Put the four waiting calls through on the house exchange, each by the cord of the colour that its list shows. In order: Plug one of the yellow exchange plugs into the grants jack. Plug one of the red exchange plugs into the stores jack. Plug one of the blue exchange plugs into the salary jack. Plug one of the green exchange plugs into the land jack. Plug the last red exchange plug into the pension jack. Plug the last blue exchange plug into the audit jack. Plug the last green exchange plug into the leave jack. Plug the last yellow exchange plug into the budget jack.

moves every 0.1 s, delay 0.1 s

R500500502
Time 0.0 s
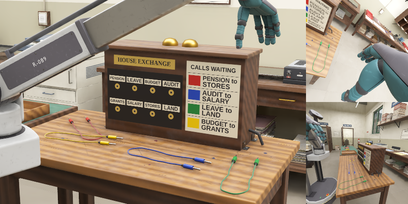C514 R563540565501600500570500572093t515490622i521603619m504605623r487605619l472601598e524501548

Rm500499500
Ri498500500m500485501r500493502l500498501
Ri496500500m500461494r500464501l501481507
Ri495500500m501442477r501441485l504457503
Rm502447465r503437465l509439482
Rm502468470r505459461l509450468
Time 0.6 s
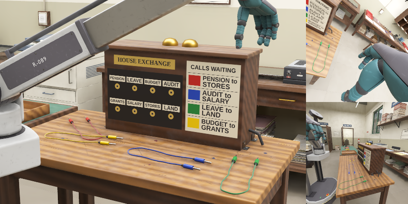C514 R563540565501600500570499572076t515490622i517603619m505558612r487560616l473573605e524501548

Ri499500500r503482470l507472469
Rm501496493r501497490l503491482
Rm500499497r500499497l502498494
R501500501r500499496l501499497
Rr500499496l501500499e501500499
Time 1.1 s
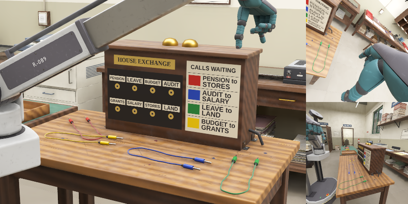C514 R563540565501600500570499572065t515490622i516603619m506536587r491532582l482533572e524501548

Re500499500
R500501502e499499501
Re499500501
Re499498501
Re499498500
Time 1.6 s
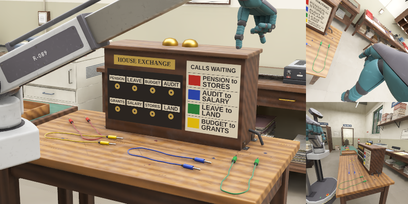C514 R563540565501600500570499572065t515490622i516603619m506536587r491531579l482532571e524500548

Re499498500
R501500502e500498501
hold
hold
R500500501
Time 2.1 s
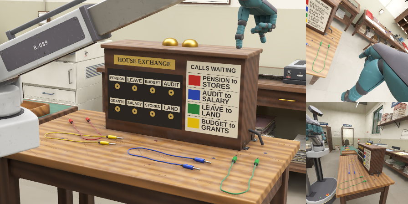C514 R563540565501600500570499572065t515490622i516603619m506536587r491531579l482532571e523499548

hold
hold
R500500503
R497503509499500500500t500504500i500497501
R493508516498499500500t500508500i499494502
R488514526496499500500t500511500i499491503
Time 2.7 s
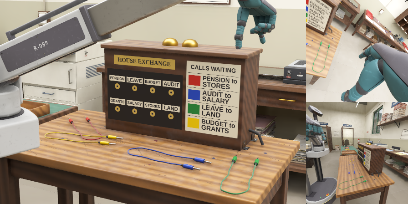C514 R562541566501600500570500572064t515491622i516603619m506536587r491531579l482532571e523500549

R484519535495499499500t500511500i500490503
R480523543495498499500t500511500i500489502
R478525546494498499500t500511500i500489502
R478525546494498500500t500510500i500489501
R478525546494498499500t500508500i500491501
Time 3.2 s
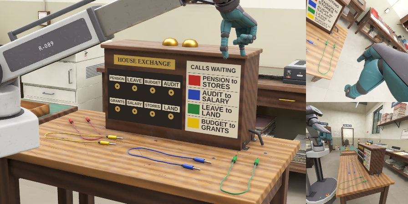C514 R553551583502600491568505573041t515507622i515588622m506536587r491531579l482532571e513508568

R478525546494498499500t500506500i500491500
R477526547494498499500t500504500i500490500
R478526547495498500500t500504500i500491500
R478526546495497500500t500506500i500497500
R478525546494497499500t500508500i500497500
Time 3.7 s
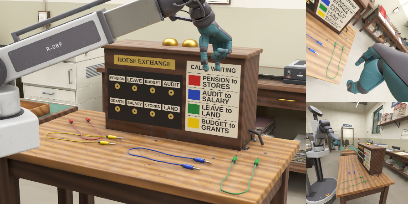C514 R541564606504598481565512575024t515516622i515573623m506536587r491531579l482532571e500519592

R478525545494497499500t500497500i500497500
R478526545495498499500t501509498i501485498m500499498r500499497l500500499
R478526545495498499500t500501500i500499500m501500500r500500499l500500501
R478526545495497499500t500505500m500500501l500500501
R478525545495497499500m500500501l500500501
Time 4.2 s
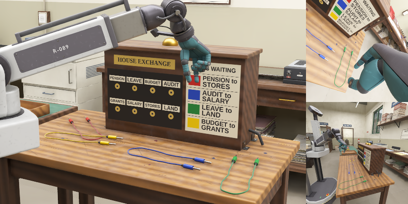C514 R529578629507595471562519576011t516524621i516563622m506536586r491531578l482532570e488531615

R477526546495497498500i499503500
R477526545495497498500
R477526544495497498500
R477526544495497498500
R476527544496496498500
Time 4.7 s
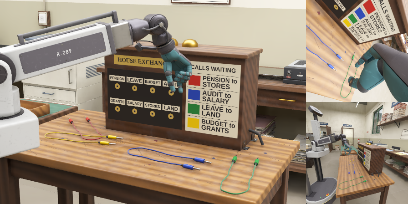C514 R517591652512592462559524577013t515525622i515570623m506536587r491531579l482532570e476542637

R475527543496496498500
R475526543497496497500
R474526542497495496500
R473527541497495496500
R472527541498495495500
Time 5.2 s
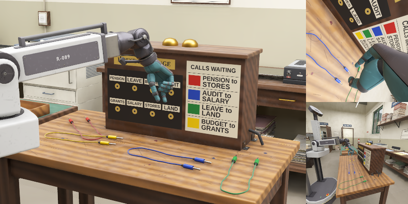C514 R503605674521587456555527579013t515525622i515570623m506536587r491531579l482532570e463554656

R472527540498495495500
R470528539499494494500
R469527538500494494500
R468527537501493493500
R468528536501493492500
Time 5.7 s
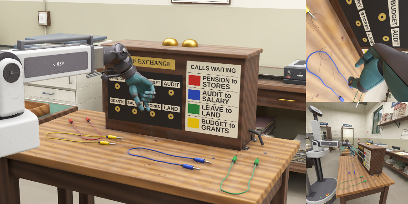C514 R488619695534583456549525583013t515525622i515570623m506536587r491531579l482532570e446567673

R467528535502493492500
R466528534503493491500
R465527532503493491500
R465527531504493491500
R465527531505493490500
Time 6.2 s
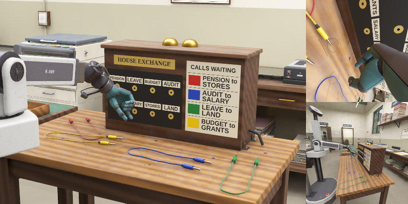C514 R470633713552577463542515590013t515525622i515570623m506536587r491531579l482532570e426583684

R467526529505493491500
R470523525505494492500
R478517518504495494500
R486511512502497496500
R494506506
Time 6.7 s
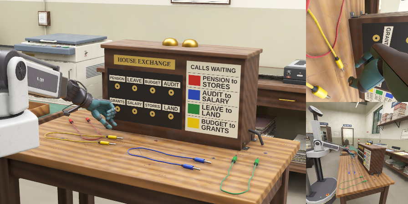C514 R453645728567570476533502595013t515525622i515570623m506536587r491531579l482532570e409598690

R499502502501499500500
hold
hold
hold
hold
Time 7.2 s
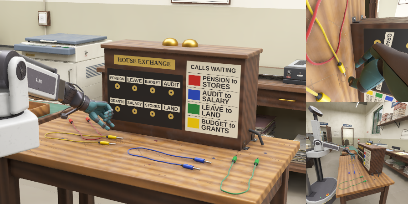C514 R452646729568569478531500595013t515525622i515570623m506536587r491531579l482532570e407600690

R502500500
hold
R502500500
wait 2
R500508501t500502500i500499500
R500516501500499500500t500506500i501496500
R500521502
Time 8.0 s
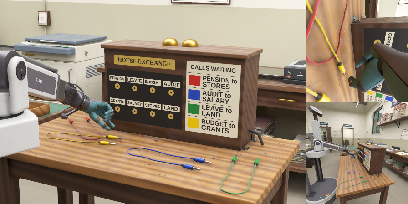C514 R452647729568570478531500595013t515525622i515570623m506536587r491531579l482532570e407601691

R500521502500498500500t500505500i501495500
R500519501t501509497i501490498m500500499r500499498l501500499
R501514501t500501500i500499500m500501500r500500499l501500500
R501508500t500506498i500494499m500500499
Rt501513496i502487497m500499496r500499496l501500497
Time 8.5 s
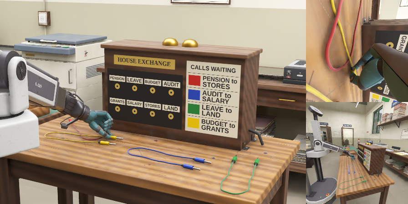C514 R451657730569569479529500596000t515534621i516561622m506536586r491531578l482532570e407609691

Rt504521491i504476492m500498496l501499496
Rt503514495i503485496m500498496r500499496l502499496
Rt502511497i501490497m500498496r500499496l502499496
R501501500t502507498i501493498m500498496r500499496l501500496
R501503500t501506499i500495499m500499496r500499496l501499496
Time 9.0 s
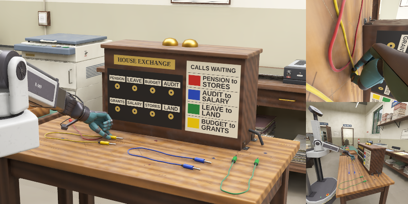C514 R451658730569569479529500596000t514535621i516560622m506534582r492530574l483531565e407610691

Rt502504499i501496499m501499496r500499496l500500497
Rt502503500i501497500r500500496l500500499
Rt502502500i500498500m500501500r500500498l500501502
Ri500499500m500501503r500501501l500501504
Rt502504499i500497499m499501504r500501503l500501505
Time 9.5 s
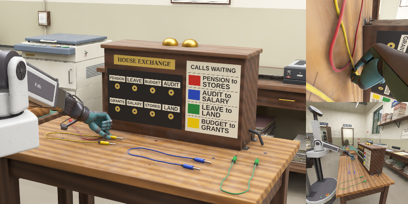C514 R451658730569569479529500596000t513535621i516561622m507533577r492529570l483531561e407610691

Rt503508497i501492498m500500502r500500501l500500503
Rt504512496i502489497m500499497r500499496l501500499
Ri502488497r500499496l501500496
Rm500499496r500499496l501500496
Rm500499496r500499496l501500497
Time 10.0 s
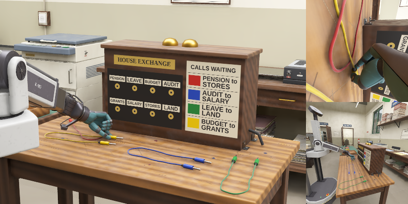C514 R451658730569569479529500596000t514536621i516561622m507533577r492529570l483531561e407610691

Rm500499496r500499496l501500497
R502501500
R502497500i502489497m500500497r500500497l500500498
R502490500
R501480500t502509497i501492498m500500497r500500497
R501474499t501506498i500496499m500500499r499501498l501500501
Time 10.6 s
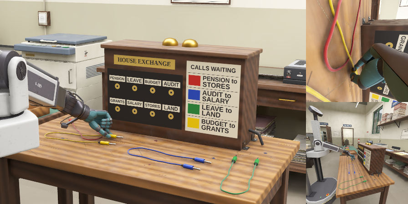C514 R451655730569569479529500596000t515535621i516560622m507532572r492528565l483531557e407608691

R501471500t501505498i500497499m500501502r499501500l501500503
R501472500m500501505r499501502l501500505
R501478500t500504499m500501505r500501503
R501485500i501495499m500500504l500500504
R501493500t500505499i501494499
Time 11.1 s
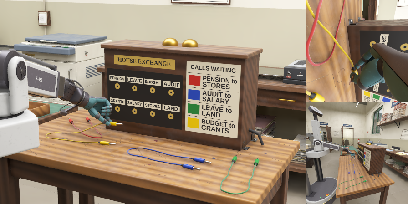C514 R451642730569569479529500596000t515535621i516562622m507533575r492529568l483531560e407597690

Rt500504499i501495499
hold
hold
Rt500505498m500501501r499500500l501500502 B499499500
B495493500
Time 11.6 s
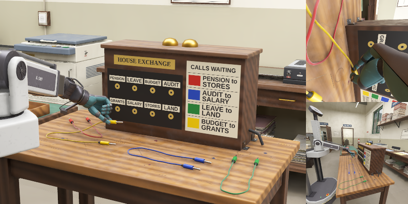C514 R451641730569569479529500596000t515535622i516561622m507533577r492530569l483531562e407596690

B486482500
B478471500
B475467500
B477470500
B484479500
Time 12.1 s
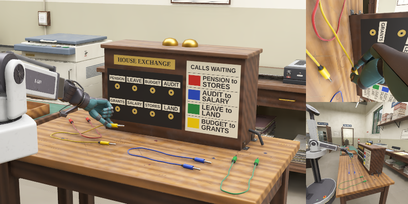C514 R454641715569569479529500596000t515535621i516561622m507534578r492530570l483530562e409596677

hold
R501502503
hold
hold
hold
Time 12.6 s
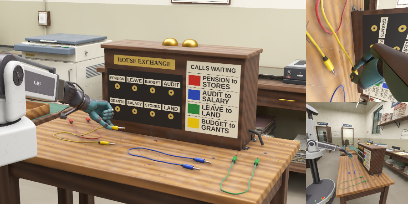C514 R454641712569569479529500596000t515535621i516561622m507534578r492530570l483530562e410596671

hold
hold
R500499503500495501500
R499499507499489501500
R498498512499481502500
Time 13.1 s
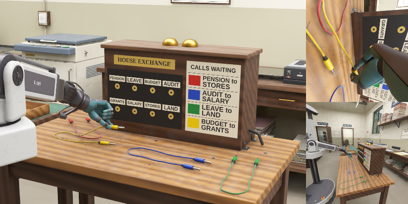C514 R454641712570570482524500597000t515535621i516561622m507534578r492530570l483530562e410595670

R496498516498475502500t500506498i501494499
R495497516498471503500t500507498i501493499m500499499r500500498l501501500
R494497516499469503500t500508497i501491498m500499497r500500496l501501498
R495496515500470502500t501509497i501490498m500499496l501500497
R495495513501472502500t501511496m500499496r500499496l501500497
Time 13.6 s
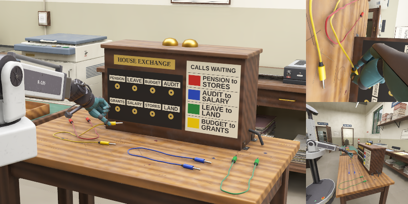C514 R451639721569571513478504598000t514535621i516561622m507533576r492530569l483531561e417593666

R495495511501473502500m500499496r500500496l501500498
R495494510501471502500m500500496r500500496l501500498
R494493510502470502500
R493491511503468502500t502511496
R493491511502466502500
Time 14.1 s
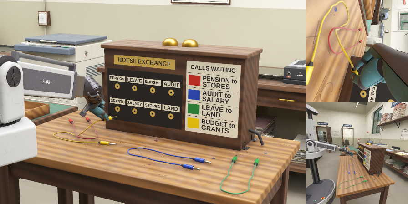C514 R447637727554572544434503575000t514535621i516560622m507533570r492529564l483531557e430591664

R498493515502471502500
R505495521502479502500
R509497522501488501500
R510499519500495501500
R507500511t501510497i501492498
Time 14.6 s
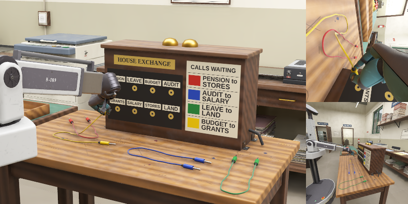C514 R447634737532572562411500546000t514535621i516560622m507533570r492529564l483531557e445590673

Rt501507498i500495499
R501500500t501505498i500497499m500500503r500500501l501500503
Rm500500505r500500502l501500504
Rm500500506r499500503l501500505
Rt501504499i501495499r499500502
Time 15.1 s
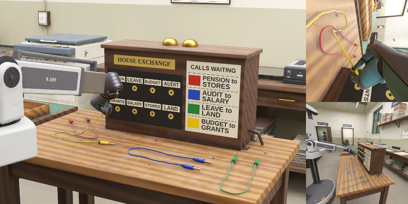C514 R448634739532572562411500546000t515536621i516562622m507533574r492529566l483530559e447590676

hold
hold
hold
R505500504498499501500t501506498i501493499m500501502r500500501l501501502
R508500509497499502500t501511496i502488497m500501500r500500499l501501501
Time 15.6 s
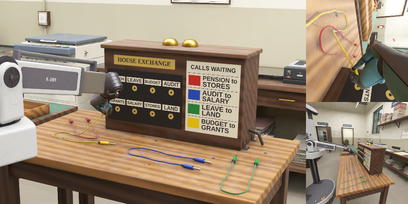C514 R448634739532572562411500546000t515535621i516562622m507533576r492529569l483530561e447590676

R510500511496499502500t501516494i502483495m500500498r500500497l501501499
R509500512m500499496l501500497
R508499511498500501500t502516494m500499496r500499496l501500497
R507499511m500499496r500500496l501500498
R507500510m500500497r500500496l500500498
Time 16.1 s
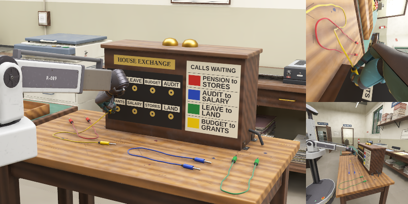C514 R452634745529576558411500545000t514536621i516560622m507533573r492529567l483531559e452589684

R507501510
R507501509
R507500509t502517493i503483495m500500499l501500500
R507500509t502521491i504479493
R507500510t502523489i505475491m500500499
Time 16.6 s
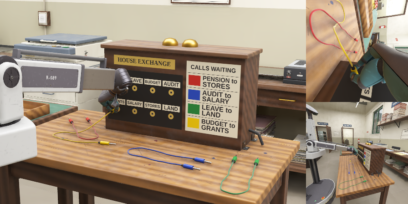C514 R454634749529576558410500545000t516536621i516560622m507533571r492529564l483531557e455589689

R508501511t501526487i504472489
R509502512t500529485i503469486
Rt502532482i506466484
R505501505t503531483i507466484
hold
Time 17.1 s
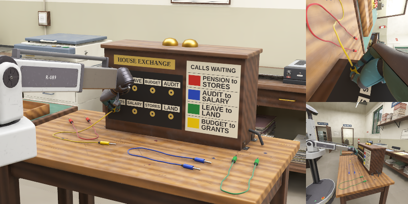C514 R456634752529576558410500544000t517537621i517560622m507533570r492529564l483531557e457589692

hold
R504502503t502524488i505473489
R504502502t500509497i501491498
R503502501t500499500i501500500r500500501l500500501
R502501499i501500500r499500500l499500500
R500496495t500499500i500501500r500500499l501500500
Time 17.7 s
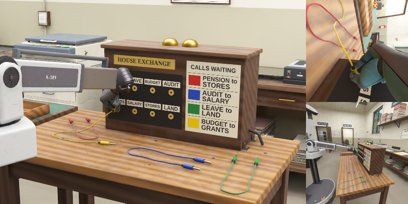C514 R456634752529576558410500545000t517536621i516562622m507533570r492529564l482531557e457589692

R496491488t500499500r500500499l501500500
R491485480t501497500i500502500l501500500
R487483475500501500500t499493500i499505500m500500505r500500503l500500504
R483483477497506502500t499491501i499507501m500502509r500499506l500500505
R479486483494513504500m500500508r499501509l500501510
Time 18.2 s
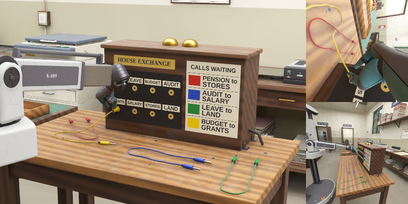C514 R451628744530576557411500546003t517531621i516565623m507533572r492529566l482531558e452584684

R477490495490521507500t498495500m500500507l500501506
R478494506488528510500t499498500m499501506r499501505
R478498513488530512500r500501503l500500505
R479500513489531514500r500501503l500500505
R479503513491531515500m500501503
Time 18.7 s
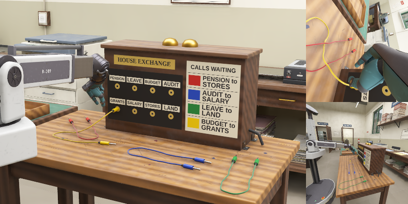C514 R440625743535589528438499579012t515525622i515570623m506534583r492530575l482531567e435576685

R480506513493531516500m500501503r500501502l500501502
R481509513495531517500m500501503
R481511513496531517500m500502502l500501501
R482512514498531517500m500501501
R483513514500530518500
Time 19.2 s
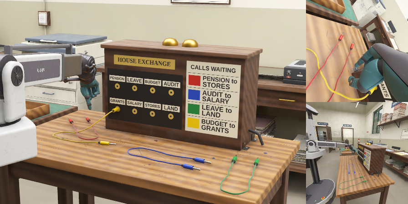C514 R428630749515599503489498599013t515525622i515570623m506536587r492531578l482532570e423577695

R484513515503530518500
R485513515504530518500
R486513516505530517500
R487513516507530517500
R488513517509529516500
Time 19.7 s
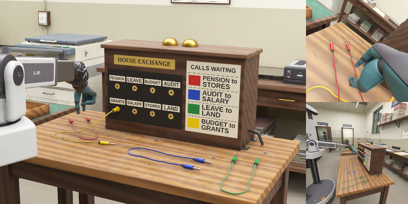C514 R418637757486599509542498591013t515525622i515570623m506536587r492531578l482532570e414583701

R488514517511530515500
R488514517512530514500
R487514517514530513500
R488513516514528511500
R489512514513525509500
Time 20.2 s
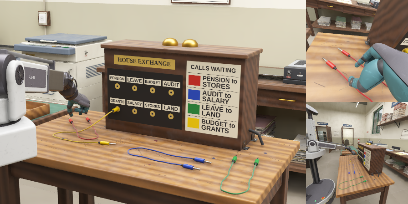C514 R411644767473588540582499557013t515525622i515570623m506536587r492531578l482532570e403594704

R492508510510519506500
R495506507508513504500
hold
R501501501
R501500500500501500500
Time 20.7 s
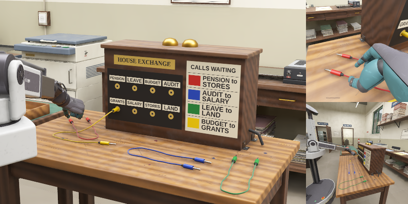C514 R407647772478579557593500536013t515525622i515570623m506536587r492531578l482532570e394602706

R501500500
hold
R501500501t500501500i500496499
R499503505t500505500i500494499
R497506510
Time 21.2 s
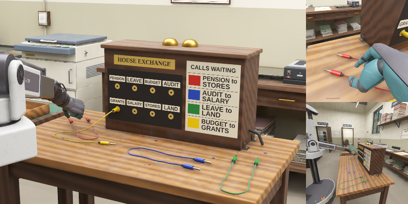C514 R407647772478579558594500535011t515526622i515568623m506536587r492531578l482532570e393602707

R495509516i500499500
R494511520500499500500t500503500
R493512520
R494512518
R496511514i500499500
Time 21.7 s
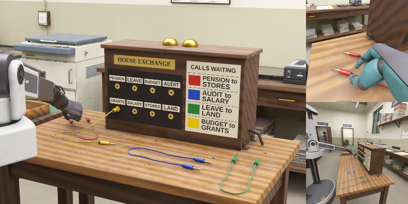C514 R403652781478579557593500536005t515531622i515565622m506536587r492531578l482532570e391607715

R497510511
R498509507
R498508505t500504499
R499505503t500511497i501492499m500499497r500499497l501500498
Rt499499500i500499500m500501500r499500500l501500501
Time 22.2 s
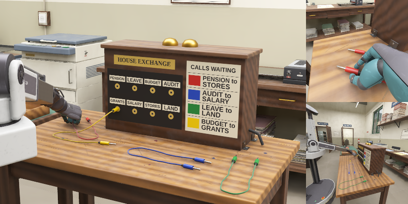C514 R402657786478579557593500536002t516533621i515564622m506536587r492531578l482532570e389612720

Rt499502500i500498500m500500499l501500500
Rt498495501i500502500m500501502r500500501l500501502
Rt498494501m500500501
Rt498497501i500498500
Rt499503500i501493499m500499499r500500498l501500499
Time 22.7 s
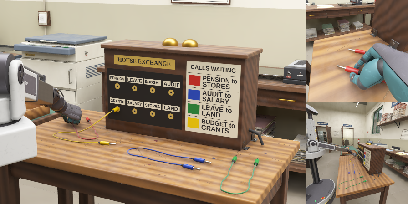C514 R402657786478579557593500536001t517535621i516564622m506536587r491531578l482532570e389612721

Rt500508498i502488497m500498496r500499496l501499496
Rt500510497i502488497l502499496
Rt500511496i502489497m500498496r500499496l502499496
Rm500498496r500499496l502500496
Rm500498496r500499496l501499496
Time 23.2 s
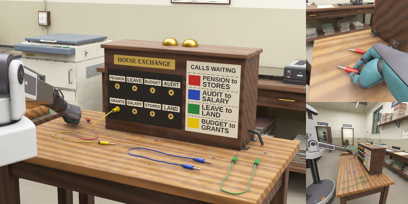C514 R401657786478579557593500536000t517535621i517560622m506534582r492530575l483531566e389612721

Rm501499496r500499496l501499496
Rm501499496r500499496l501499496
R502500500t500510497m500499496r500499496l501500496
R502493499m500499496r500499496
R504484497500501500500i501490498m500499496r500499496l500500498
R509476488500503500500t500507498i500494499m500500496r500500496
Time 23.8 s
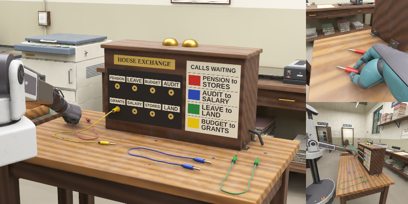C514 R402656786478579557593500536000t516535621i517560622m507532576r492529569l484530559e389611721

R516472478499506499500t501504499i500497499m500501498r500501498l500500501
R523471468499509499500m500501501l500501503
R527472463499510499500m500501503r500501501l500501504
R529473461499511499500t501506498i501495499
R530474460498511499500t501508497m500500501r500500499l500500502
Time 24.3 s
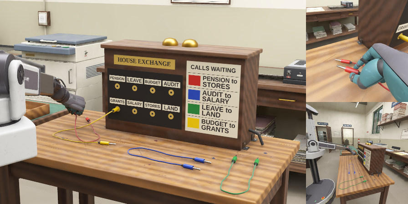C514 R411643774485580559597499525000t516535622i516561622m507533574r492529567l483531559e392599710

R530475462498511499500t501509497i501493499m500500499r500500497l501500500
R532477461498511499500t501510496i501492498m500500497r500500496l501500498
R534479462499511499500t501510496i501491498m500500496
R535480462499512499500r499500496l500500498
R538484464499512499500m500500498
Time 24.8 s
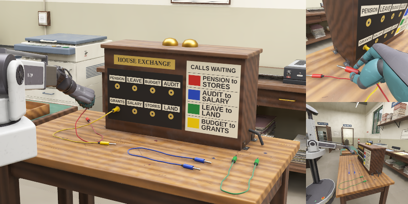C514 R427630753498581558600498506000t517536621i516561622m507533573r492529566l483531558e399587695

R540486465500512500500
R542489466500512500500
R543492467500512500500
R545494468500513500500
R546495470500513500500
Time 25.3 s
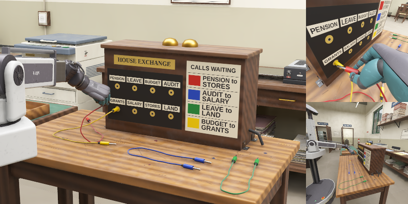C514 R448623735510582557599498485000t517535621i516560622m507533571r492529564l483531557e411581684

R546497471500512501500
R547498471501512501500
R547498471501512500500t501509497i501494499m500500499
R546500473500512500500t501508498i500495499
R539508484500510500500t501509497i500494499
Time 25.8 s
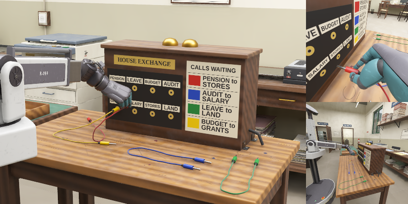C514 R472622720521581555593500464000t517535621i516560622m507533571r492529564l483531557e427579677

R530516496500507500500t502510496i501493498
R520521507t501511496i501492498
R512523512t501508497i501493498
R508520512t501506498m500500501r500500499l501500501
R506515509t501505498i501494499
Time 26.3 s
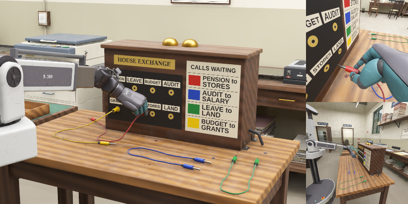C514 R486630719526581552589500455000t517536621i516561622m507533570r492529564l483531557e438586680

R503508505t500503499i501496499m500500503r500500501l501500503
Rt499503499m500500504r500501502l501500504
R501500499m500500505r500501503l501500505
Ri500496499
hold
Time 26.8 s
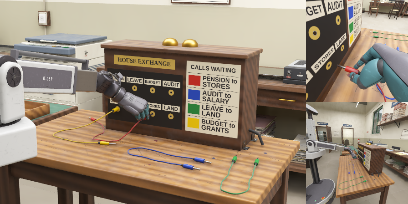C514 R487634721527581552589500455000t517535621i516561622m507533574r492530567l483531560e439590683

R501500501t501506498i501495499m500501502r499500501l500500503
R502500506499498501500t501511496i501490497m500500501r499500499l500500501
R503500511498497501500t502515494i502485496m500500498r500500497l501500499
R505500514498497501500t502515494m500499496l501500497
R507500514m500499496r500500496l501500497
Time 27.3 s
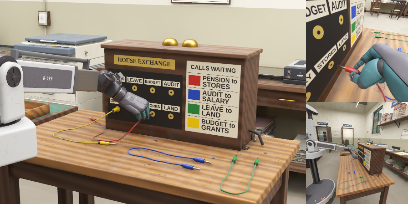C514 R488634723525582552590500457000t517536621i516561622m507533577r492530569l483531561e440589684

R508500513t501515494i502485496m500500496r500500496l501500498
R507500512t501516494i502486496m500500497r500499496l501500498
R506501511m500500497
R505501511
R506501511t504520491i503483494
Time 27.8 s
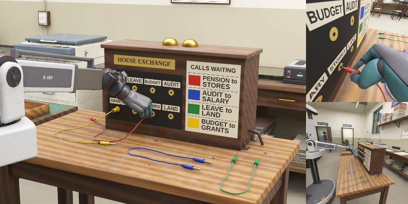C514 R491634730524583551591500458000t516536621i516560622m507533571r492529564l483531557e443589691

R506501511t504523489i503479493
R507501512t507526487i505475490
R507502513t509528485i505472488
Rt508528485i507468485
R504504507t507528485i506468485
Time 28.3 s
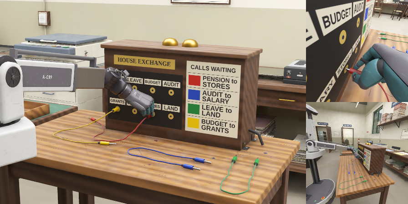C514 R492633734524583551590500457000t512539620i516559622m507532570r492529564l483531557e445589695

Rt506523489i505475489
Rt505517493i503480493m500500502l500500502
Rt504511496i502488496r499501500
R502504502t502504499i500496499m500500501r499500500l500500501
R500502500t501500500i496504501m500500499r500500499l500500499
R500503499t501500500i498505501r500500499l501500499
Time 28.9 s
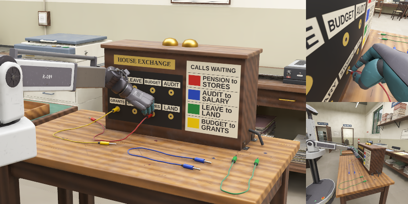C514 R493633734524582551591500458000t511539620i519553620m507532572r492529565l483531558e445589696

R500503499t501499500
Ri499504501
Rt500497500i498506501
R500503497t501492501i497511502m500501505r500500503l500500504
R499504495t502491501i497515502m500502510r500501507l500500508
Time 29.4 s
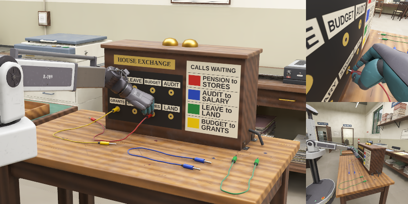C514 R493633734524582551591500458000t512536620i517557621m507532570r492529564l483530556e445589695

R496504489i498514501m499502511r499501505l500500506
R492503483t502496501i499505500m499502506r499500503l500501509
R492503482i500499500m499502504r499500505
R494503486t501498501m500501503r500500505
R497502492i500498500m500501503r500501503l500502505
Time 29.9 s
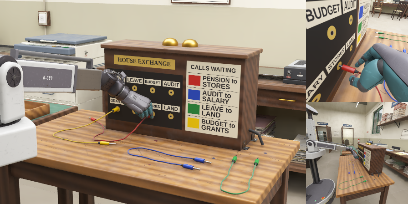C514 R489634728524582551591500458010t514528622i515570623m506535582r492530574l482531567e442590689

Rm500501503r500501503l501501502
Ri500499500l500501502
Rm500500502r500501502l500501502
Rt500502500i500497500m500500502
Rt501505500i501494499
hold
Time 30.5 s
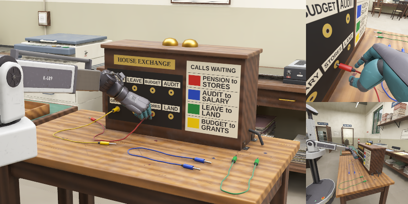C514 R489635726524583551591500458009t515527622i515567623m506536586r492531578l481532571e441590687

Rt500505500
Rt500504500i500501500
Rt500504500i500503501
Rt500504500
Rt500504500i500501500
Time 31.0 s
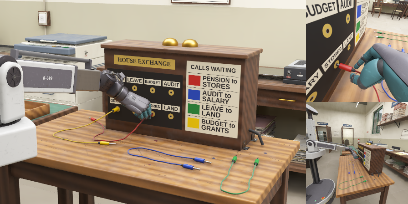C514 R489635726524583551591500458001t515534622i516565622m506536587r492532578l481532571e441590687

Rt500504500i500498500
Rt500504500i500497500
Rt500504500i500499500
Rt500504500i500498500
Rt499504500i500496499
Rt499505499
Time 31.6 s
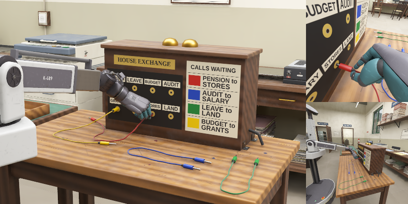C514 R489635726524583551591500458000t515539622i516563622m506536587r492532578l481532571e441590687

Rt500500499i501496499
Rt500502499i499507501
Rt501511495i500498499m500499498r500499498l501500498
Rt501517493i501491498m500498496r500499496l502499496
Rt502519492i502486497m500498496
Rt501518492i502487496m500498496r500499496l502499496
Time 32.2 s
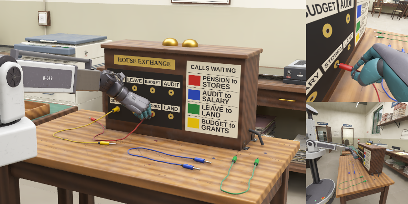C514 R489635726524583551591500458000t516542621i516561622m506537586r492531577l482532569e441590687

Rt502520491i503484495m501498496r500499496l501499496
R502500503t502522491i503483495m501498496r500499496
R503500505m500498496r500499496l501499496
R505500509t503523489i503481493m500498496r500499496l501500496
R507500512t504527487i504477492m500498496r500499496l501500496
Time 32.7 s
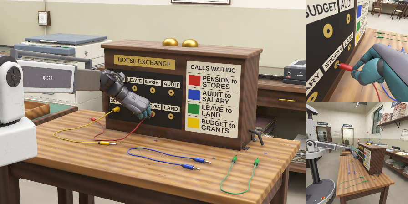C514 R489635727524583551591500458000t515543622i516560622m506536583r492530572l483531563e441590688

R507501514t505529485i504475490m501499496r500499496
R508501514m501499496r500499496l500500498
R507502514t508530485m501499496r500500496l500500498
Rt507530485m500499496
hold
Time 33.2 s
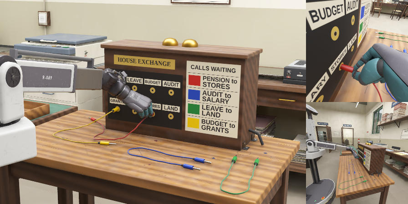C514 R490634730524583550590500457000t512542622i517559622m506537580r492528567l483530558e443590692

Rm500499496r500500497
R504502506m500499497r500500498
R503502505t506519491i502484495m500499499r499501501l500500502
R503502503t504499497i500499499m500499501r499501506l500501508
R502502502t504484499i499510501m500499505r499502512l500500510
R501501499t504482499i499511501l499502511
R497496494t503482500i499512501r500502506
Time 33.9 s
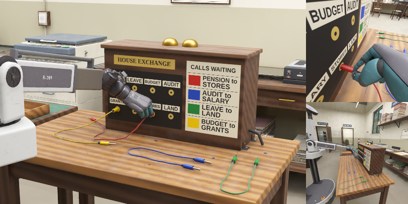C514 R490634730524583551590500457000t513539621i516560622m506537580r492529571l483531563e443590691

R494490487t500492501i499506501
R490485480t500499500i500501500m500500502r500501501l500501502
R489483474499499501500i500499500
R495484468495495503500t499502500
R505486465491489505500m500500501l500500501
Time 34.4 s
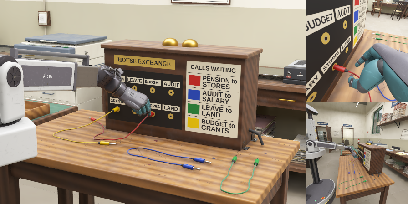C514 R486629723523583551591500458014t516524622i515570623m506537585r491532578l482532570e439585683

R519491467484482506500m500500501
R530496469479477507500m500500501
R536502471476475506500m500500501
R536506471474474504500
R534511472474474500500
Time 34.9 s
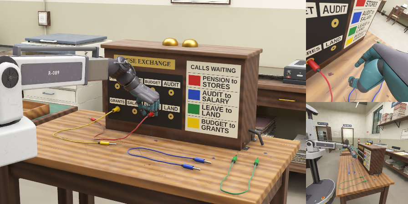C514 R496626705502596528599501489013t515525622i515570623m506537586r491532578l482532570e454575670

R534515471474474498500
R532518471475474495500
R532518471476474493500
R532518470476474491500
R531518470477475489500
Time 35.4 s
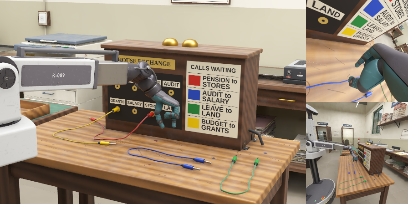C514 R513633688506598483594501535013t515525622i515570623m506537586r491532578l482532570e470580665

R530518470479475486500
R529519469480475485500
R528518470482476484500
R525516473485479484500
R518513480490484488500
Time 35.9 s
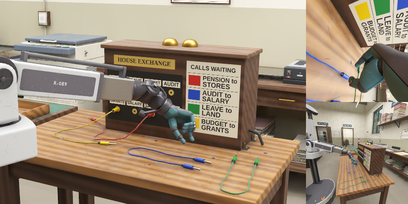C514 R530642672542581459570501572013t515525622i515570623m506537586r491532578l482532570e475593654

R512509487494489491500
R506504493497494495500
R502502498
R501501500500500500500
hold
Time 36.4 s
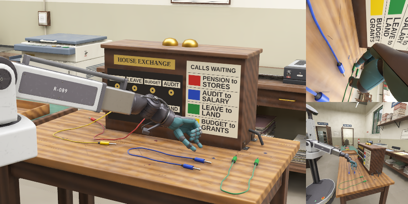C514 R536646666560569460556500583013t515525622i515570623m506537586r491532578l482532570e476600646

R501501500t500501500
R501508501t500505500i500497500
R502516502
R503523502i500496500
R503524502t500503500i500496499
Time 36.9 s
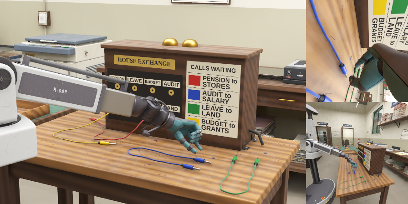C514 R537649666560569460556500583009t515529622i515568623m506537586r491532578l482532570e476603646

R502521501t501505498i501494499m500499500r500499499l501500500
R501515501t500500501i499500500m500500501
R501508501t500500501i500501500
Ri500501500l500500501
Rt502505498i501497499m500500499r500500499
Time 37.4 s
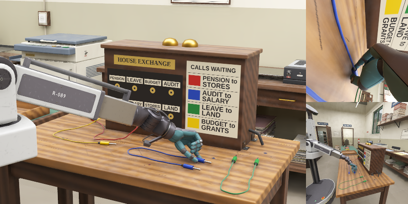C514 R537658667560569460556500583003t514533621i515564622m506536587r492531578l482532570e477611647

Rt503515494i502486497m500498496r500499496l501500497
Rt505524489i504477493l502499496
Ri504476492m500498496r500499496
Rt503517493m500498496r500499496l502499496
Rt502513495i504480494m500498496r500499496l501499496
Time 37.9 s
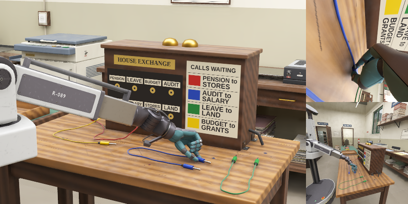C514 R537658667560569460556500583000t515539619i516563622m506535583r492530575l483531566e477611647

Rt502511496i503483495m500499496r500499496
Rt501509496i502486496m501499496r500499496l501499496
R500503499t501508497i502487497m501499496r500499496
Rt501507497i502488497m500499496r500499496l501500497
Rt501506498i502489497m500499496r500499496
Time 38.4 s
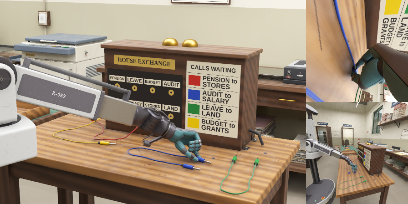C514 R537658667560569460556500583000t515538620i516563622m507533578r492529570l484530561e477611647

Rt501507498i502488497m500499496r500500496l500501499
Rt501506498i502489497m500499496l500501499
R501497499t501506499i502489498m500500497r500500497l500501499
R501490499t501505499i502490498m500500497r500500497
R501486500t501504499i501493499m500501498
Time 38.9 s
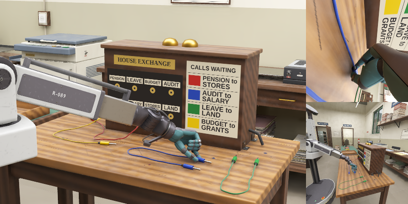C514 R537657667560569460556500583000t515537621i516562622m507532572r492528566l483531557e477610647

R500486500t501502499i500498499m500501499r500501498
R500490500t500502499i499500500m500501503r499501500l500500503
Rm500501505r499501501l500500504
Rt500506499i500496499m500500505r499501502l500500505
Rm500500504r500501502
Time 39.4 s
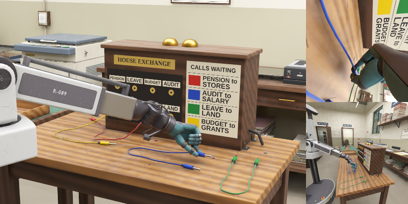C514 R537652667560569460556500583000t515535621i516562622m507533574r492529567l483531559e477606647

Rl501500503
Rl501500503
R498499502500498500500m500501501
R493495506500494500500r499500500
R485490511500489501500
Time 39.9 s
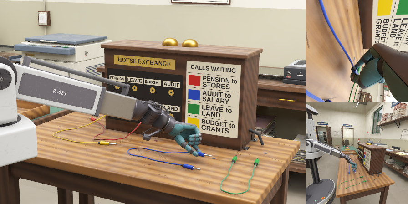C514 R536652667560569461554500584000t514536622i516562622m507533577r492530569l483531562e477606647

R475485516500483502500
R468480521500479502500
R464478525501475502500t500506498i501494499r500500498l501500500
R461478527501473502500t500507498i501493499m500499498r500500497l501500499
R461478527501472502500t501508497i502491498m500499497r500499496l501500498
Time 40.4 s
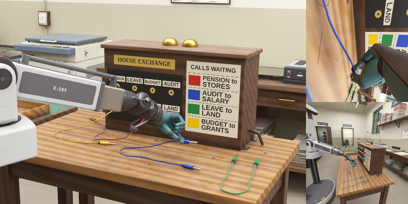C514 R521642678569571483523501597000t514536622i516563622m507534577r491530570l483531562e467597643

R460478528501471502500t501509497i501490498m500499496r500499496l501500497
R459479529501471501500t501511496m500499496r500500496
R459479530501471501500m500500496r500500496l501501498
R460481530501471501500m500500497r500500496
R461482530502471501500l501500499
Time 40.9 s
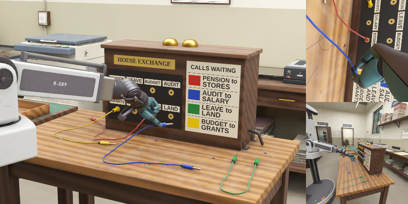C514 R500631693568571517474502597000t514537622i516561622m507533572r492529566l483531558e460587641

R460484531502470501500
R461486532501470501500
R462489533500471502500
R462490533500472502500
R463491534501472501500
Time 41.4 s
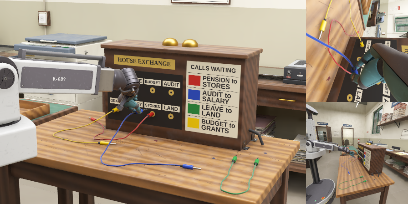C514 R479624710551572548431501572000t514536622i516561622m507533571r492529564l483531557e459581648

R468498533501475501500
R482509530500482501500
R494518525500489501500
R503522520
R506521514t502510496i501493498m500500499
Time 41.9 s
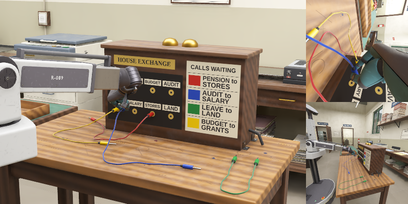C514 R467628726532572562411500546000t514536622i516561622m507533571r492529564l483531557e462583664

R506518511t502506498i501496499m500500501
R505513507t502505498i501497499m500500502r500501500l501500503
Rm500500504r500501502l501500504
Rt501506498m500500505r499501503l501501505
Ri500497499m500501504r499500503
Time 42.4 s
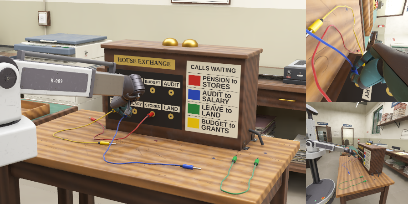C514 R469634730532572562411500546000t515536622i516562622m507533573r492530566l483530559e465590669

R501500500
R501500502i500496499m500501502l500500503
R502500506498502501500
R503499509498504501500
R504499510498504501500
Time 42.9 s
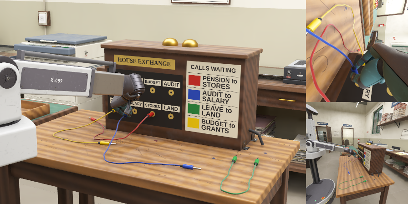C514 R470634731532573560412500547000t515537621i516563622m507534577r492530570l482531562e465590670

R505499510
R506500509499501501500
R506500508
R505500508
R504500507
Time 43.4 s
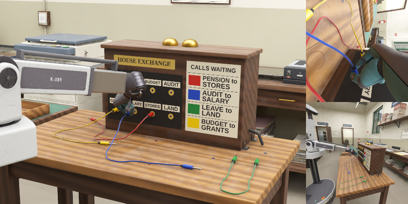C514 R472634736533575558413500550000t515537621i516563622m507534577r492530570l482531562e467589676

hold
hold
Rt500505498i501494499r500500499
Ri501495499
Rt500508497i501491498
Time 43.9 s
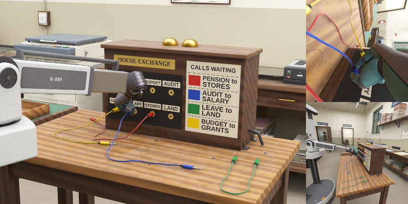C514 R472634738533574558413500550000t515537621i516563622m507534577r492530570l482531562e467589677

Rt501514495i502486497m500499498r500500498l501500500
R502500501t501516494i502484496m500499496r500500496l501500498
R504500504m500499496l501500497
R506500506t502518492i503483495m500499496r500500496l501500497
R507501508t502522490i503480494m500500496r500500496l501500497
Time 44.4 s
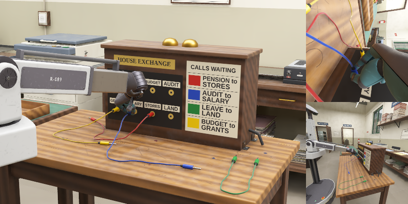C514 R473634738533575558413500550000t515537622i516561622m507533574r492530567l482531560e468589678

R507501509t503525488i504477492
R507501509t503527486i504473490r500499497
R508501510t503530483i506470487
R509501512t504532482i506466485
R508502511i506466484
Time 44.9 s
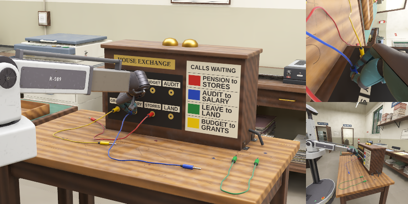C514 R475634742533575558413500550000t516538621i517561622m507533570r492529564l483530557e470589681

R506501507
hold
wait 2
R505502503t502518492i503480494
R504502502t500502500i500498500r500500499
R503502501t500499500i499500500r500500501l500500501
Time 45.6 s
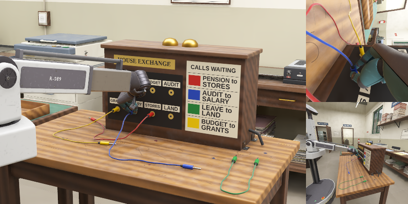C514 R475634743533575558413500550000t517538621i517562622m507533570r492529564l483530557e471589683

R502501499t500499500i499500500r499500500l499500500
R500496494t500499500i499500500r499500500l501500500
R496490488t500499500r500500499l501500500
R491485480t500496500i500503500l501500500
R489483473500501500500t499490500i500508500m500500506r500501505l500500506
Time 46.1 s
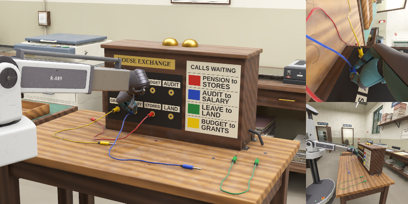C514 R474632739533574558414500550000t517536621i516564622m507533570r492529564l482530557e469588680

R495484468497506502500t499490500i500507500m500501506l500500505
R505487467494514504500i499504500m499502508l500501509
R519491469492522507500i499500500m499501504r499502508l500501505
R531494471490529510500m499500507
R537498473490531512500t500499501m500501507r499501507l500501502
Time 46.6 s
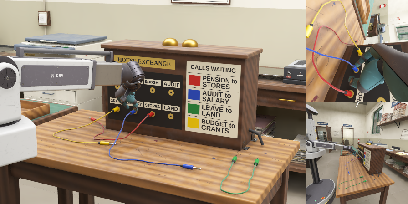C514 R477625723540581543427499569011t515526621i515571623m506534578r492530573l482531565e464580666

R539499472491533513500m500502507l500501506
R539501472493532513500m500501503l500501505
R540502472494533514500m500501502l500501504
R540505472495533514500
R539506471497532515500m500501501
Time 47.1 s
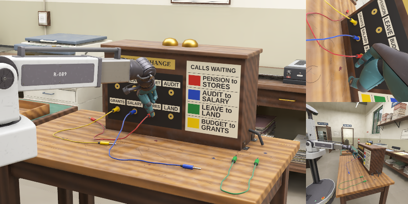C514 R496626707532594509478498597013t515525622i515570623m506535586r491531578l482532570e472575659

R539508471499532515500m500501501
R540509471501532515500
R539510471502532514500
R539511470504532514500
R539512469506532513500
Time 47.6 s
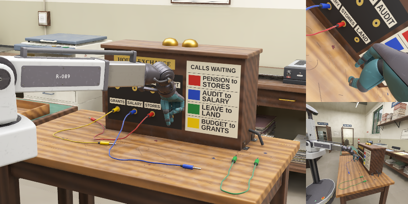C514 R515630692506600499535499594013t515525622i515570623m506536587r491531579l482532570e486577650

R539512469507532512500
R539513468508532512500
R537513468510532511500
R537513468511532509500
R536513468512532507500
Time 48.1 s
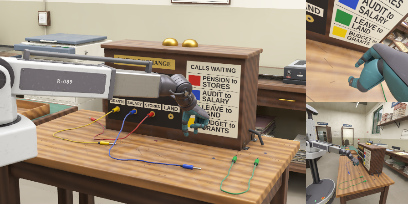C514 R534636676488598518581499559013t515525622i515570623m506536587r491531579l482532570e499583636

R537513467513533506500
R536513468514532504500
R535514468514532503500
R533514469514532501500
R531513471513531499500
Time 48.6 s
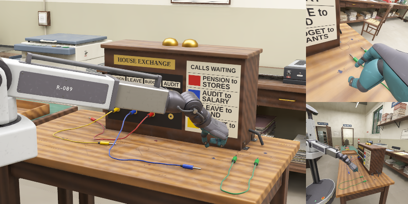C514 R554643660497588547600500505013t515525622i515570623m506536587r491531579l482532570e505593623

R527511475512527498500
R521509481509520498500
R514506488505513498500
R507504495502507499500
hold
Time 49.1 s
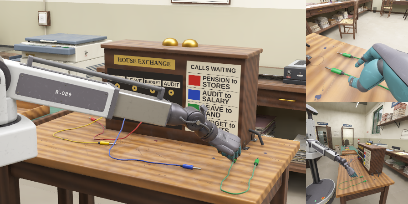C514 R565647650518579559595501469013t515525622i515570623m506536587r491531579l482532570e507602617

hold
R500500500
R501500501t500502500i501495500
R502503505t500506500i501494500
R504506511
R507509517t500509497i501491498m500499499r500500498l501500500
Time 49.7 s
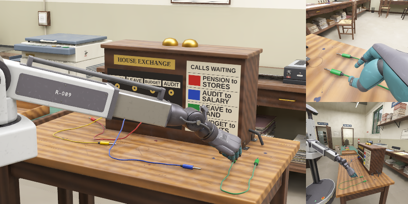C514 R566647651519579558595500468009t515527622i516566623m506536587r491531579l482532570e507602618

R508511521t500501500i500499500m499500500r500500499l500500501
R508512522m499500500
R507512520t499498501m500500501
R506512515
R504511511
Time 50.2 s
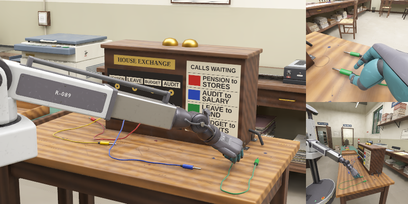C514 R569653661519579558595500469004t515531622i516564622m506536587r491531578l481532570e511608627

R503510508
R502508506
R502505503
hold
Rt499498501
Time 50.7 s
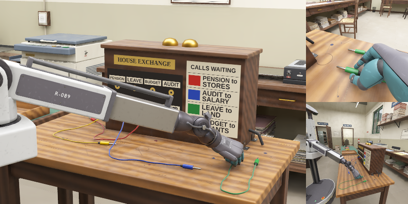C514 R570657664519579559595500469002t516533621i516564622m506536587r491531578l481532570e513611630

hold
Rt498500501i500498500
Rt499504500i501495499
hold
Rt498504500i500496499
Rt499502499i500499500m500500499
Rt499506498i501494499m500499497r500499497l501500498
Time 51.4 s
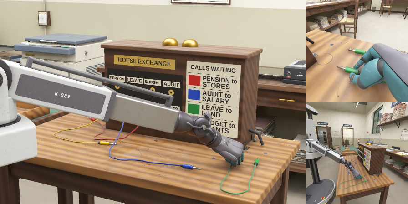C514 R570657664519579559595501469000t517534622i516561622m506536587r491531578l481532570e513611630

Rt499510496i501490498m500498496r501499496l502499496
Rt499511496i502489497m500498496
Rt499513496i502488497m500498496r500499496l502500496
Rm500498496r500499496l502500496
Rm501498496r500499496
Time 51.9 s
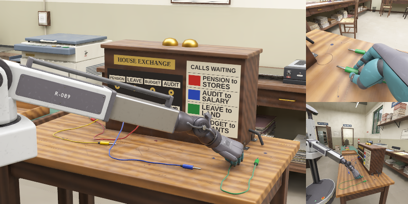C514 R570657665519579559595501469000t517535621i517560622m506534583r492530575l483531566e513611630

Ri501489497m501499496r500499496l501499496
Rm501499496r500499496l500499496
R501501500m500499496r500499496
R500494501t499512496i502490497m500499496r500499496l500500497
R497485502m500499496r500499496
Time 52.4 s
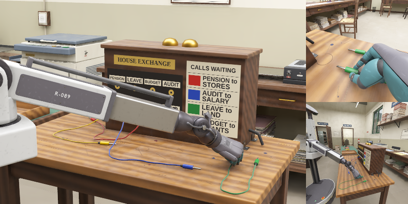C514 R571657664519579559595501469000t517535622i516559622m507532577r492529569l483530560e513611630

R487476508500501499500t500510497i501492498m500500497r500500496
R476472514499502500500t501507498i500496499m500501498l500501500
R466472521499502500500t501506498i500497499m500502500r500501499l500501502
R460473524499503500500t501507498m500502502r500501501l500501504
R457476526500503500500t501508498i500495499m500501503
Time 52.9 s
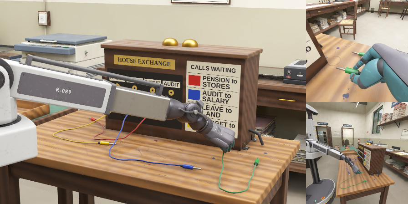C514 R561646670520579557594500467000t515534622i516559622m507532572r492528566l483531558e504601635

R455478527500503500500t502509497i501494498m500500501r499501499l501500502
R454481528499503500500t502510497i501492498m500500499l501500500
R455482528499503501500t502510496i502491497m500500497r500500497l501500498
R455483528499502501500t502511496i502489497m500500497r500500496
R455484528500502501500m500499497
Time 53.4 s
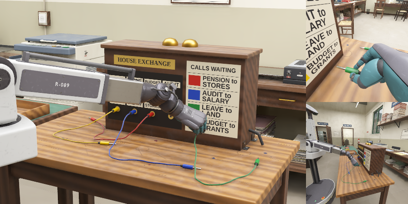C514 R538634683524580555592500461000t516536622i516560622m507533573r492529567l483531559e481591648

R454484528500503500500l500500499
R455483527499503500500
R454483528499502501500
R457486528500502501500
R468496527500502501500
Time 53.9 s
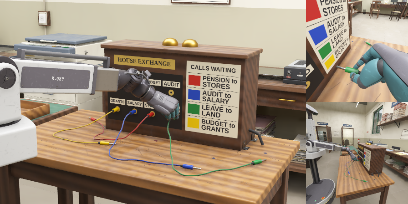C514 R513625698526581553590499457000t516536622i517560622m507532571r492529564l483531557e459583661

R481508526
R495518522
R504522517t501507498i500493499
R507520513500500500500t502504499i500496499m500501502l501500502
R506516509m500501504r500500502l501500504
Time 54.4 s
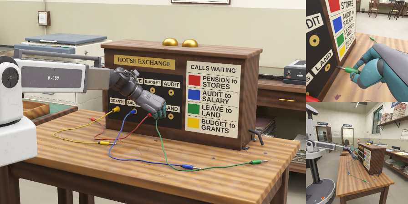C514 R504630710527581553589500455000t516536622i517561622m507532570r492529564l483531557e453586672

R504509505m500501505r499500503l501500505
Rt501505498m500500505r499500503
hold
hold
R503500503499499501500
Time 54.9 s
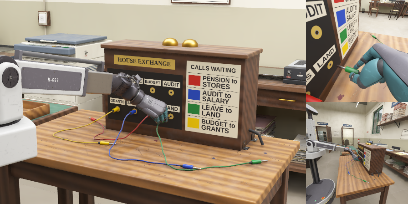C514 R506634712527581553589500455000t517535622i516561622m507533576r492529569l483531561e454590675

R505500507498497502500
R506500509498497501500r500501500l501500502
R506500509499498501500
R505500509
R505500508
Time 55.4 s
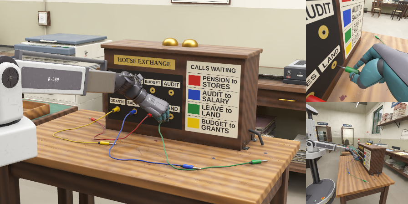C514 R508634716524582551591500458000t517535622i516561622m507533577r492530570l483531562e457589678

R505500508
R504500507
R503500504
hold
Ri501495499
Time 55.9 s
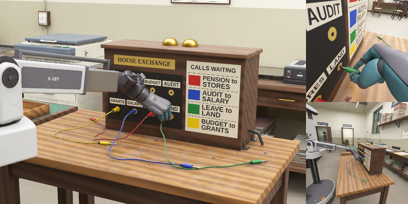C514 R509634719524583551591500458000t517535622i516561622m507533577r492530570l483531562e459589681

Rt500505499
Rt501507498i501494499m499501501
Rt501512496i501488497m500501500r500500498
R501500501t502517493i502484495m500500497r500499496l501500498
R502500504m500499496l501500497
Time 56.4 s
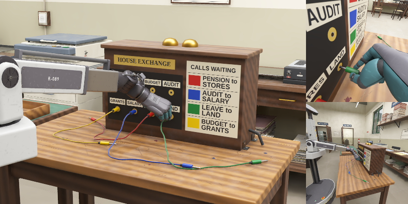C514 R509634719524582551591500458000t516535622i516560622m507533577r492530570l483531562e459589681

R503501507t503519492i503482494m500499496r500499496l501500497
R504501509t504522490i504478492m500499496r500500496l501500498
R505501510t504525488i504474490r500500496l500500498
R505501509t504528486i505471488m500500497
R505501510500499500500t506530484i506468485
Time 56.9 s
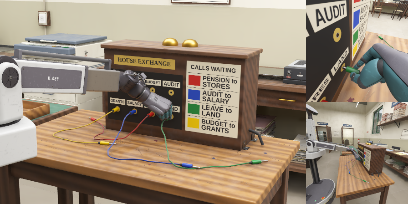C514 R510634722524583551591500458000t515537621i516560622m507532572r492529566l483531558e460589684

R506501512t508532482i506464483
R507502513i507465483
R506503512t509532482i507466483
hold
hold
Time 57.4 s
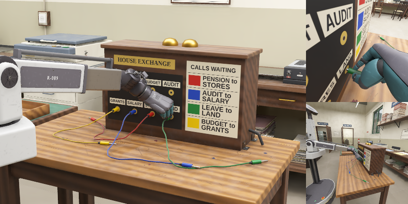C514 R512633724524583551591500458000t510537621i516558621m507533570r492529564l483531557e462589687

hold
R503504507
R504503509
hold
hold
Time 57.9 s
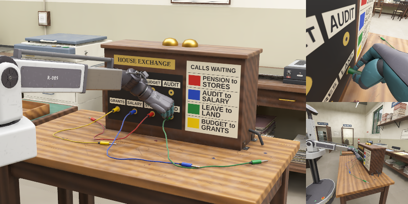C514 R512633725524583551591500458000t509537621i516557621m507533570r492529564l483531557e462589688

hold
R502504505t508526488i505475489
R501504503t503509497i502491497
R501504502t500499500i500501500r500500501
R500503500r500500501
R497498495t500499500r500500499
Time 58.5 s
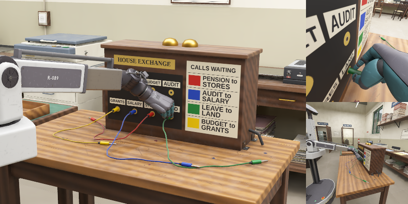C514 R512633725524583551591500458000t509536621i516560622m507533570r492529565l483531557e462589688

R494492489t500499500i500499500r500500499
R490486480t500497499i500501500
R486483475t502493500i499506501m500500504r500500503l500500503
R477484480500499500500t504491500i499509501m500500507r499501507l500500505
R468488491500498499500t504492501i499508501m500501506r499501506l500500507
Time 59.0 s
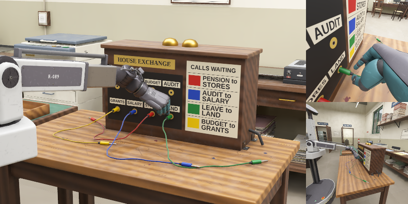C514 R507627717523582551591500458002t510531621i516563622m507532572r493529566l482531558e457584680

R460493507500496499500t503495501m499503510l500501508
R455496521500495499500t502498501r500501503
R454497527500494498500r500501503
R454498529501494498500i500501500m500501503r500501503
R454498529501494499500t501500500m500501503r499501503l500501502
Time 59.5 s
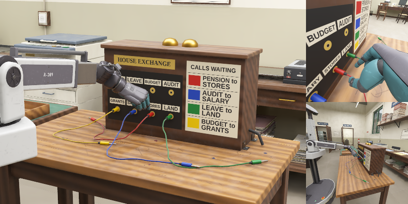C514 R484624724522582553594497466013t514525622i515569623m506535583r492531574l482531566e439582680

R454498529501494499500r499501503l500501502
R454498528501494499500m500501502l500501502
R454499528501494499500m500500502l500501502
R454500528501494499500r500500501
R455501528501494499500m500500501
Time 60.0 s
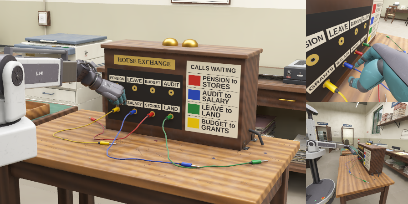C514 R459623739519580557597495475013t515525622i515570623m506536586r491532578l481532569e419582690

R455503529501493500500l501500501
R456504531501493500500
R458506534501493500500
R462508536501492501500l500500501
R468510540501491502500
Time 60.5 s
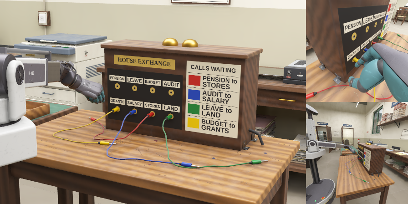C514 R435625755513579560599494487013t515525622i515570623m506536587r491532578l482532570e401584700

R474511544501490502500
R483512549501489503500
R492513550501489504500
R499519542500491503500
R502525531500493502500
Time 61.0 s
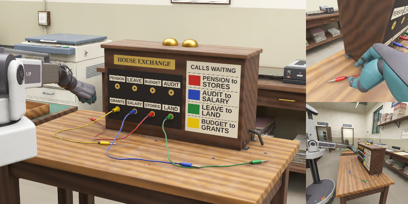C514 R423632780499579561600498504013t515525622i515570623m506536587r491532579l482532570e396589718

R502528519
R502527510501499501500
R501522506
R501518504
R501510502
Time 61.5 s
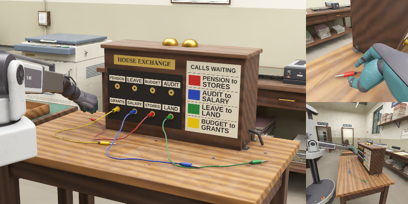C514 R423645788495579561600500509013t515525622i515570623m506536587r491532579l482532570e398601727

hold
hold
hold
R505507504t500502500i500496500
R508514509500499500500t500501500
R509519511t501509498i501489499m500500498r500499498l501500499
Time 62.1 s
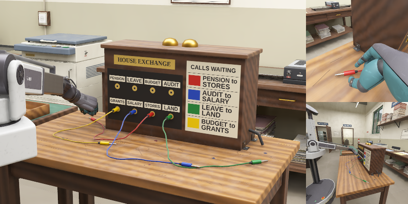C514 R424648788495579561600500509013t515525622i515569623m506536587r491532579l482532570e399604728

R508519510500499500500t500501500i500498500m500501500r500500499l501500501
R507516507t500502500i500498500m500501500
R505513504i499504501m500500501
R503508501
hold
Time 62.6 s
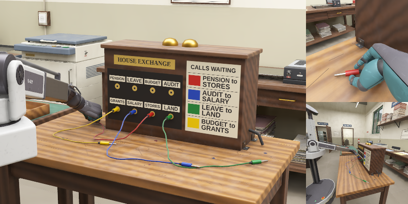C514 R427657793494579561599500510007t515529622i516564622m506537587r491532578l482532570e402612733

hold
hold
Rt498503500i501496499
Rt498504500i501495499
Ri500497499
Rt498505500i500502500
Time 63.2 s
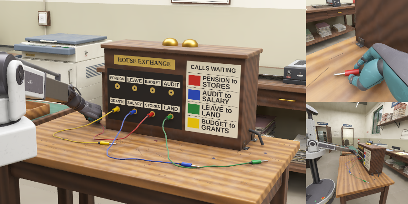C514 R427657793494579561599500510004t517530622i516562622m506536587r491532579l482532570e402612733

Ri499503501
Rt498505500i500504501
Rt497505500i499507501
Rt498505499
Rt497506499
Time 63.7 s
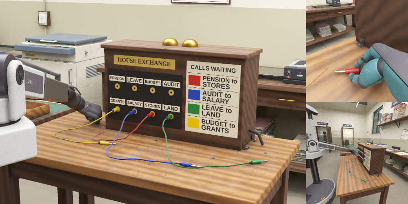C514 R427657793494579561599500510003t518534623i515568623m506536587r491532579l482532570e402612733

hold
hold
Rt498503500
Rt498503500
hold
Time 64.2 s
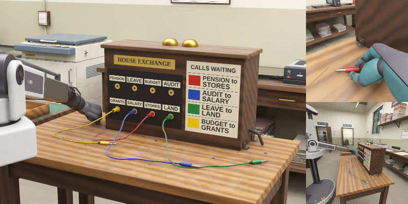C514 R427657793494579561599500510000t517539622i515570623m506536587r491532579l482532570e402612733

Rt497504500
hold
Rt497504500
Rt498504498i501491499m500500499
Rt499508496i502486498m500499496r500499496l501500498
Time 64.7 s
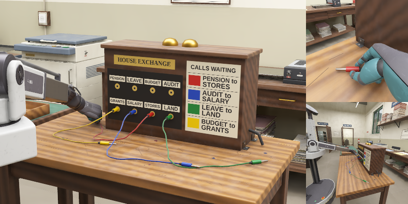C514 R427657793494579561599500510000t518540623i515571623m506537587r491532579l482532570e402612733

Rt499512494i502483497m500498496l501499496
Rt499514494i502487498m500498496l502499496
Rt498512495m500498496r500499496l502499496
R501501500m501498496r500499496l502500496
Ri501489498m501499496r500499496l501499496
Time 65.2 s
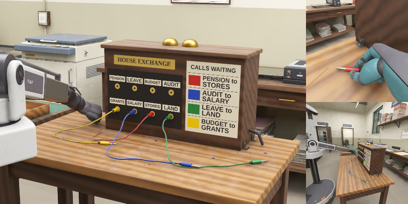C514 R427657793494579561599500510000t518540622i516565623m506534582r491531575l483531565e402612733

Rm500499496r500499496l501499496
R499497501i501490498m500499496r500499496l500499496
R496489502m500499496r500499496
R494479496500502500500t499510496i501492499m500499496r500499496
R494470483499505500500t499506497i500496499m500499496r500499496l500501499
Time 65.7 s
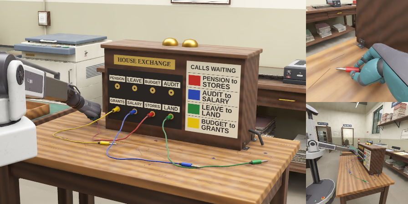C514 R426655793494579561600500510000t517540622i515565623m507533577r491529569l483530559e401611733

R495465471499509500500t499506498i500497500r500500497l500501501
R497463462499512500500t500507497i501496499m500500499r500501498l500501503
R499464457500513500500t500509497m500500501r500501499
R501464455499513500500t501510496i501493499m501500500l501501502
R503464455499513500500i501492499m500500499r500500497l501500500
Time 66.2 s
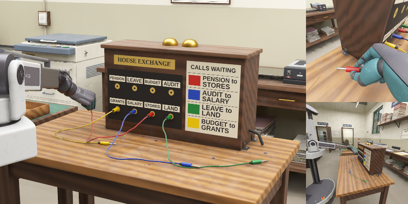C514 R424637776505579561600500492000t517540622i515567623m507533575r492529568l483531560e395595722

R505465456499513500500t501510496i501490498m500500497r500500496l501500499
R508465457499513500500t501510496i501488498m500500496l501500498
R511464457499514500500i501489498r500500496
R514463459499514500500
R518463460499515500500
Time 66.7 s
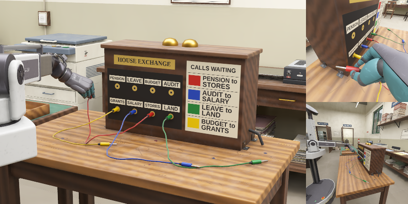C514 R428618753519580557595500469000t517541622i515566623m507533571r492529565l483531557e392579707

R522462464499516501500
R527461468499516501500
R529470476499515500500
R528485488499512500500
R523501500500508500500
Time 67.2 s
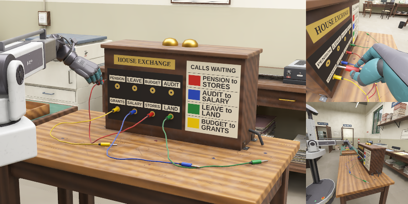C514 R441601737532581549584500446000t518541622i515565623m507533571r492529565l483531557e398563700

R516514509500504500500
R510520512t500509497i501493499m500500499
R508519511t499505498i500496499m500500501
R506512508m500500503r499500501l500500503
R503506503m500500505r499500502l500500505
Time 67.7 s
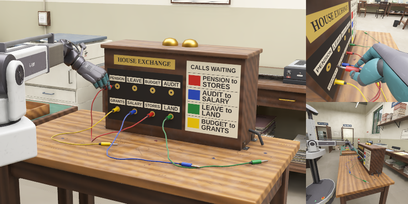C514 R447608742534581547581500441000t518540622i515566623m507533571r492529565l483531557e404567707

Ri500496499m500500505r499500503
Rl501500504
hold
R503499502499499500500t500509497i501491499m500500502r500501500
R506499506498498501500t501514494i502485497m499500500r500500498l501501500
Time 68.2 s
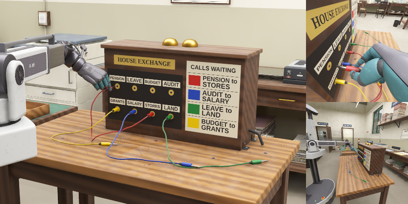C514 R447609742534581547581500441000t517540622i515567623m507533576r492529569l483530561e404569707

R508500510498497501500t501516493i502483497m500500497r500500496l501501498
R508500511
R506500511m500499496r500500496l501500498
R506500511t501516493m500499497r500500496l501500498
R506500511m500500497
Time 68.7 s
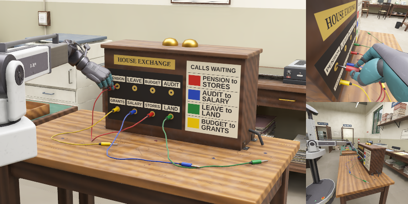C514 R450609747532582546583499444000t517541622i515565623m507533572r492529566l483531558e407568712

R506501510i502486497m500500498
R506501509r500500498
R506501510t504520490i503482495
R506501510t504524488i503479494
R506501510t506526486i504474492
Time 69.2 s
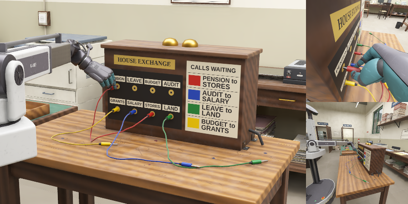C514 R452609752532583546583499444000t515542621i515566623m507533571r492529564l483531557e409569717

R507501511t508526485i505469489
R508501512t511528483i507465487
R508502511t512528483i507463486
Rt509528483
R504502505
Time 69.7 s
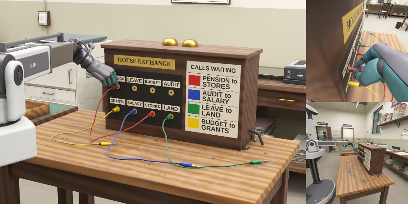C514 R454609755532583546582499443000t511545620i515566623m507533570r492529564l483531557e411568720

hold
hold
R503503502t505515493i503481495r500500499
R502503500t501500500i500499500r500500501l500500501
R501503499t500499500i500501500r499500500l499500500
R501503497r500500499l500500499
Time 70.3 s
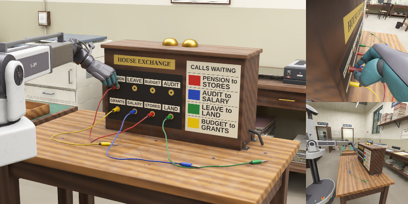C514 R454608755533582546582499443000t510544620i515567623m507533570r492529565l483531557e411568721

R499503490t500499500i500501500r500500499l501500500
R496503483l501500500
R495502482t499498499i500504500
R497501485i500503500
R499500491i499501500
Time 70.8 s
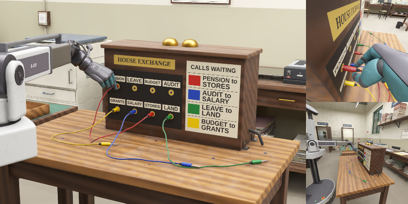C514 R452610750532582547583499444000t510540621i515569623m507533570r492529564l483531556e409569715

Rt502494501i500499500m500501508r500500505l500501504
Rt503491502i500497500m500501506r499501510l500500506
Rt504492502i500497500m500502511l500501510
Rt503499501i500496499m499503512r499502509l499501511
Rt502504500i500494499m499503510
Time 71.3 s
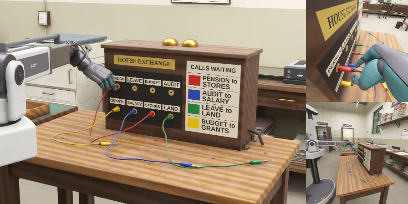C514 R452610748532582547583499444004t513532621i515568623m507534577r492530572l483531562e408569713

Rt501505500
Rt501504500i500500501
Ri500501500
Rt500503500i500501500
Rt500503500i500499500
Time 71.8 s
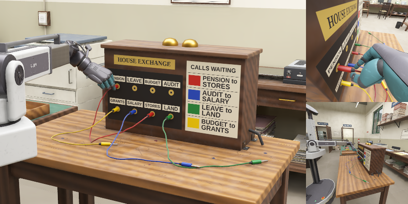C514 R452610748532582547583499444000t515537622i515564622m506536587r491531578l482532570e408569713

Rt500503500i500501500
Rt500503500
Rt500503500i500499500
Rt500504500i500501500
Rt500499500
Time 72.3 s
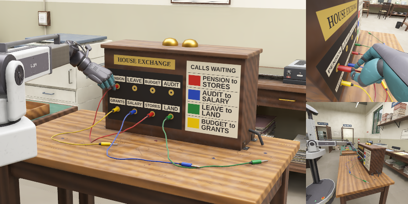C514 R452610748532582547583499444000t515540622i516565622m506537587r491531578l482532570e408569713

Ri500499500
Ri499500500
Ri499500500
Ri500498500
Ri501496500
Ri501495499
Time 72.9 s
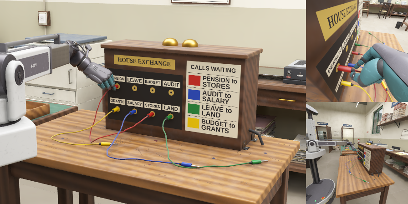C514 R452610748532582547583499444000t515538622i515565623m506537587r491531578l482532570e408569713

Ri501495499
hold
Ri499503501
R501500500t500505498
Rt502515494i501492498m500498496r500499497l501500498
Rt503526488i504478493r500499496l502499496
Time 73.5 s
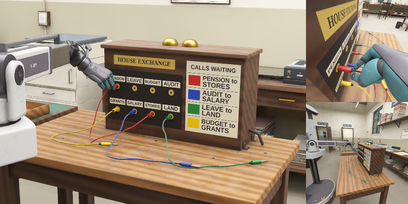C514 R452610748532582547583499444000t515539622i516562622m506537587r491531578l482532570e408569713

Rt503526487i504476491m501498496r500499496
Rt503526487i504477491m501498496r500499496l502500496
Rt503526487i502477491m501498496r500499496l501500496
R503500503i502477491m500498496r500499496
R503500506m500498496r500499496l501499496
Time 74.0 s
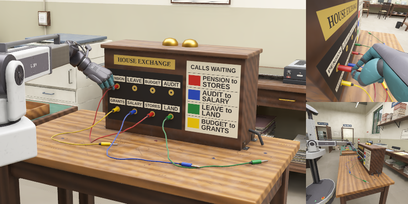C514 R452610748532582547583499444000t515543621i516559622m506536583r492530573l483531563e408569713

R505499509m500498496r500499496l501500496
R507500510
R506501509m500499496r500499496l500500497
R505501507m501499496r500500496l500500498
hold
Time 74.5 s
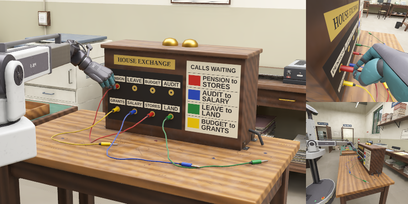C514 R452609750532583546582499443000t511544620i517560622m506537581r492528568l484531558e409569715

hold
R504501504t507521490i503478492m500499498l500500501
R503501503t506506497i501490497m500498500r500500503l500500502
R503501502t504488501i498504500m500499503r500501506l500500508
R502500501500499500500t503481502i496510501m500499502l499501512
R499495495t504480501i498511501r500501504
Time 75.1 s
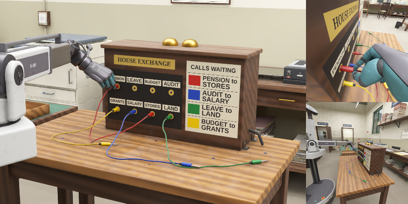C514 R452609750532582546582499443000t513539621i516561622m506537582r492529570l483531561e409569715

R495489488t502486501i499509501m500500504r500501503
R490485479t501495500i500503500m500500502r500501503l500501504
R489483472500499501500t499500500i500499500r499501503
R496484466497495503500t499502500i500499500m500500501r499501503
R507488462493490505500
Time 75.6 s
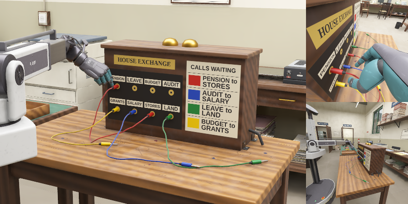C514 R448603740531583547583500445015t515524622i515570623m506537585r492531577l482532570e406564707

R523494461489484507500
R536499461486479509500m500500501
R542504461483477509500
R541507462482476507500
R539513463482476504500
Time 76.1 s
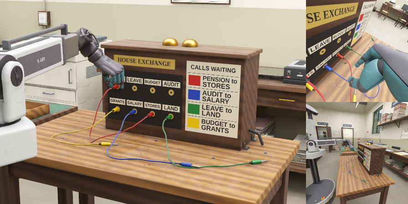C514 R462602720506595531597502475014t515525622i515570623m506537587r491531578l481532570e422557685

R538517464482477502500
R537521464481477500500
R535523466482478499500
R534526466482478498500
R534527466482478496500
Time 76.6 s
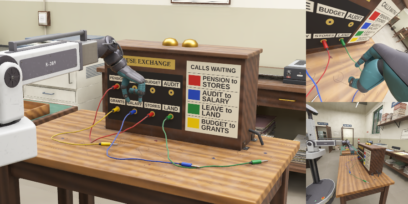C514 R481612700498600499599502515014t515525622i515570623m506537587r491531578l481532570e442561672

R533527465483477494500
R533526465484478493500
R533527464484478492500
R532526465484478491500
R532526465485478489500
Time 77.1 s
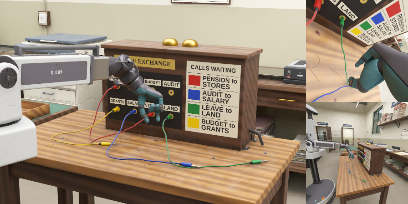C514 R499626681516595472585501553014t515525622i515570623m506537587r491531578l481532570e454573659

R532526464487478488500
R532527463487477487500
R531527464488478486500
R529526466491480487500
R526523470493482488500
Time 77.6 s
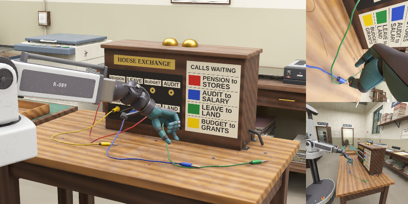C514 R516640662549579464558501581014t515525622i515570623m506537587r491531578l481532570e460589641

R519517477495487490500
R513512484496491493500
R507506493
R503502498499498499500
hold
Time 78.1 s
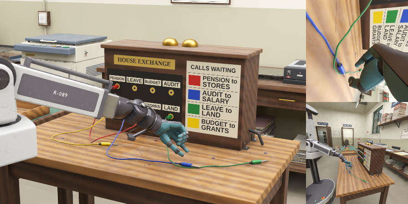C514 R524646653565570469543500590014t515525622i515570623m506537587r491531578l481532570e464599628

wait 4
R500501501
hold
hold
hold
R502508501t500503500i500494499
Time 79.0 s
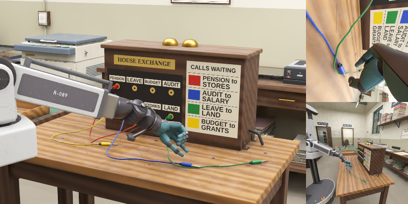C514 R524646654565569469542501591014t515525622i515570623m506537587r491531578l481532570e464599628

R502517501t500505500
R502522501500499500500
R502524500t500504500i500499500
R502520501i500501500
R501515500t500502500
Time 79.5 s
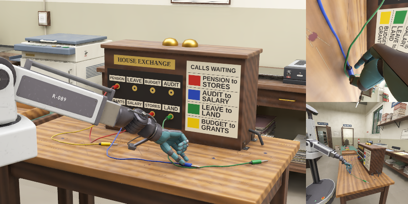C514 R524655654565569470541500591006t515530622i515565622m506537587r491531578l481532570e465606629

R500508501i500499500
Ri500501500
hold
Ri500499500
Ri500501500
hold
Ri500499500
Ri500501500
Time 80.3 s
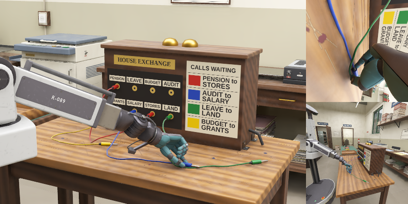C514 R524658654565569470541500591005t513531622i515565622m506537587r491531578l481532570e465609629

hold
Ri500499500
Ri500501500
hold
Ri500499500
Ri500501500
hold
Ri500499500
Ri500501500
hold
Rt502503500i500499500
Rt502505500i500501500
hold
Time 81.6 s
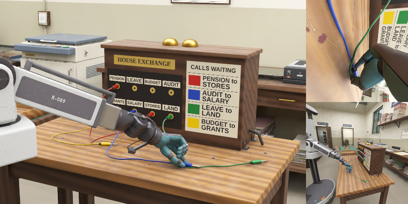C514 R524657654565569470541500591005t513531622i515565622m506537587r491531578l481532570e465609629

Rt502505500i500499500
Rt503505500i500500501
Rt503505500
Rt503506500i500499500
Rt503501500i501497500
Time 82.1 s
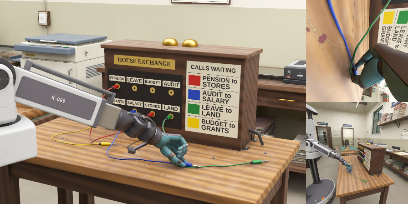C514 R524658654565569470541500591001t512535623i515565623m506537587r491531578l481532570e465609629

Ri501495499
Rt503500499
hold
Ri500499500
Ri500501500
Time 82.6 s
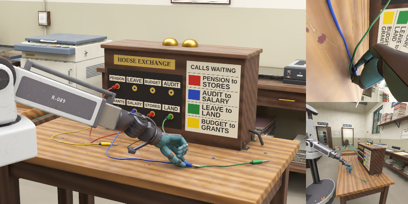C514 R524657654566569470541500591001t512534622i516563622m506537587r491531578l481532570e465609629

Rt503501500
Ri500499500
Ri500501500
hold
Ri500499500
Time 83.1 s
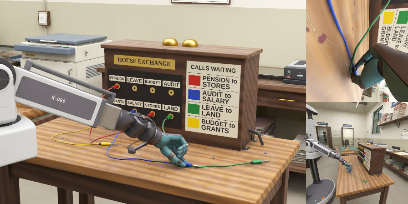C514 R524658654566569470541500591001t512534622i516564622m506537587r491531578l481532570e465609629

Ri501496499
hold
hold
Ri500501500
hold
Ri500502501
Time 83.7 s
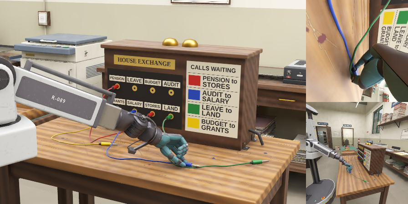C514 R524657654566569470541500591001t512534622i516563622m506537587r491531578l481532570e465609629

hold
hold
Ri500499500
Ri501496499
hold
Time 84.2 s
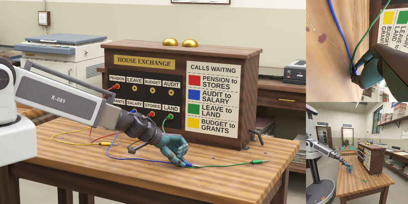C514 R524658654566569470541500591000t512535622i516563622m506537587r491531578l481532570e465609629

Rt503504499r500500499
Rt504509497i501492498m500499497r500499497l501500498
Rt504513495i502488497m500498496r500499496l502499496
Rt504512496m500498496r500499496
Rm500498496r500499496l502500496
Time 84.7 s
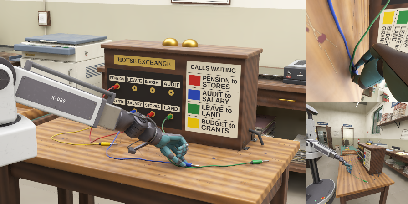C514 R524657654566569470541500591000t513537621i516562622m506536585r491531576l482532569e465609629

Rm500498496r500499496l502500496
Rm500498496r500499496
Rm500499496r500499496l501499496
R501499499m500499496r500499496l500499496
R501493499t503509497m501499496r500499496
R501486500t503508497i501492498m501499496r500499496l500500497
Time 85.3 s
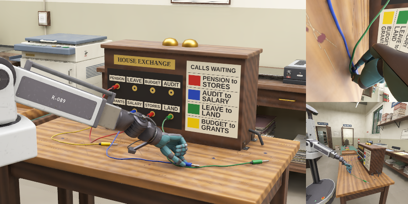C514 R524657654565569470541500591000t513537621i516562622m506533578r492529570l483530560e465609629

R501480501t502504499i500495500m500499496r500500496
R500479500t501503499i500497500m500500497r500501498l501501501
R500482500t501503499m500501500l501501503
R501487500m500501502r500501501l500500504
Rt501504499m500501503l500500504
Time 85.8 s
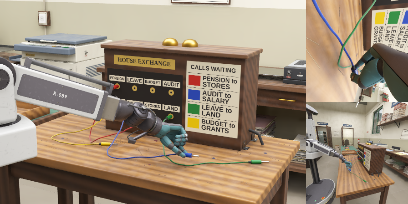C514 R524648654565569470541500591000t515536622i516562622m507533574r492529568l483531559e464601629

hold
hold
hold
R499495506500496501500m500500502r500500499
R498489513499491502500
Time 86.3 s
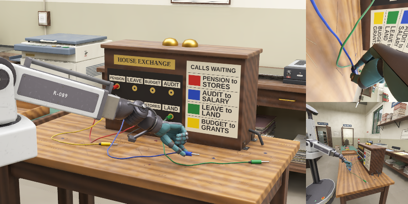C514 R524647654565569470541501591000t515536622i516562622m507533576r492529569l483531561e464600629

R496482522498485504500
R493476529497479505500
R490469534497473504500t501506498i501495499m500500499
R488466535499469502500t501507498i501494499m500500498r500500497l501500500
R485463535501466501500t501508497i501493498m500499496r500500496l501500499
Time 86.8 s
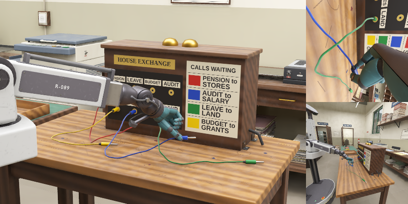C514 R521635668569572489509507599000t515536622i516562622m507533578r492530570l483531562e467590631

R484461534503465501500t501509497i501492498m500499496l501500498
R484462532503466501500t501510496i501490498m500499496r500499496l501500497
R484462532503465501500m500500496r500500496
R485462532503465501500r500500496
R486461532503465502500m500500498l500500499
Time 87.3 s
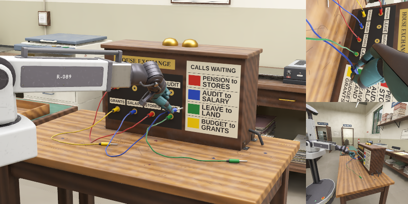C514 R511615686562572532450505587000t515536621i516561622m507532572r492529566l483531558e476574633

R486462531503466502500
R487466531502467502500
R493482530501474502500
R500501527501483502500
R505515522501491501500
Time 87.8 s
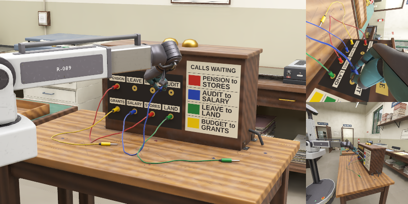C514 R504600703535572560413501550000t515536622i516561622m507532571r492529564l483531557e491561645

R507520516500497501500
R507519512t501507497i501495499
R506515509t500505499i500498500m500500502r499500500l501500503
R503509505m500500504r499500502l501500504
Rm500501505r499500503l501500505
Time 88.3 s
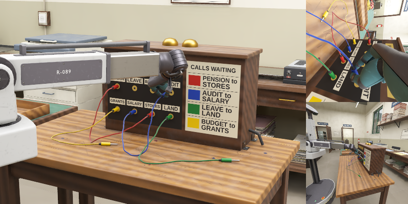C514 R507609711531572562411500546000t515536622i516562622m507532571r492529565l483531557e498568654

Rt501505498m500501504r500501503l501501505
hold
R501500500
Rm500500502l500500502
R502500501499500501500t501509497i501492498
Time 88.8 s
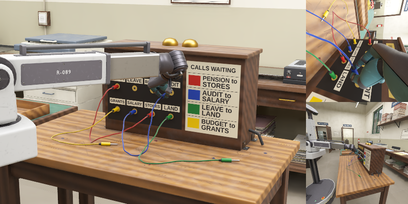C514 R507609711532572562411500546000t515536622i516562622m507533576r492530570l483531562e498569654

R503499504497500502500t502514495i502487497m500500499r499499497l501500500
R503499507495499503500t502516494i502485496m500499496r500499496l501500498
R503499508493499503500l501500497
R505500508494500503500t502517494i503484496m500499496r500500496l501500497
R506500510m500500497r500500496
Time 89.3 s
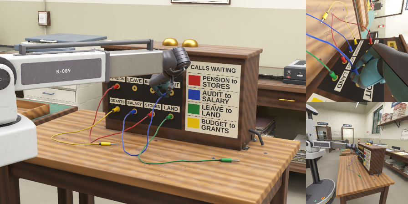C514 R508609714528578556411500545000t515537621i516561622m507532574r492529567l483531559e501567659

R507500512499500501500m500500497l501500498
R507499512
R507500512t503518492i501487496
R507501511
R507501510
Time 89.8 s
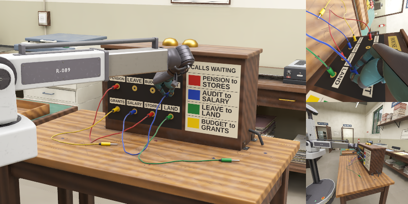C514 R511610719527579554411500545000t516536622i517560622m507532571r493529564l483531557e505567665

R508501512t501521490i502483494
R508501512t502524489i503478493
R508501512t501526487i504474490
R507502511t500527486i504469487
R506502508t500529484i504465485
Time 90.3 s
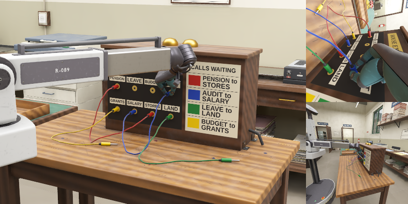C514 R513609723527579555411499545000t518539621i517562622m507532570r493529564l483531557e507566670

Rt501531483i506464484m500500499
hold
Ri506465484
R504502503t500517492i502481494
R503502502t500500499i501500500m500500501r500500499l501500500
R503502501t500499500i501500500r500500499l501500500
R502502500t500499500i501500500r499500500l500500501
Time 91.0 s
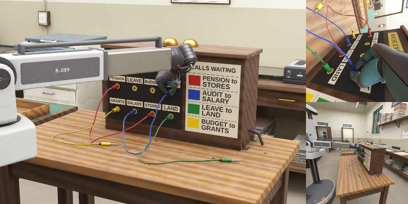C514 R513609724527579555411500545000t518538621i516563622m507532570r493529564l483531557e508567670

R499499497t500499500i500499500r500500501l500500501
R496493491t500499500i500499500r500500501l500500501
R493487484t500495500i499503500m500500501
R489483477t499490500i499508500m500501508r499500503l500500506
R491484471500502500500t498490501i499507501m499502509r499499506l500500505
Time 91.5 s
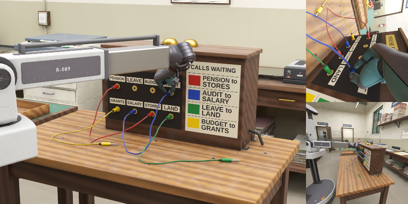C514 R511606719527579555411500545000t518535621i516566623m507532571r493529565l483530558e506564667

R498487467500506500500i499503500m499500508r499501509l500501509
R512493465501512500500t498496501m499502507
R527501466503518500500m500502507r499502505
R536511467503522500500t499499500m500503505r500501503l500502504
R537520470502523499500m500501503r500501503l500501502
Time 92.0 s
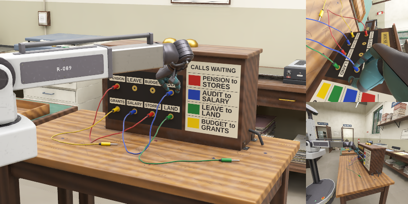C514 R517602702538578550422498562012t515525622i515570623m506535584r491530575l482531567e502561649

R535527471502522498500m500501502l500501502
R533533473501522497500l500500502
R531535474501521497500
R531536475500521497500
R531537475500521497500
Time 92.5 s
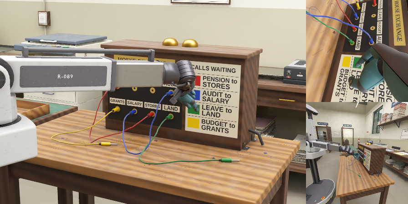C514 R535617687557575534451498587013t515525622i515570623m506536587r492531578l482532570e502574635

R531537475500521497500
R531537475500521497500
R531536475499521497500
R530535476499520497500
R528533478499518497500
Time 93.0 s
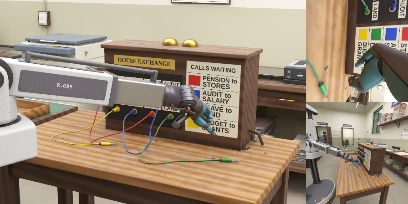C514 R552636673569572511486499599013t515525622i515570623m506536587r492531578l482532570e503590629

R523528483499515498500
R516519489499511498500
R510512494499507499500
R504505498
hold
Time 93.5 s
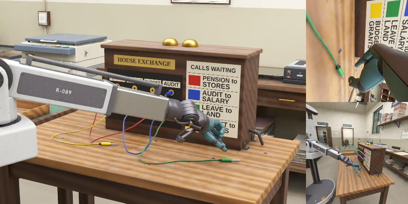C514 R561646665571570496506500600013t515525622i515570623m506536587r492531578l482532570e505601628

hold
hold
R501509499500499500500t500504500i500497500
R501517499t500505500i500496500
R501522498500499500500t500505500i500495500
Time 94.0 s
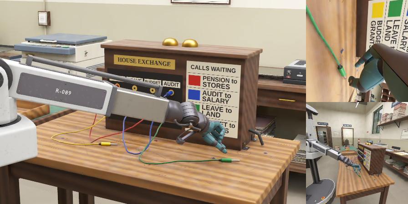C514 R561648665572570496505500600011t515527622i515569623m506536587r492531578l482532570e505602628

R501523498t500503499i500496499
R501520499t501514496i502485497m500499497r500500497l501500498
R500515500t500499500i500501500m499500500r499500500l501501501
R500508500t501509497i501492498m500499498r500500498l501500499
Rt503517493i503482494m500498496r500499496l501500497
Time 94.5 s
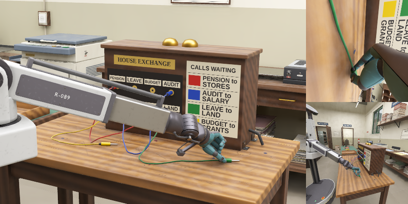C514 R561658664572570497505500600000t514534621i516562622m506536585r491531577l482532569e506611627

Rt504522490i504476492
Rt504522490i505475491m500498496r500499496l502499496
Rt503518492i504478492m500499496r500499496l502500496
Rt502514494i502482494m501499496r500499496
Rt502512495i502485495m501499496r500499496l501499496
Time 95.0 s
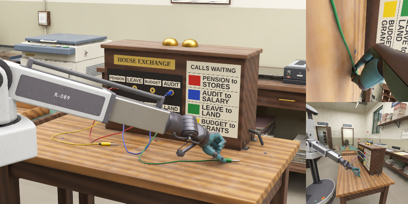C514 R561657664572569497505499600000t514537620i518561622m506533580r492530572l483531564e506611627

Rt502510497i499487496m500499496r500499496l500499496
Rt503510497i501489497m500499496r500499496
Rt503509497i502490497m500499496r500499496l500500497
Rt503509497m500499496r500500496
R501501500t502508497i501491498m500500497r500500496l501501498
R500494500499499500500t502507498i501492498m500500497
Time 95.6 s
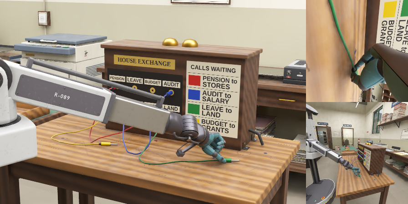C514 R561658664572570497505500600000t514536620i516560622m507532573r492528567l483531558e506611627

R498485501t502506498m500501498r500500497
R488474505500496500500t501507499
R477467509501492499500t501505499i501496499r500501498l500500502
R468465512500489499500t500504500i500498500m500500503r499501501l500500504
R463465515500487499500t501505498i501496499m500500504
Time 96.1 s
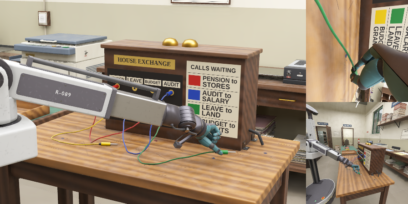C514 R556648666572569501498500600000t515534621i516560622m507533570r492528564l483531556e502603627

R460466516501486499500t501506498i501494499
R460466515501486499500t501507498i501492498m500500501r500500499
R460466515501486499500i501492498m500500499r500500497l501500500
R460465516501486499500t501509497i501491498m500500497l501500499
R461466516501486499500
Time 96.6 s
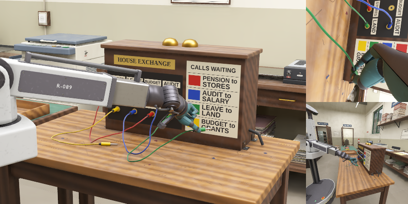C514 R535630674571568519475500597000t515535622i516560622m507533574r492529566l483531559e488588626

R461467517501485500500t500510497i501491498m500500497r500500497
R461468519501485500500t501511496i502490497
R461469520500486500500
R460471522500486500500
R460473524501485500500
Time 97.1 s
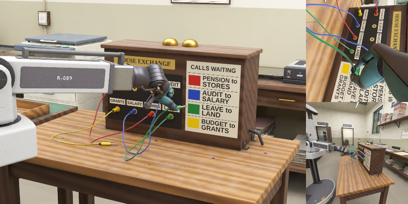C514 R514613684565566536452500587000t515535621i517560622m507533570r492529564l483531557e477574629

R460476527501485501500
R461479530500485501500
R461483532499485501500
R461487534499485502500
R461490535498485502500
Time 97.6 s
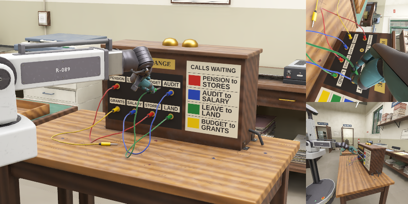C514 R492601698554567552431500572000t515535621i517560622m507533570r492529564l483531557e468564638

R461492536498485502500
R461494538498485502500
R464499538498486503500
R474508535498488502500
R487516530498492502500
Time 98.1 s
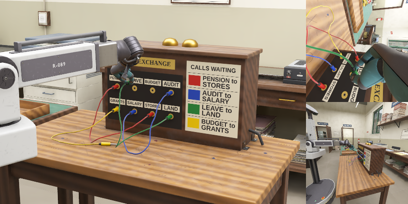C514 R471597717537571560415500552000t515535621i517560622m507533570r492529564l483531557e462560656

R498522524499496501500
R505522517
R507520513
R507515509
R504509505t501508498i500494499
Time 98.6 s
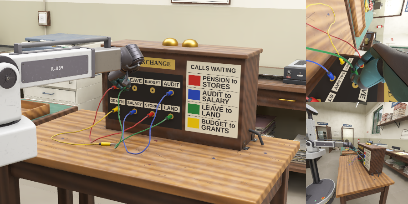C514 R468607729532572562411500546000t515535621i517560622m507533570r492529564l483531557e464567668

Rt501506498i500497499m500500503r499501500l501500502
Ri500496499m500500505r499501502l501500504
Rt501505499m500501506r499500503l500500505
hold
hold
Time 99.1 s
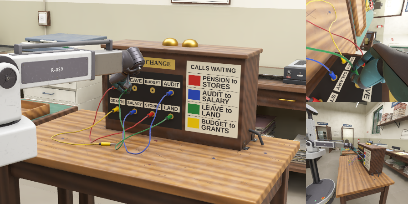C514 R469610731532572562411500546000t515536621i516562622m507533574r492530567l483531559e464569669

Rm500500502r500500501l501500503
hold
hold
R502499502499502501500t501509497i501490498
R503499505497503502500t501515494i502485496m500500498r500500497l501500499
R504499507496504502500t502517493i503483495m500499496r500499496l501500497
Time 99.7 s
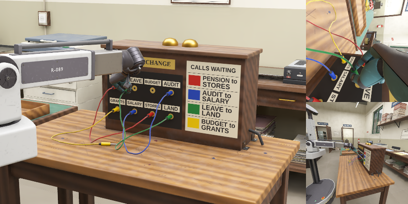C514 R469609731532573561411500547000t515536622i516561622m507533578r492529570l483531562e464569670

R504499508496505502500m500499496
R505499510m500499496r500499496l501500497
R506500511499501501500t502517493m500500497r500500496
R507500511m500500497
R507500511
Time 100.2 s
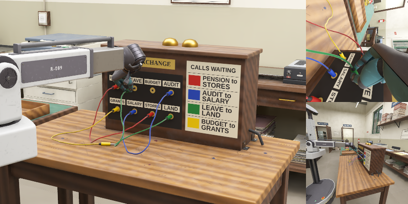C514 R471609735533576555414500551000t514536622i517560622m507532572r492528566l483531558e466567676

R507501510
R507501510t502519492i502482494m500500499r500500498
R507501510t503522490i503479493
R507501510t503525488i504475491
R508501512t502528485i503472488l501500500
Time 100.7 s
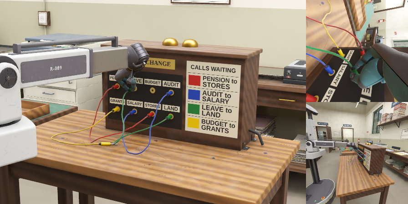C514 R473609740533577555414500551000t517537622i518560622m507532570r492528565l483531557e469567680

R509502513t501530484i501468485
Rt504533481i507465483
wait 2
R505502505
Rt502526487i504473489
R505502503t500509497i501491498r500500499l500501500
R504502502t500499500i500501500r500500501l500500501
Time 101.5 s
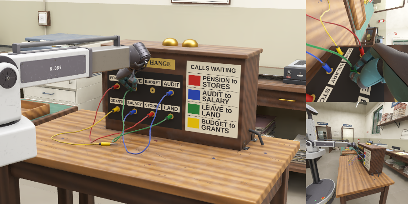C514 R474609743533577555414500551000t517537621i517560622m507532570r492528565l483531557e470567683

R503502500r500500501l500499500
R502501498t500499500r499500500l500499500
R499498495t500499500i499500500r500500499
R497494491t500497500i499501500
R494489485t499493500i499505501m500501505r500500503l500501504
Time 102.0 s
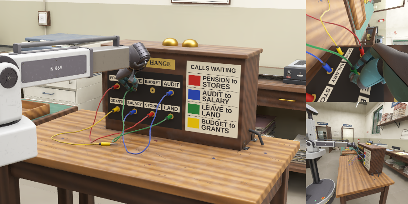C514 R474609742533577555414500551000t517535622i516563622m507532570r492528565l483530557e469567682

R491485479t499491500i499509501m500501507r499501506l500500505
R489485477t498493500i499507500m499502512l500501510
R489488478i500503500m499502507r499503507l500501506
R492491483t499498500m499503505r500502505l500501504
R495493488m500501503r500502504l500501502
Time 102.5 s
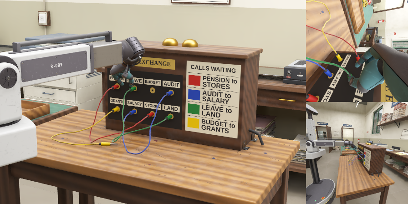C514 R469602731533576555414500551011t515526622i515570623m506535581r491530573l482531565e464562672

R499497494m500501503r500501503l500501502
Rr500500503l500501505
Rm500501503
R501500500
B499499500
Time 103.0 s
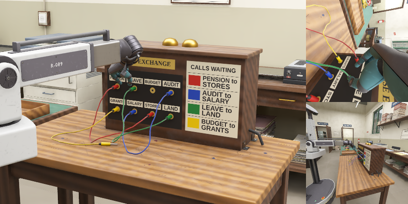C514 R468601729533576555414500551013t515525622i516570623m506536585r492531578l482532570e463560669

Rm500500501 B495493500
Rm500500501 B488481500
B481469500
B477462500
B477463500
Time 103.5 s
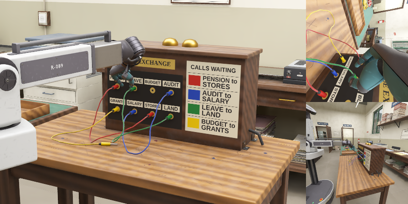C514 R471601719533577555414500551013t515525622i516570623m506536587r492531578l482532570e465560661

B481469500
B488481500
hold
hold
hold
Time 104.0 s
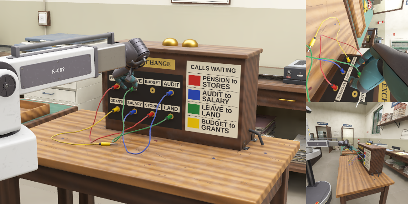C514 R474601706533576555414500551013t515525622i516570623m506536587r492531578l482532570e468560646

hold
hold
hold
hold
R494505500500505499500
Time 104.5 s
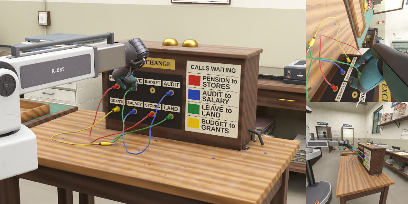C514 R474601706533576555414500551013t515525622i516570623m506536587r492531578l482532570e468560646

R485510499499512498500
R473518498497521497500
R465525498496528496500
R461529498496532496500
R460531498496534495500
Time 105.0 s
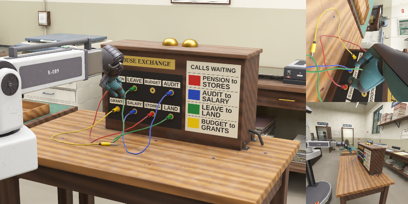C514 R462609705552576538435506576013t515525622i516570623m506536587r492531578l482532570e449565645

R466536495500533495500
R475541493505531495500
R488543492508523495500
R499544493509515496500
R506540496506507497500
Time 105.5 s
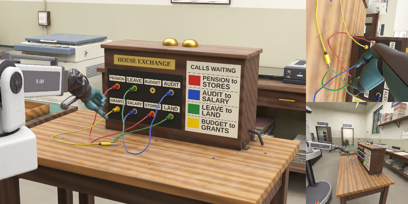C514 R450629701570571512480504598013t515525622i516570623m506536587r492531578l482532570e419582645

R508534499
R509527500
R508521501
R505513501
R503506500
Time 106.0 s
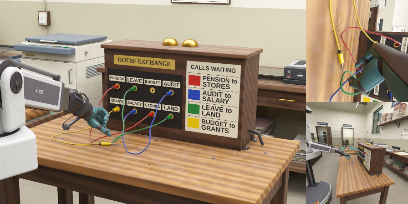C514 R453644701571569512483500599013t515525622i516570623m506536587r492531578l482532570e419597645

hold
hold
R497505503i500501500
R494511507501499500500t500504500i500498500
R491517510500498500500i500497500
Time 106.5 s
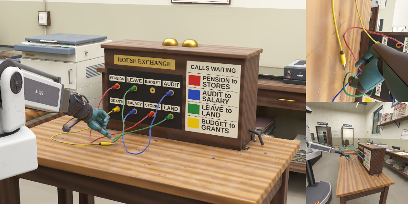C514 R452646701571569512483500599013t515525622i516570623m506536587r492531578l482532570e419599645

R490520511500497500500t500504500
R491519510t500503500i500496499
R493518507t500503499
R496514505500499501500t501513496i502486497m500499497r500499497l501500498
R498511504t500501500i500501500m499500500r500500499l500501501
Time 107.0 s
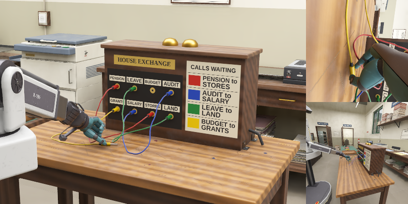C514 R447656706571569514480500598005t515531621i516564622m506536587r492531578l482532570e416608650

R499506502i499504501m500500501
Rt501505499i500499500m500500501r500500499l500500501
Rt503520492i503483495m501498496r500499496l501499497
Rt505529486i505472489
Rt504520491i504478493m500498496r500499496l502499496
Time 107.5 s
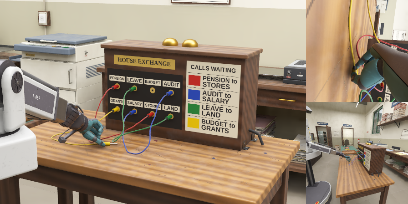C514 R446658707570569515480500598000t515538620i516563622m506535585r492531576l482532568e415610651

R502502499t502511496i502488497m500498496r500499496l502500496
Rt502509497i502489497m500498496r500499496l502500496
Rm500499496r500499496l501499496
Ri502490498m500499496r500499496l500499496
Rt502509497m500499496r500499496l500499496
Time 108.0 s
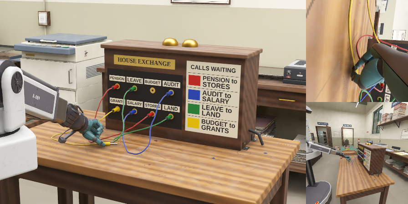C514 R446658707570569515480500598000t515538620i516563622m507533579r492529571l484531562e415610651

Ri501490498m500499496r500499496
Rt502510497i502489497m500499496r500499496l501501498
Rt502511497i502488497m500500496r500500496
R501501500l500501499
R498496499499500505500t502510497i502489497m500500497
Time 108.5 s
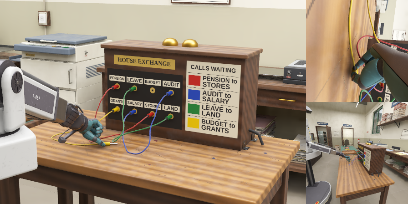C514 R446658707570569515480500598000t514538621i516563622m507532573r492528566l484531557e415610651

R494490499499500511500m500500497r500500497
R490484499498500518500t502508497i501491498
R486480499498500522500t501505499i500495499m500501500r499501498l501500501
R483478499499500524500t501504499i500496499m500501503r499501500l501500503
R483477499499500524500t501506499i501494499m500501504r499501501l501500504
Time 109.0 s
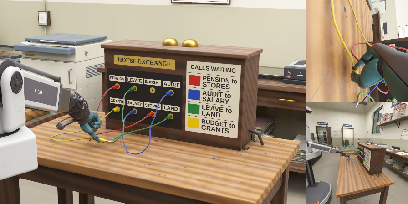C514 R440651706550585512481497598000t515537621i516563622m507532570r492529564l483531557e418600651

R486472499499499520500t501507498i501493499
R491467500499499514500t501508497i501492498m500500501r500501499l501500501
R496462500499500504500t501509497i501491498m500500498r500500497
R500462500498500493500t501510496i501490498l500500499
R502468499497500480500t501508497i501492498m500500497l500500499
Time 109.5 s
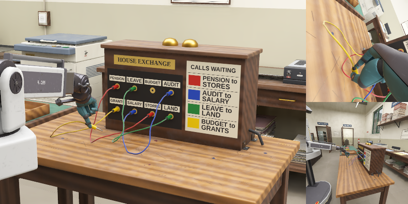C514 R434635706531595510481495598000t514537622i516562622m507533573r492529566l483531558e423585650

R503477499497500470500t501507498i501493499
R504481500497498466500t502508497i501492498
R508478500496495465500t502509497i501491498r500500498l501500500
R516473500495491469500i502490498
R525469500494487476500t501510496
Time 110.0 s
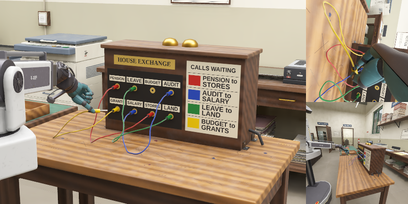C514 R438621706574567509478512597000t515537622i516562622m507533571r492529564l483531557e408578651

R535470501494484494500
R542473502493482510500i501491498
R545476503495480518500
R545478504498477519500
R547480504501472515500
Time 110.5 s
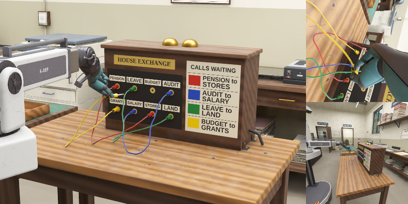C514 R457607707567570525449519584000t514537622i516561622m507533571r492529564l483531557e428565650

R550481505505467511500
R550483506509466507500
R550485508510467505500
R542497511508474503500
R532510515505483502500
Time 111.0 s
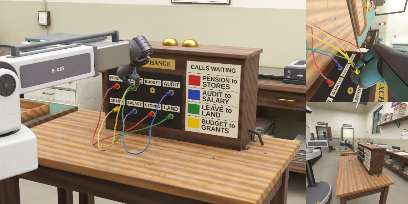C514 R480598712532573560411502545000t514537622i516561622m507533571r492529564l483531557e472559651

R521520516502491501500t502509497i500493499
R512522515t502508498i500495499
R507520512t502505499i500498500m500500502r499501500l501500502
R505515509m500500504r499501502l501500504
R503509504t501505498m500500505r499501503l501500505
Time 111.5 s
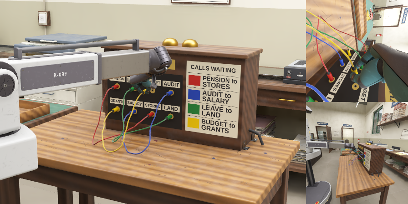C514 R488608720524572565406500534000t515536622i516562622m507533571r492529565l483531557e488567660

R501503501m500500504r500500503
Rm500500503l500500504
hold
hold
R502500503499502501500t500506498i501494499m500501502r499500500
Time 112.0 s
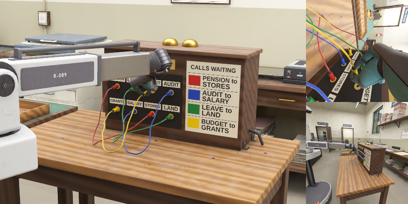C514 R488609720524572565406500534000t515536622i516563622m507533577r492529569l482531562e488569661

R503499507498504501500t501511496i502489498m500501500r500500499l501501500
R503499509497504501500t501516494i502485496m500500497r500500497l501500498
R504499510497504501500i502485496m500499496r500499496l501500497
R506500510t502518493i502484495m500499496r500499496l501500497
R507500510m500499496r500500496l501500497
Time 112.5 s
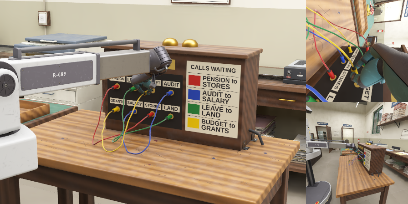C514 R489609724526575561408500540000t515537622i516561622m507533574r492529567l483531560e488568665

R507500510
R506500510
R506500509
R507501509t501518492i503482495m500500499r499500498
R507501510t501522490i504478493
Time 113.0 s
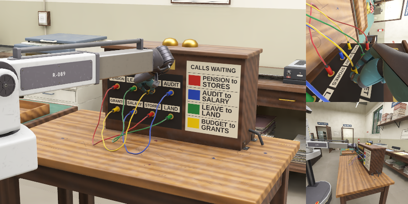C514 R492609729526575561408500540000t516537622i516562622m507532571r492529564l483531557e491568670

R507501510t501524489i504474491m500500499
R507501511t500527486i504471488
R508502512t501530484i502468486
R507502511t501532481i502464483
R505502508
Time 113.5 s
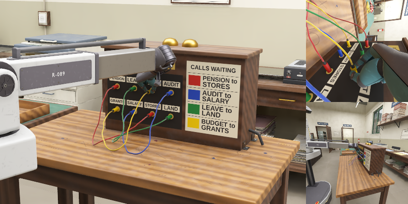C514 R494609732526575561408500540000t518539621i518563622m507532570r492529564l483531557e493568673

Ri505464484
Rt502531482
R504502504
Rt501524488i504472490r500500499
R503502503t500508497i501490498l501500500
R502502502t500499500i501500500r499500500l499500500
R502502501i501501500r499500500l500500501
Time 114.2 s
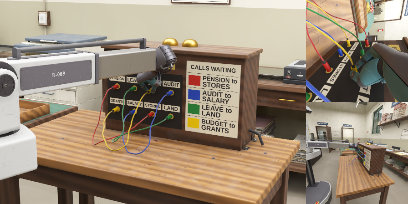C514 R494609733526575561408500539000t518540621i516563622m507532570r492529564l483531557e493568674

R501501499r499500500l500500501
R499496495t500500499i500501500r501500500l501500500
R495490489t500497499i500502500
R490483479t499490500i500506500m500500504r500500503l501500504
R486478471t498488501i499507500m500502510l501500506
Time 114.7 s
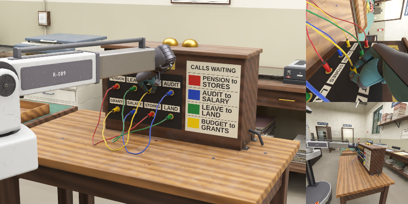C514 R493608731527575561408500540000t518538621i517566623m507532570r492529564l482530557e492567672

R483475465t498490501i499505500m500502508r499501509l500501509
R482476463t498495501i499501500m500501505l500501505
R483477464i499498500m499502508
R484480468r500501503l501500504
R488485476m499502507r500501503l501500505
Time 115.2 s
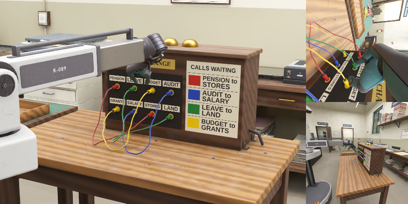C514 R484596713527575561408500540012t516525622i515571623m507534580r492530573l482531565e483557655

R492490484t499500500r500501503
R497495492r499501503
Rl500501501
Rl500501501
hold
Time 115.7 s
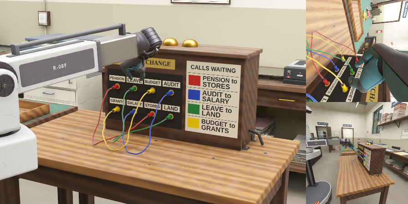C514 R480591706527575561408500540013t515525622i515570623m506536587r491531578l482531569e478553648

Rl500501501
Rl500501501
hold
hold
hold
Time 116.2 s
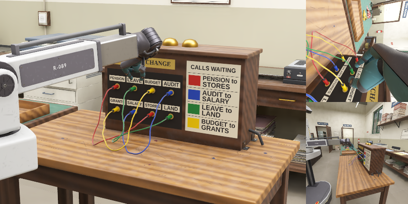C514 R480591706527575561408500540013t515525622i515570623m506536587r491531579l482532570e479553648

hold
hold
hold
hold
hold
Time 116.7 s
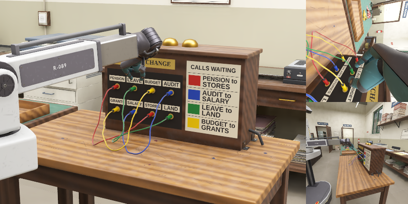C514 R480591706527575561408500540013t515525622i515570623m506536587r491531579l482532570e479553648

hold
hold
hold
hold
hold
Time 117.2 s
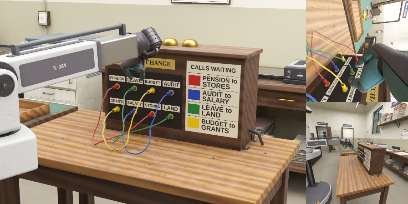C514 R480591706527575561408500540013t515525622i515570623m506536587r491531579l482532570e479553648

done
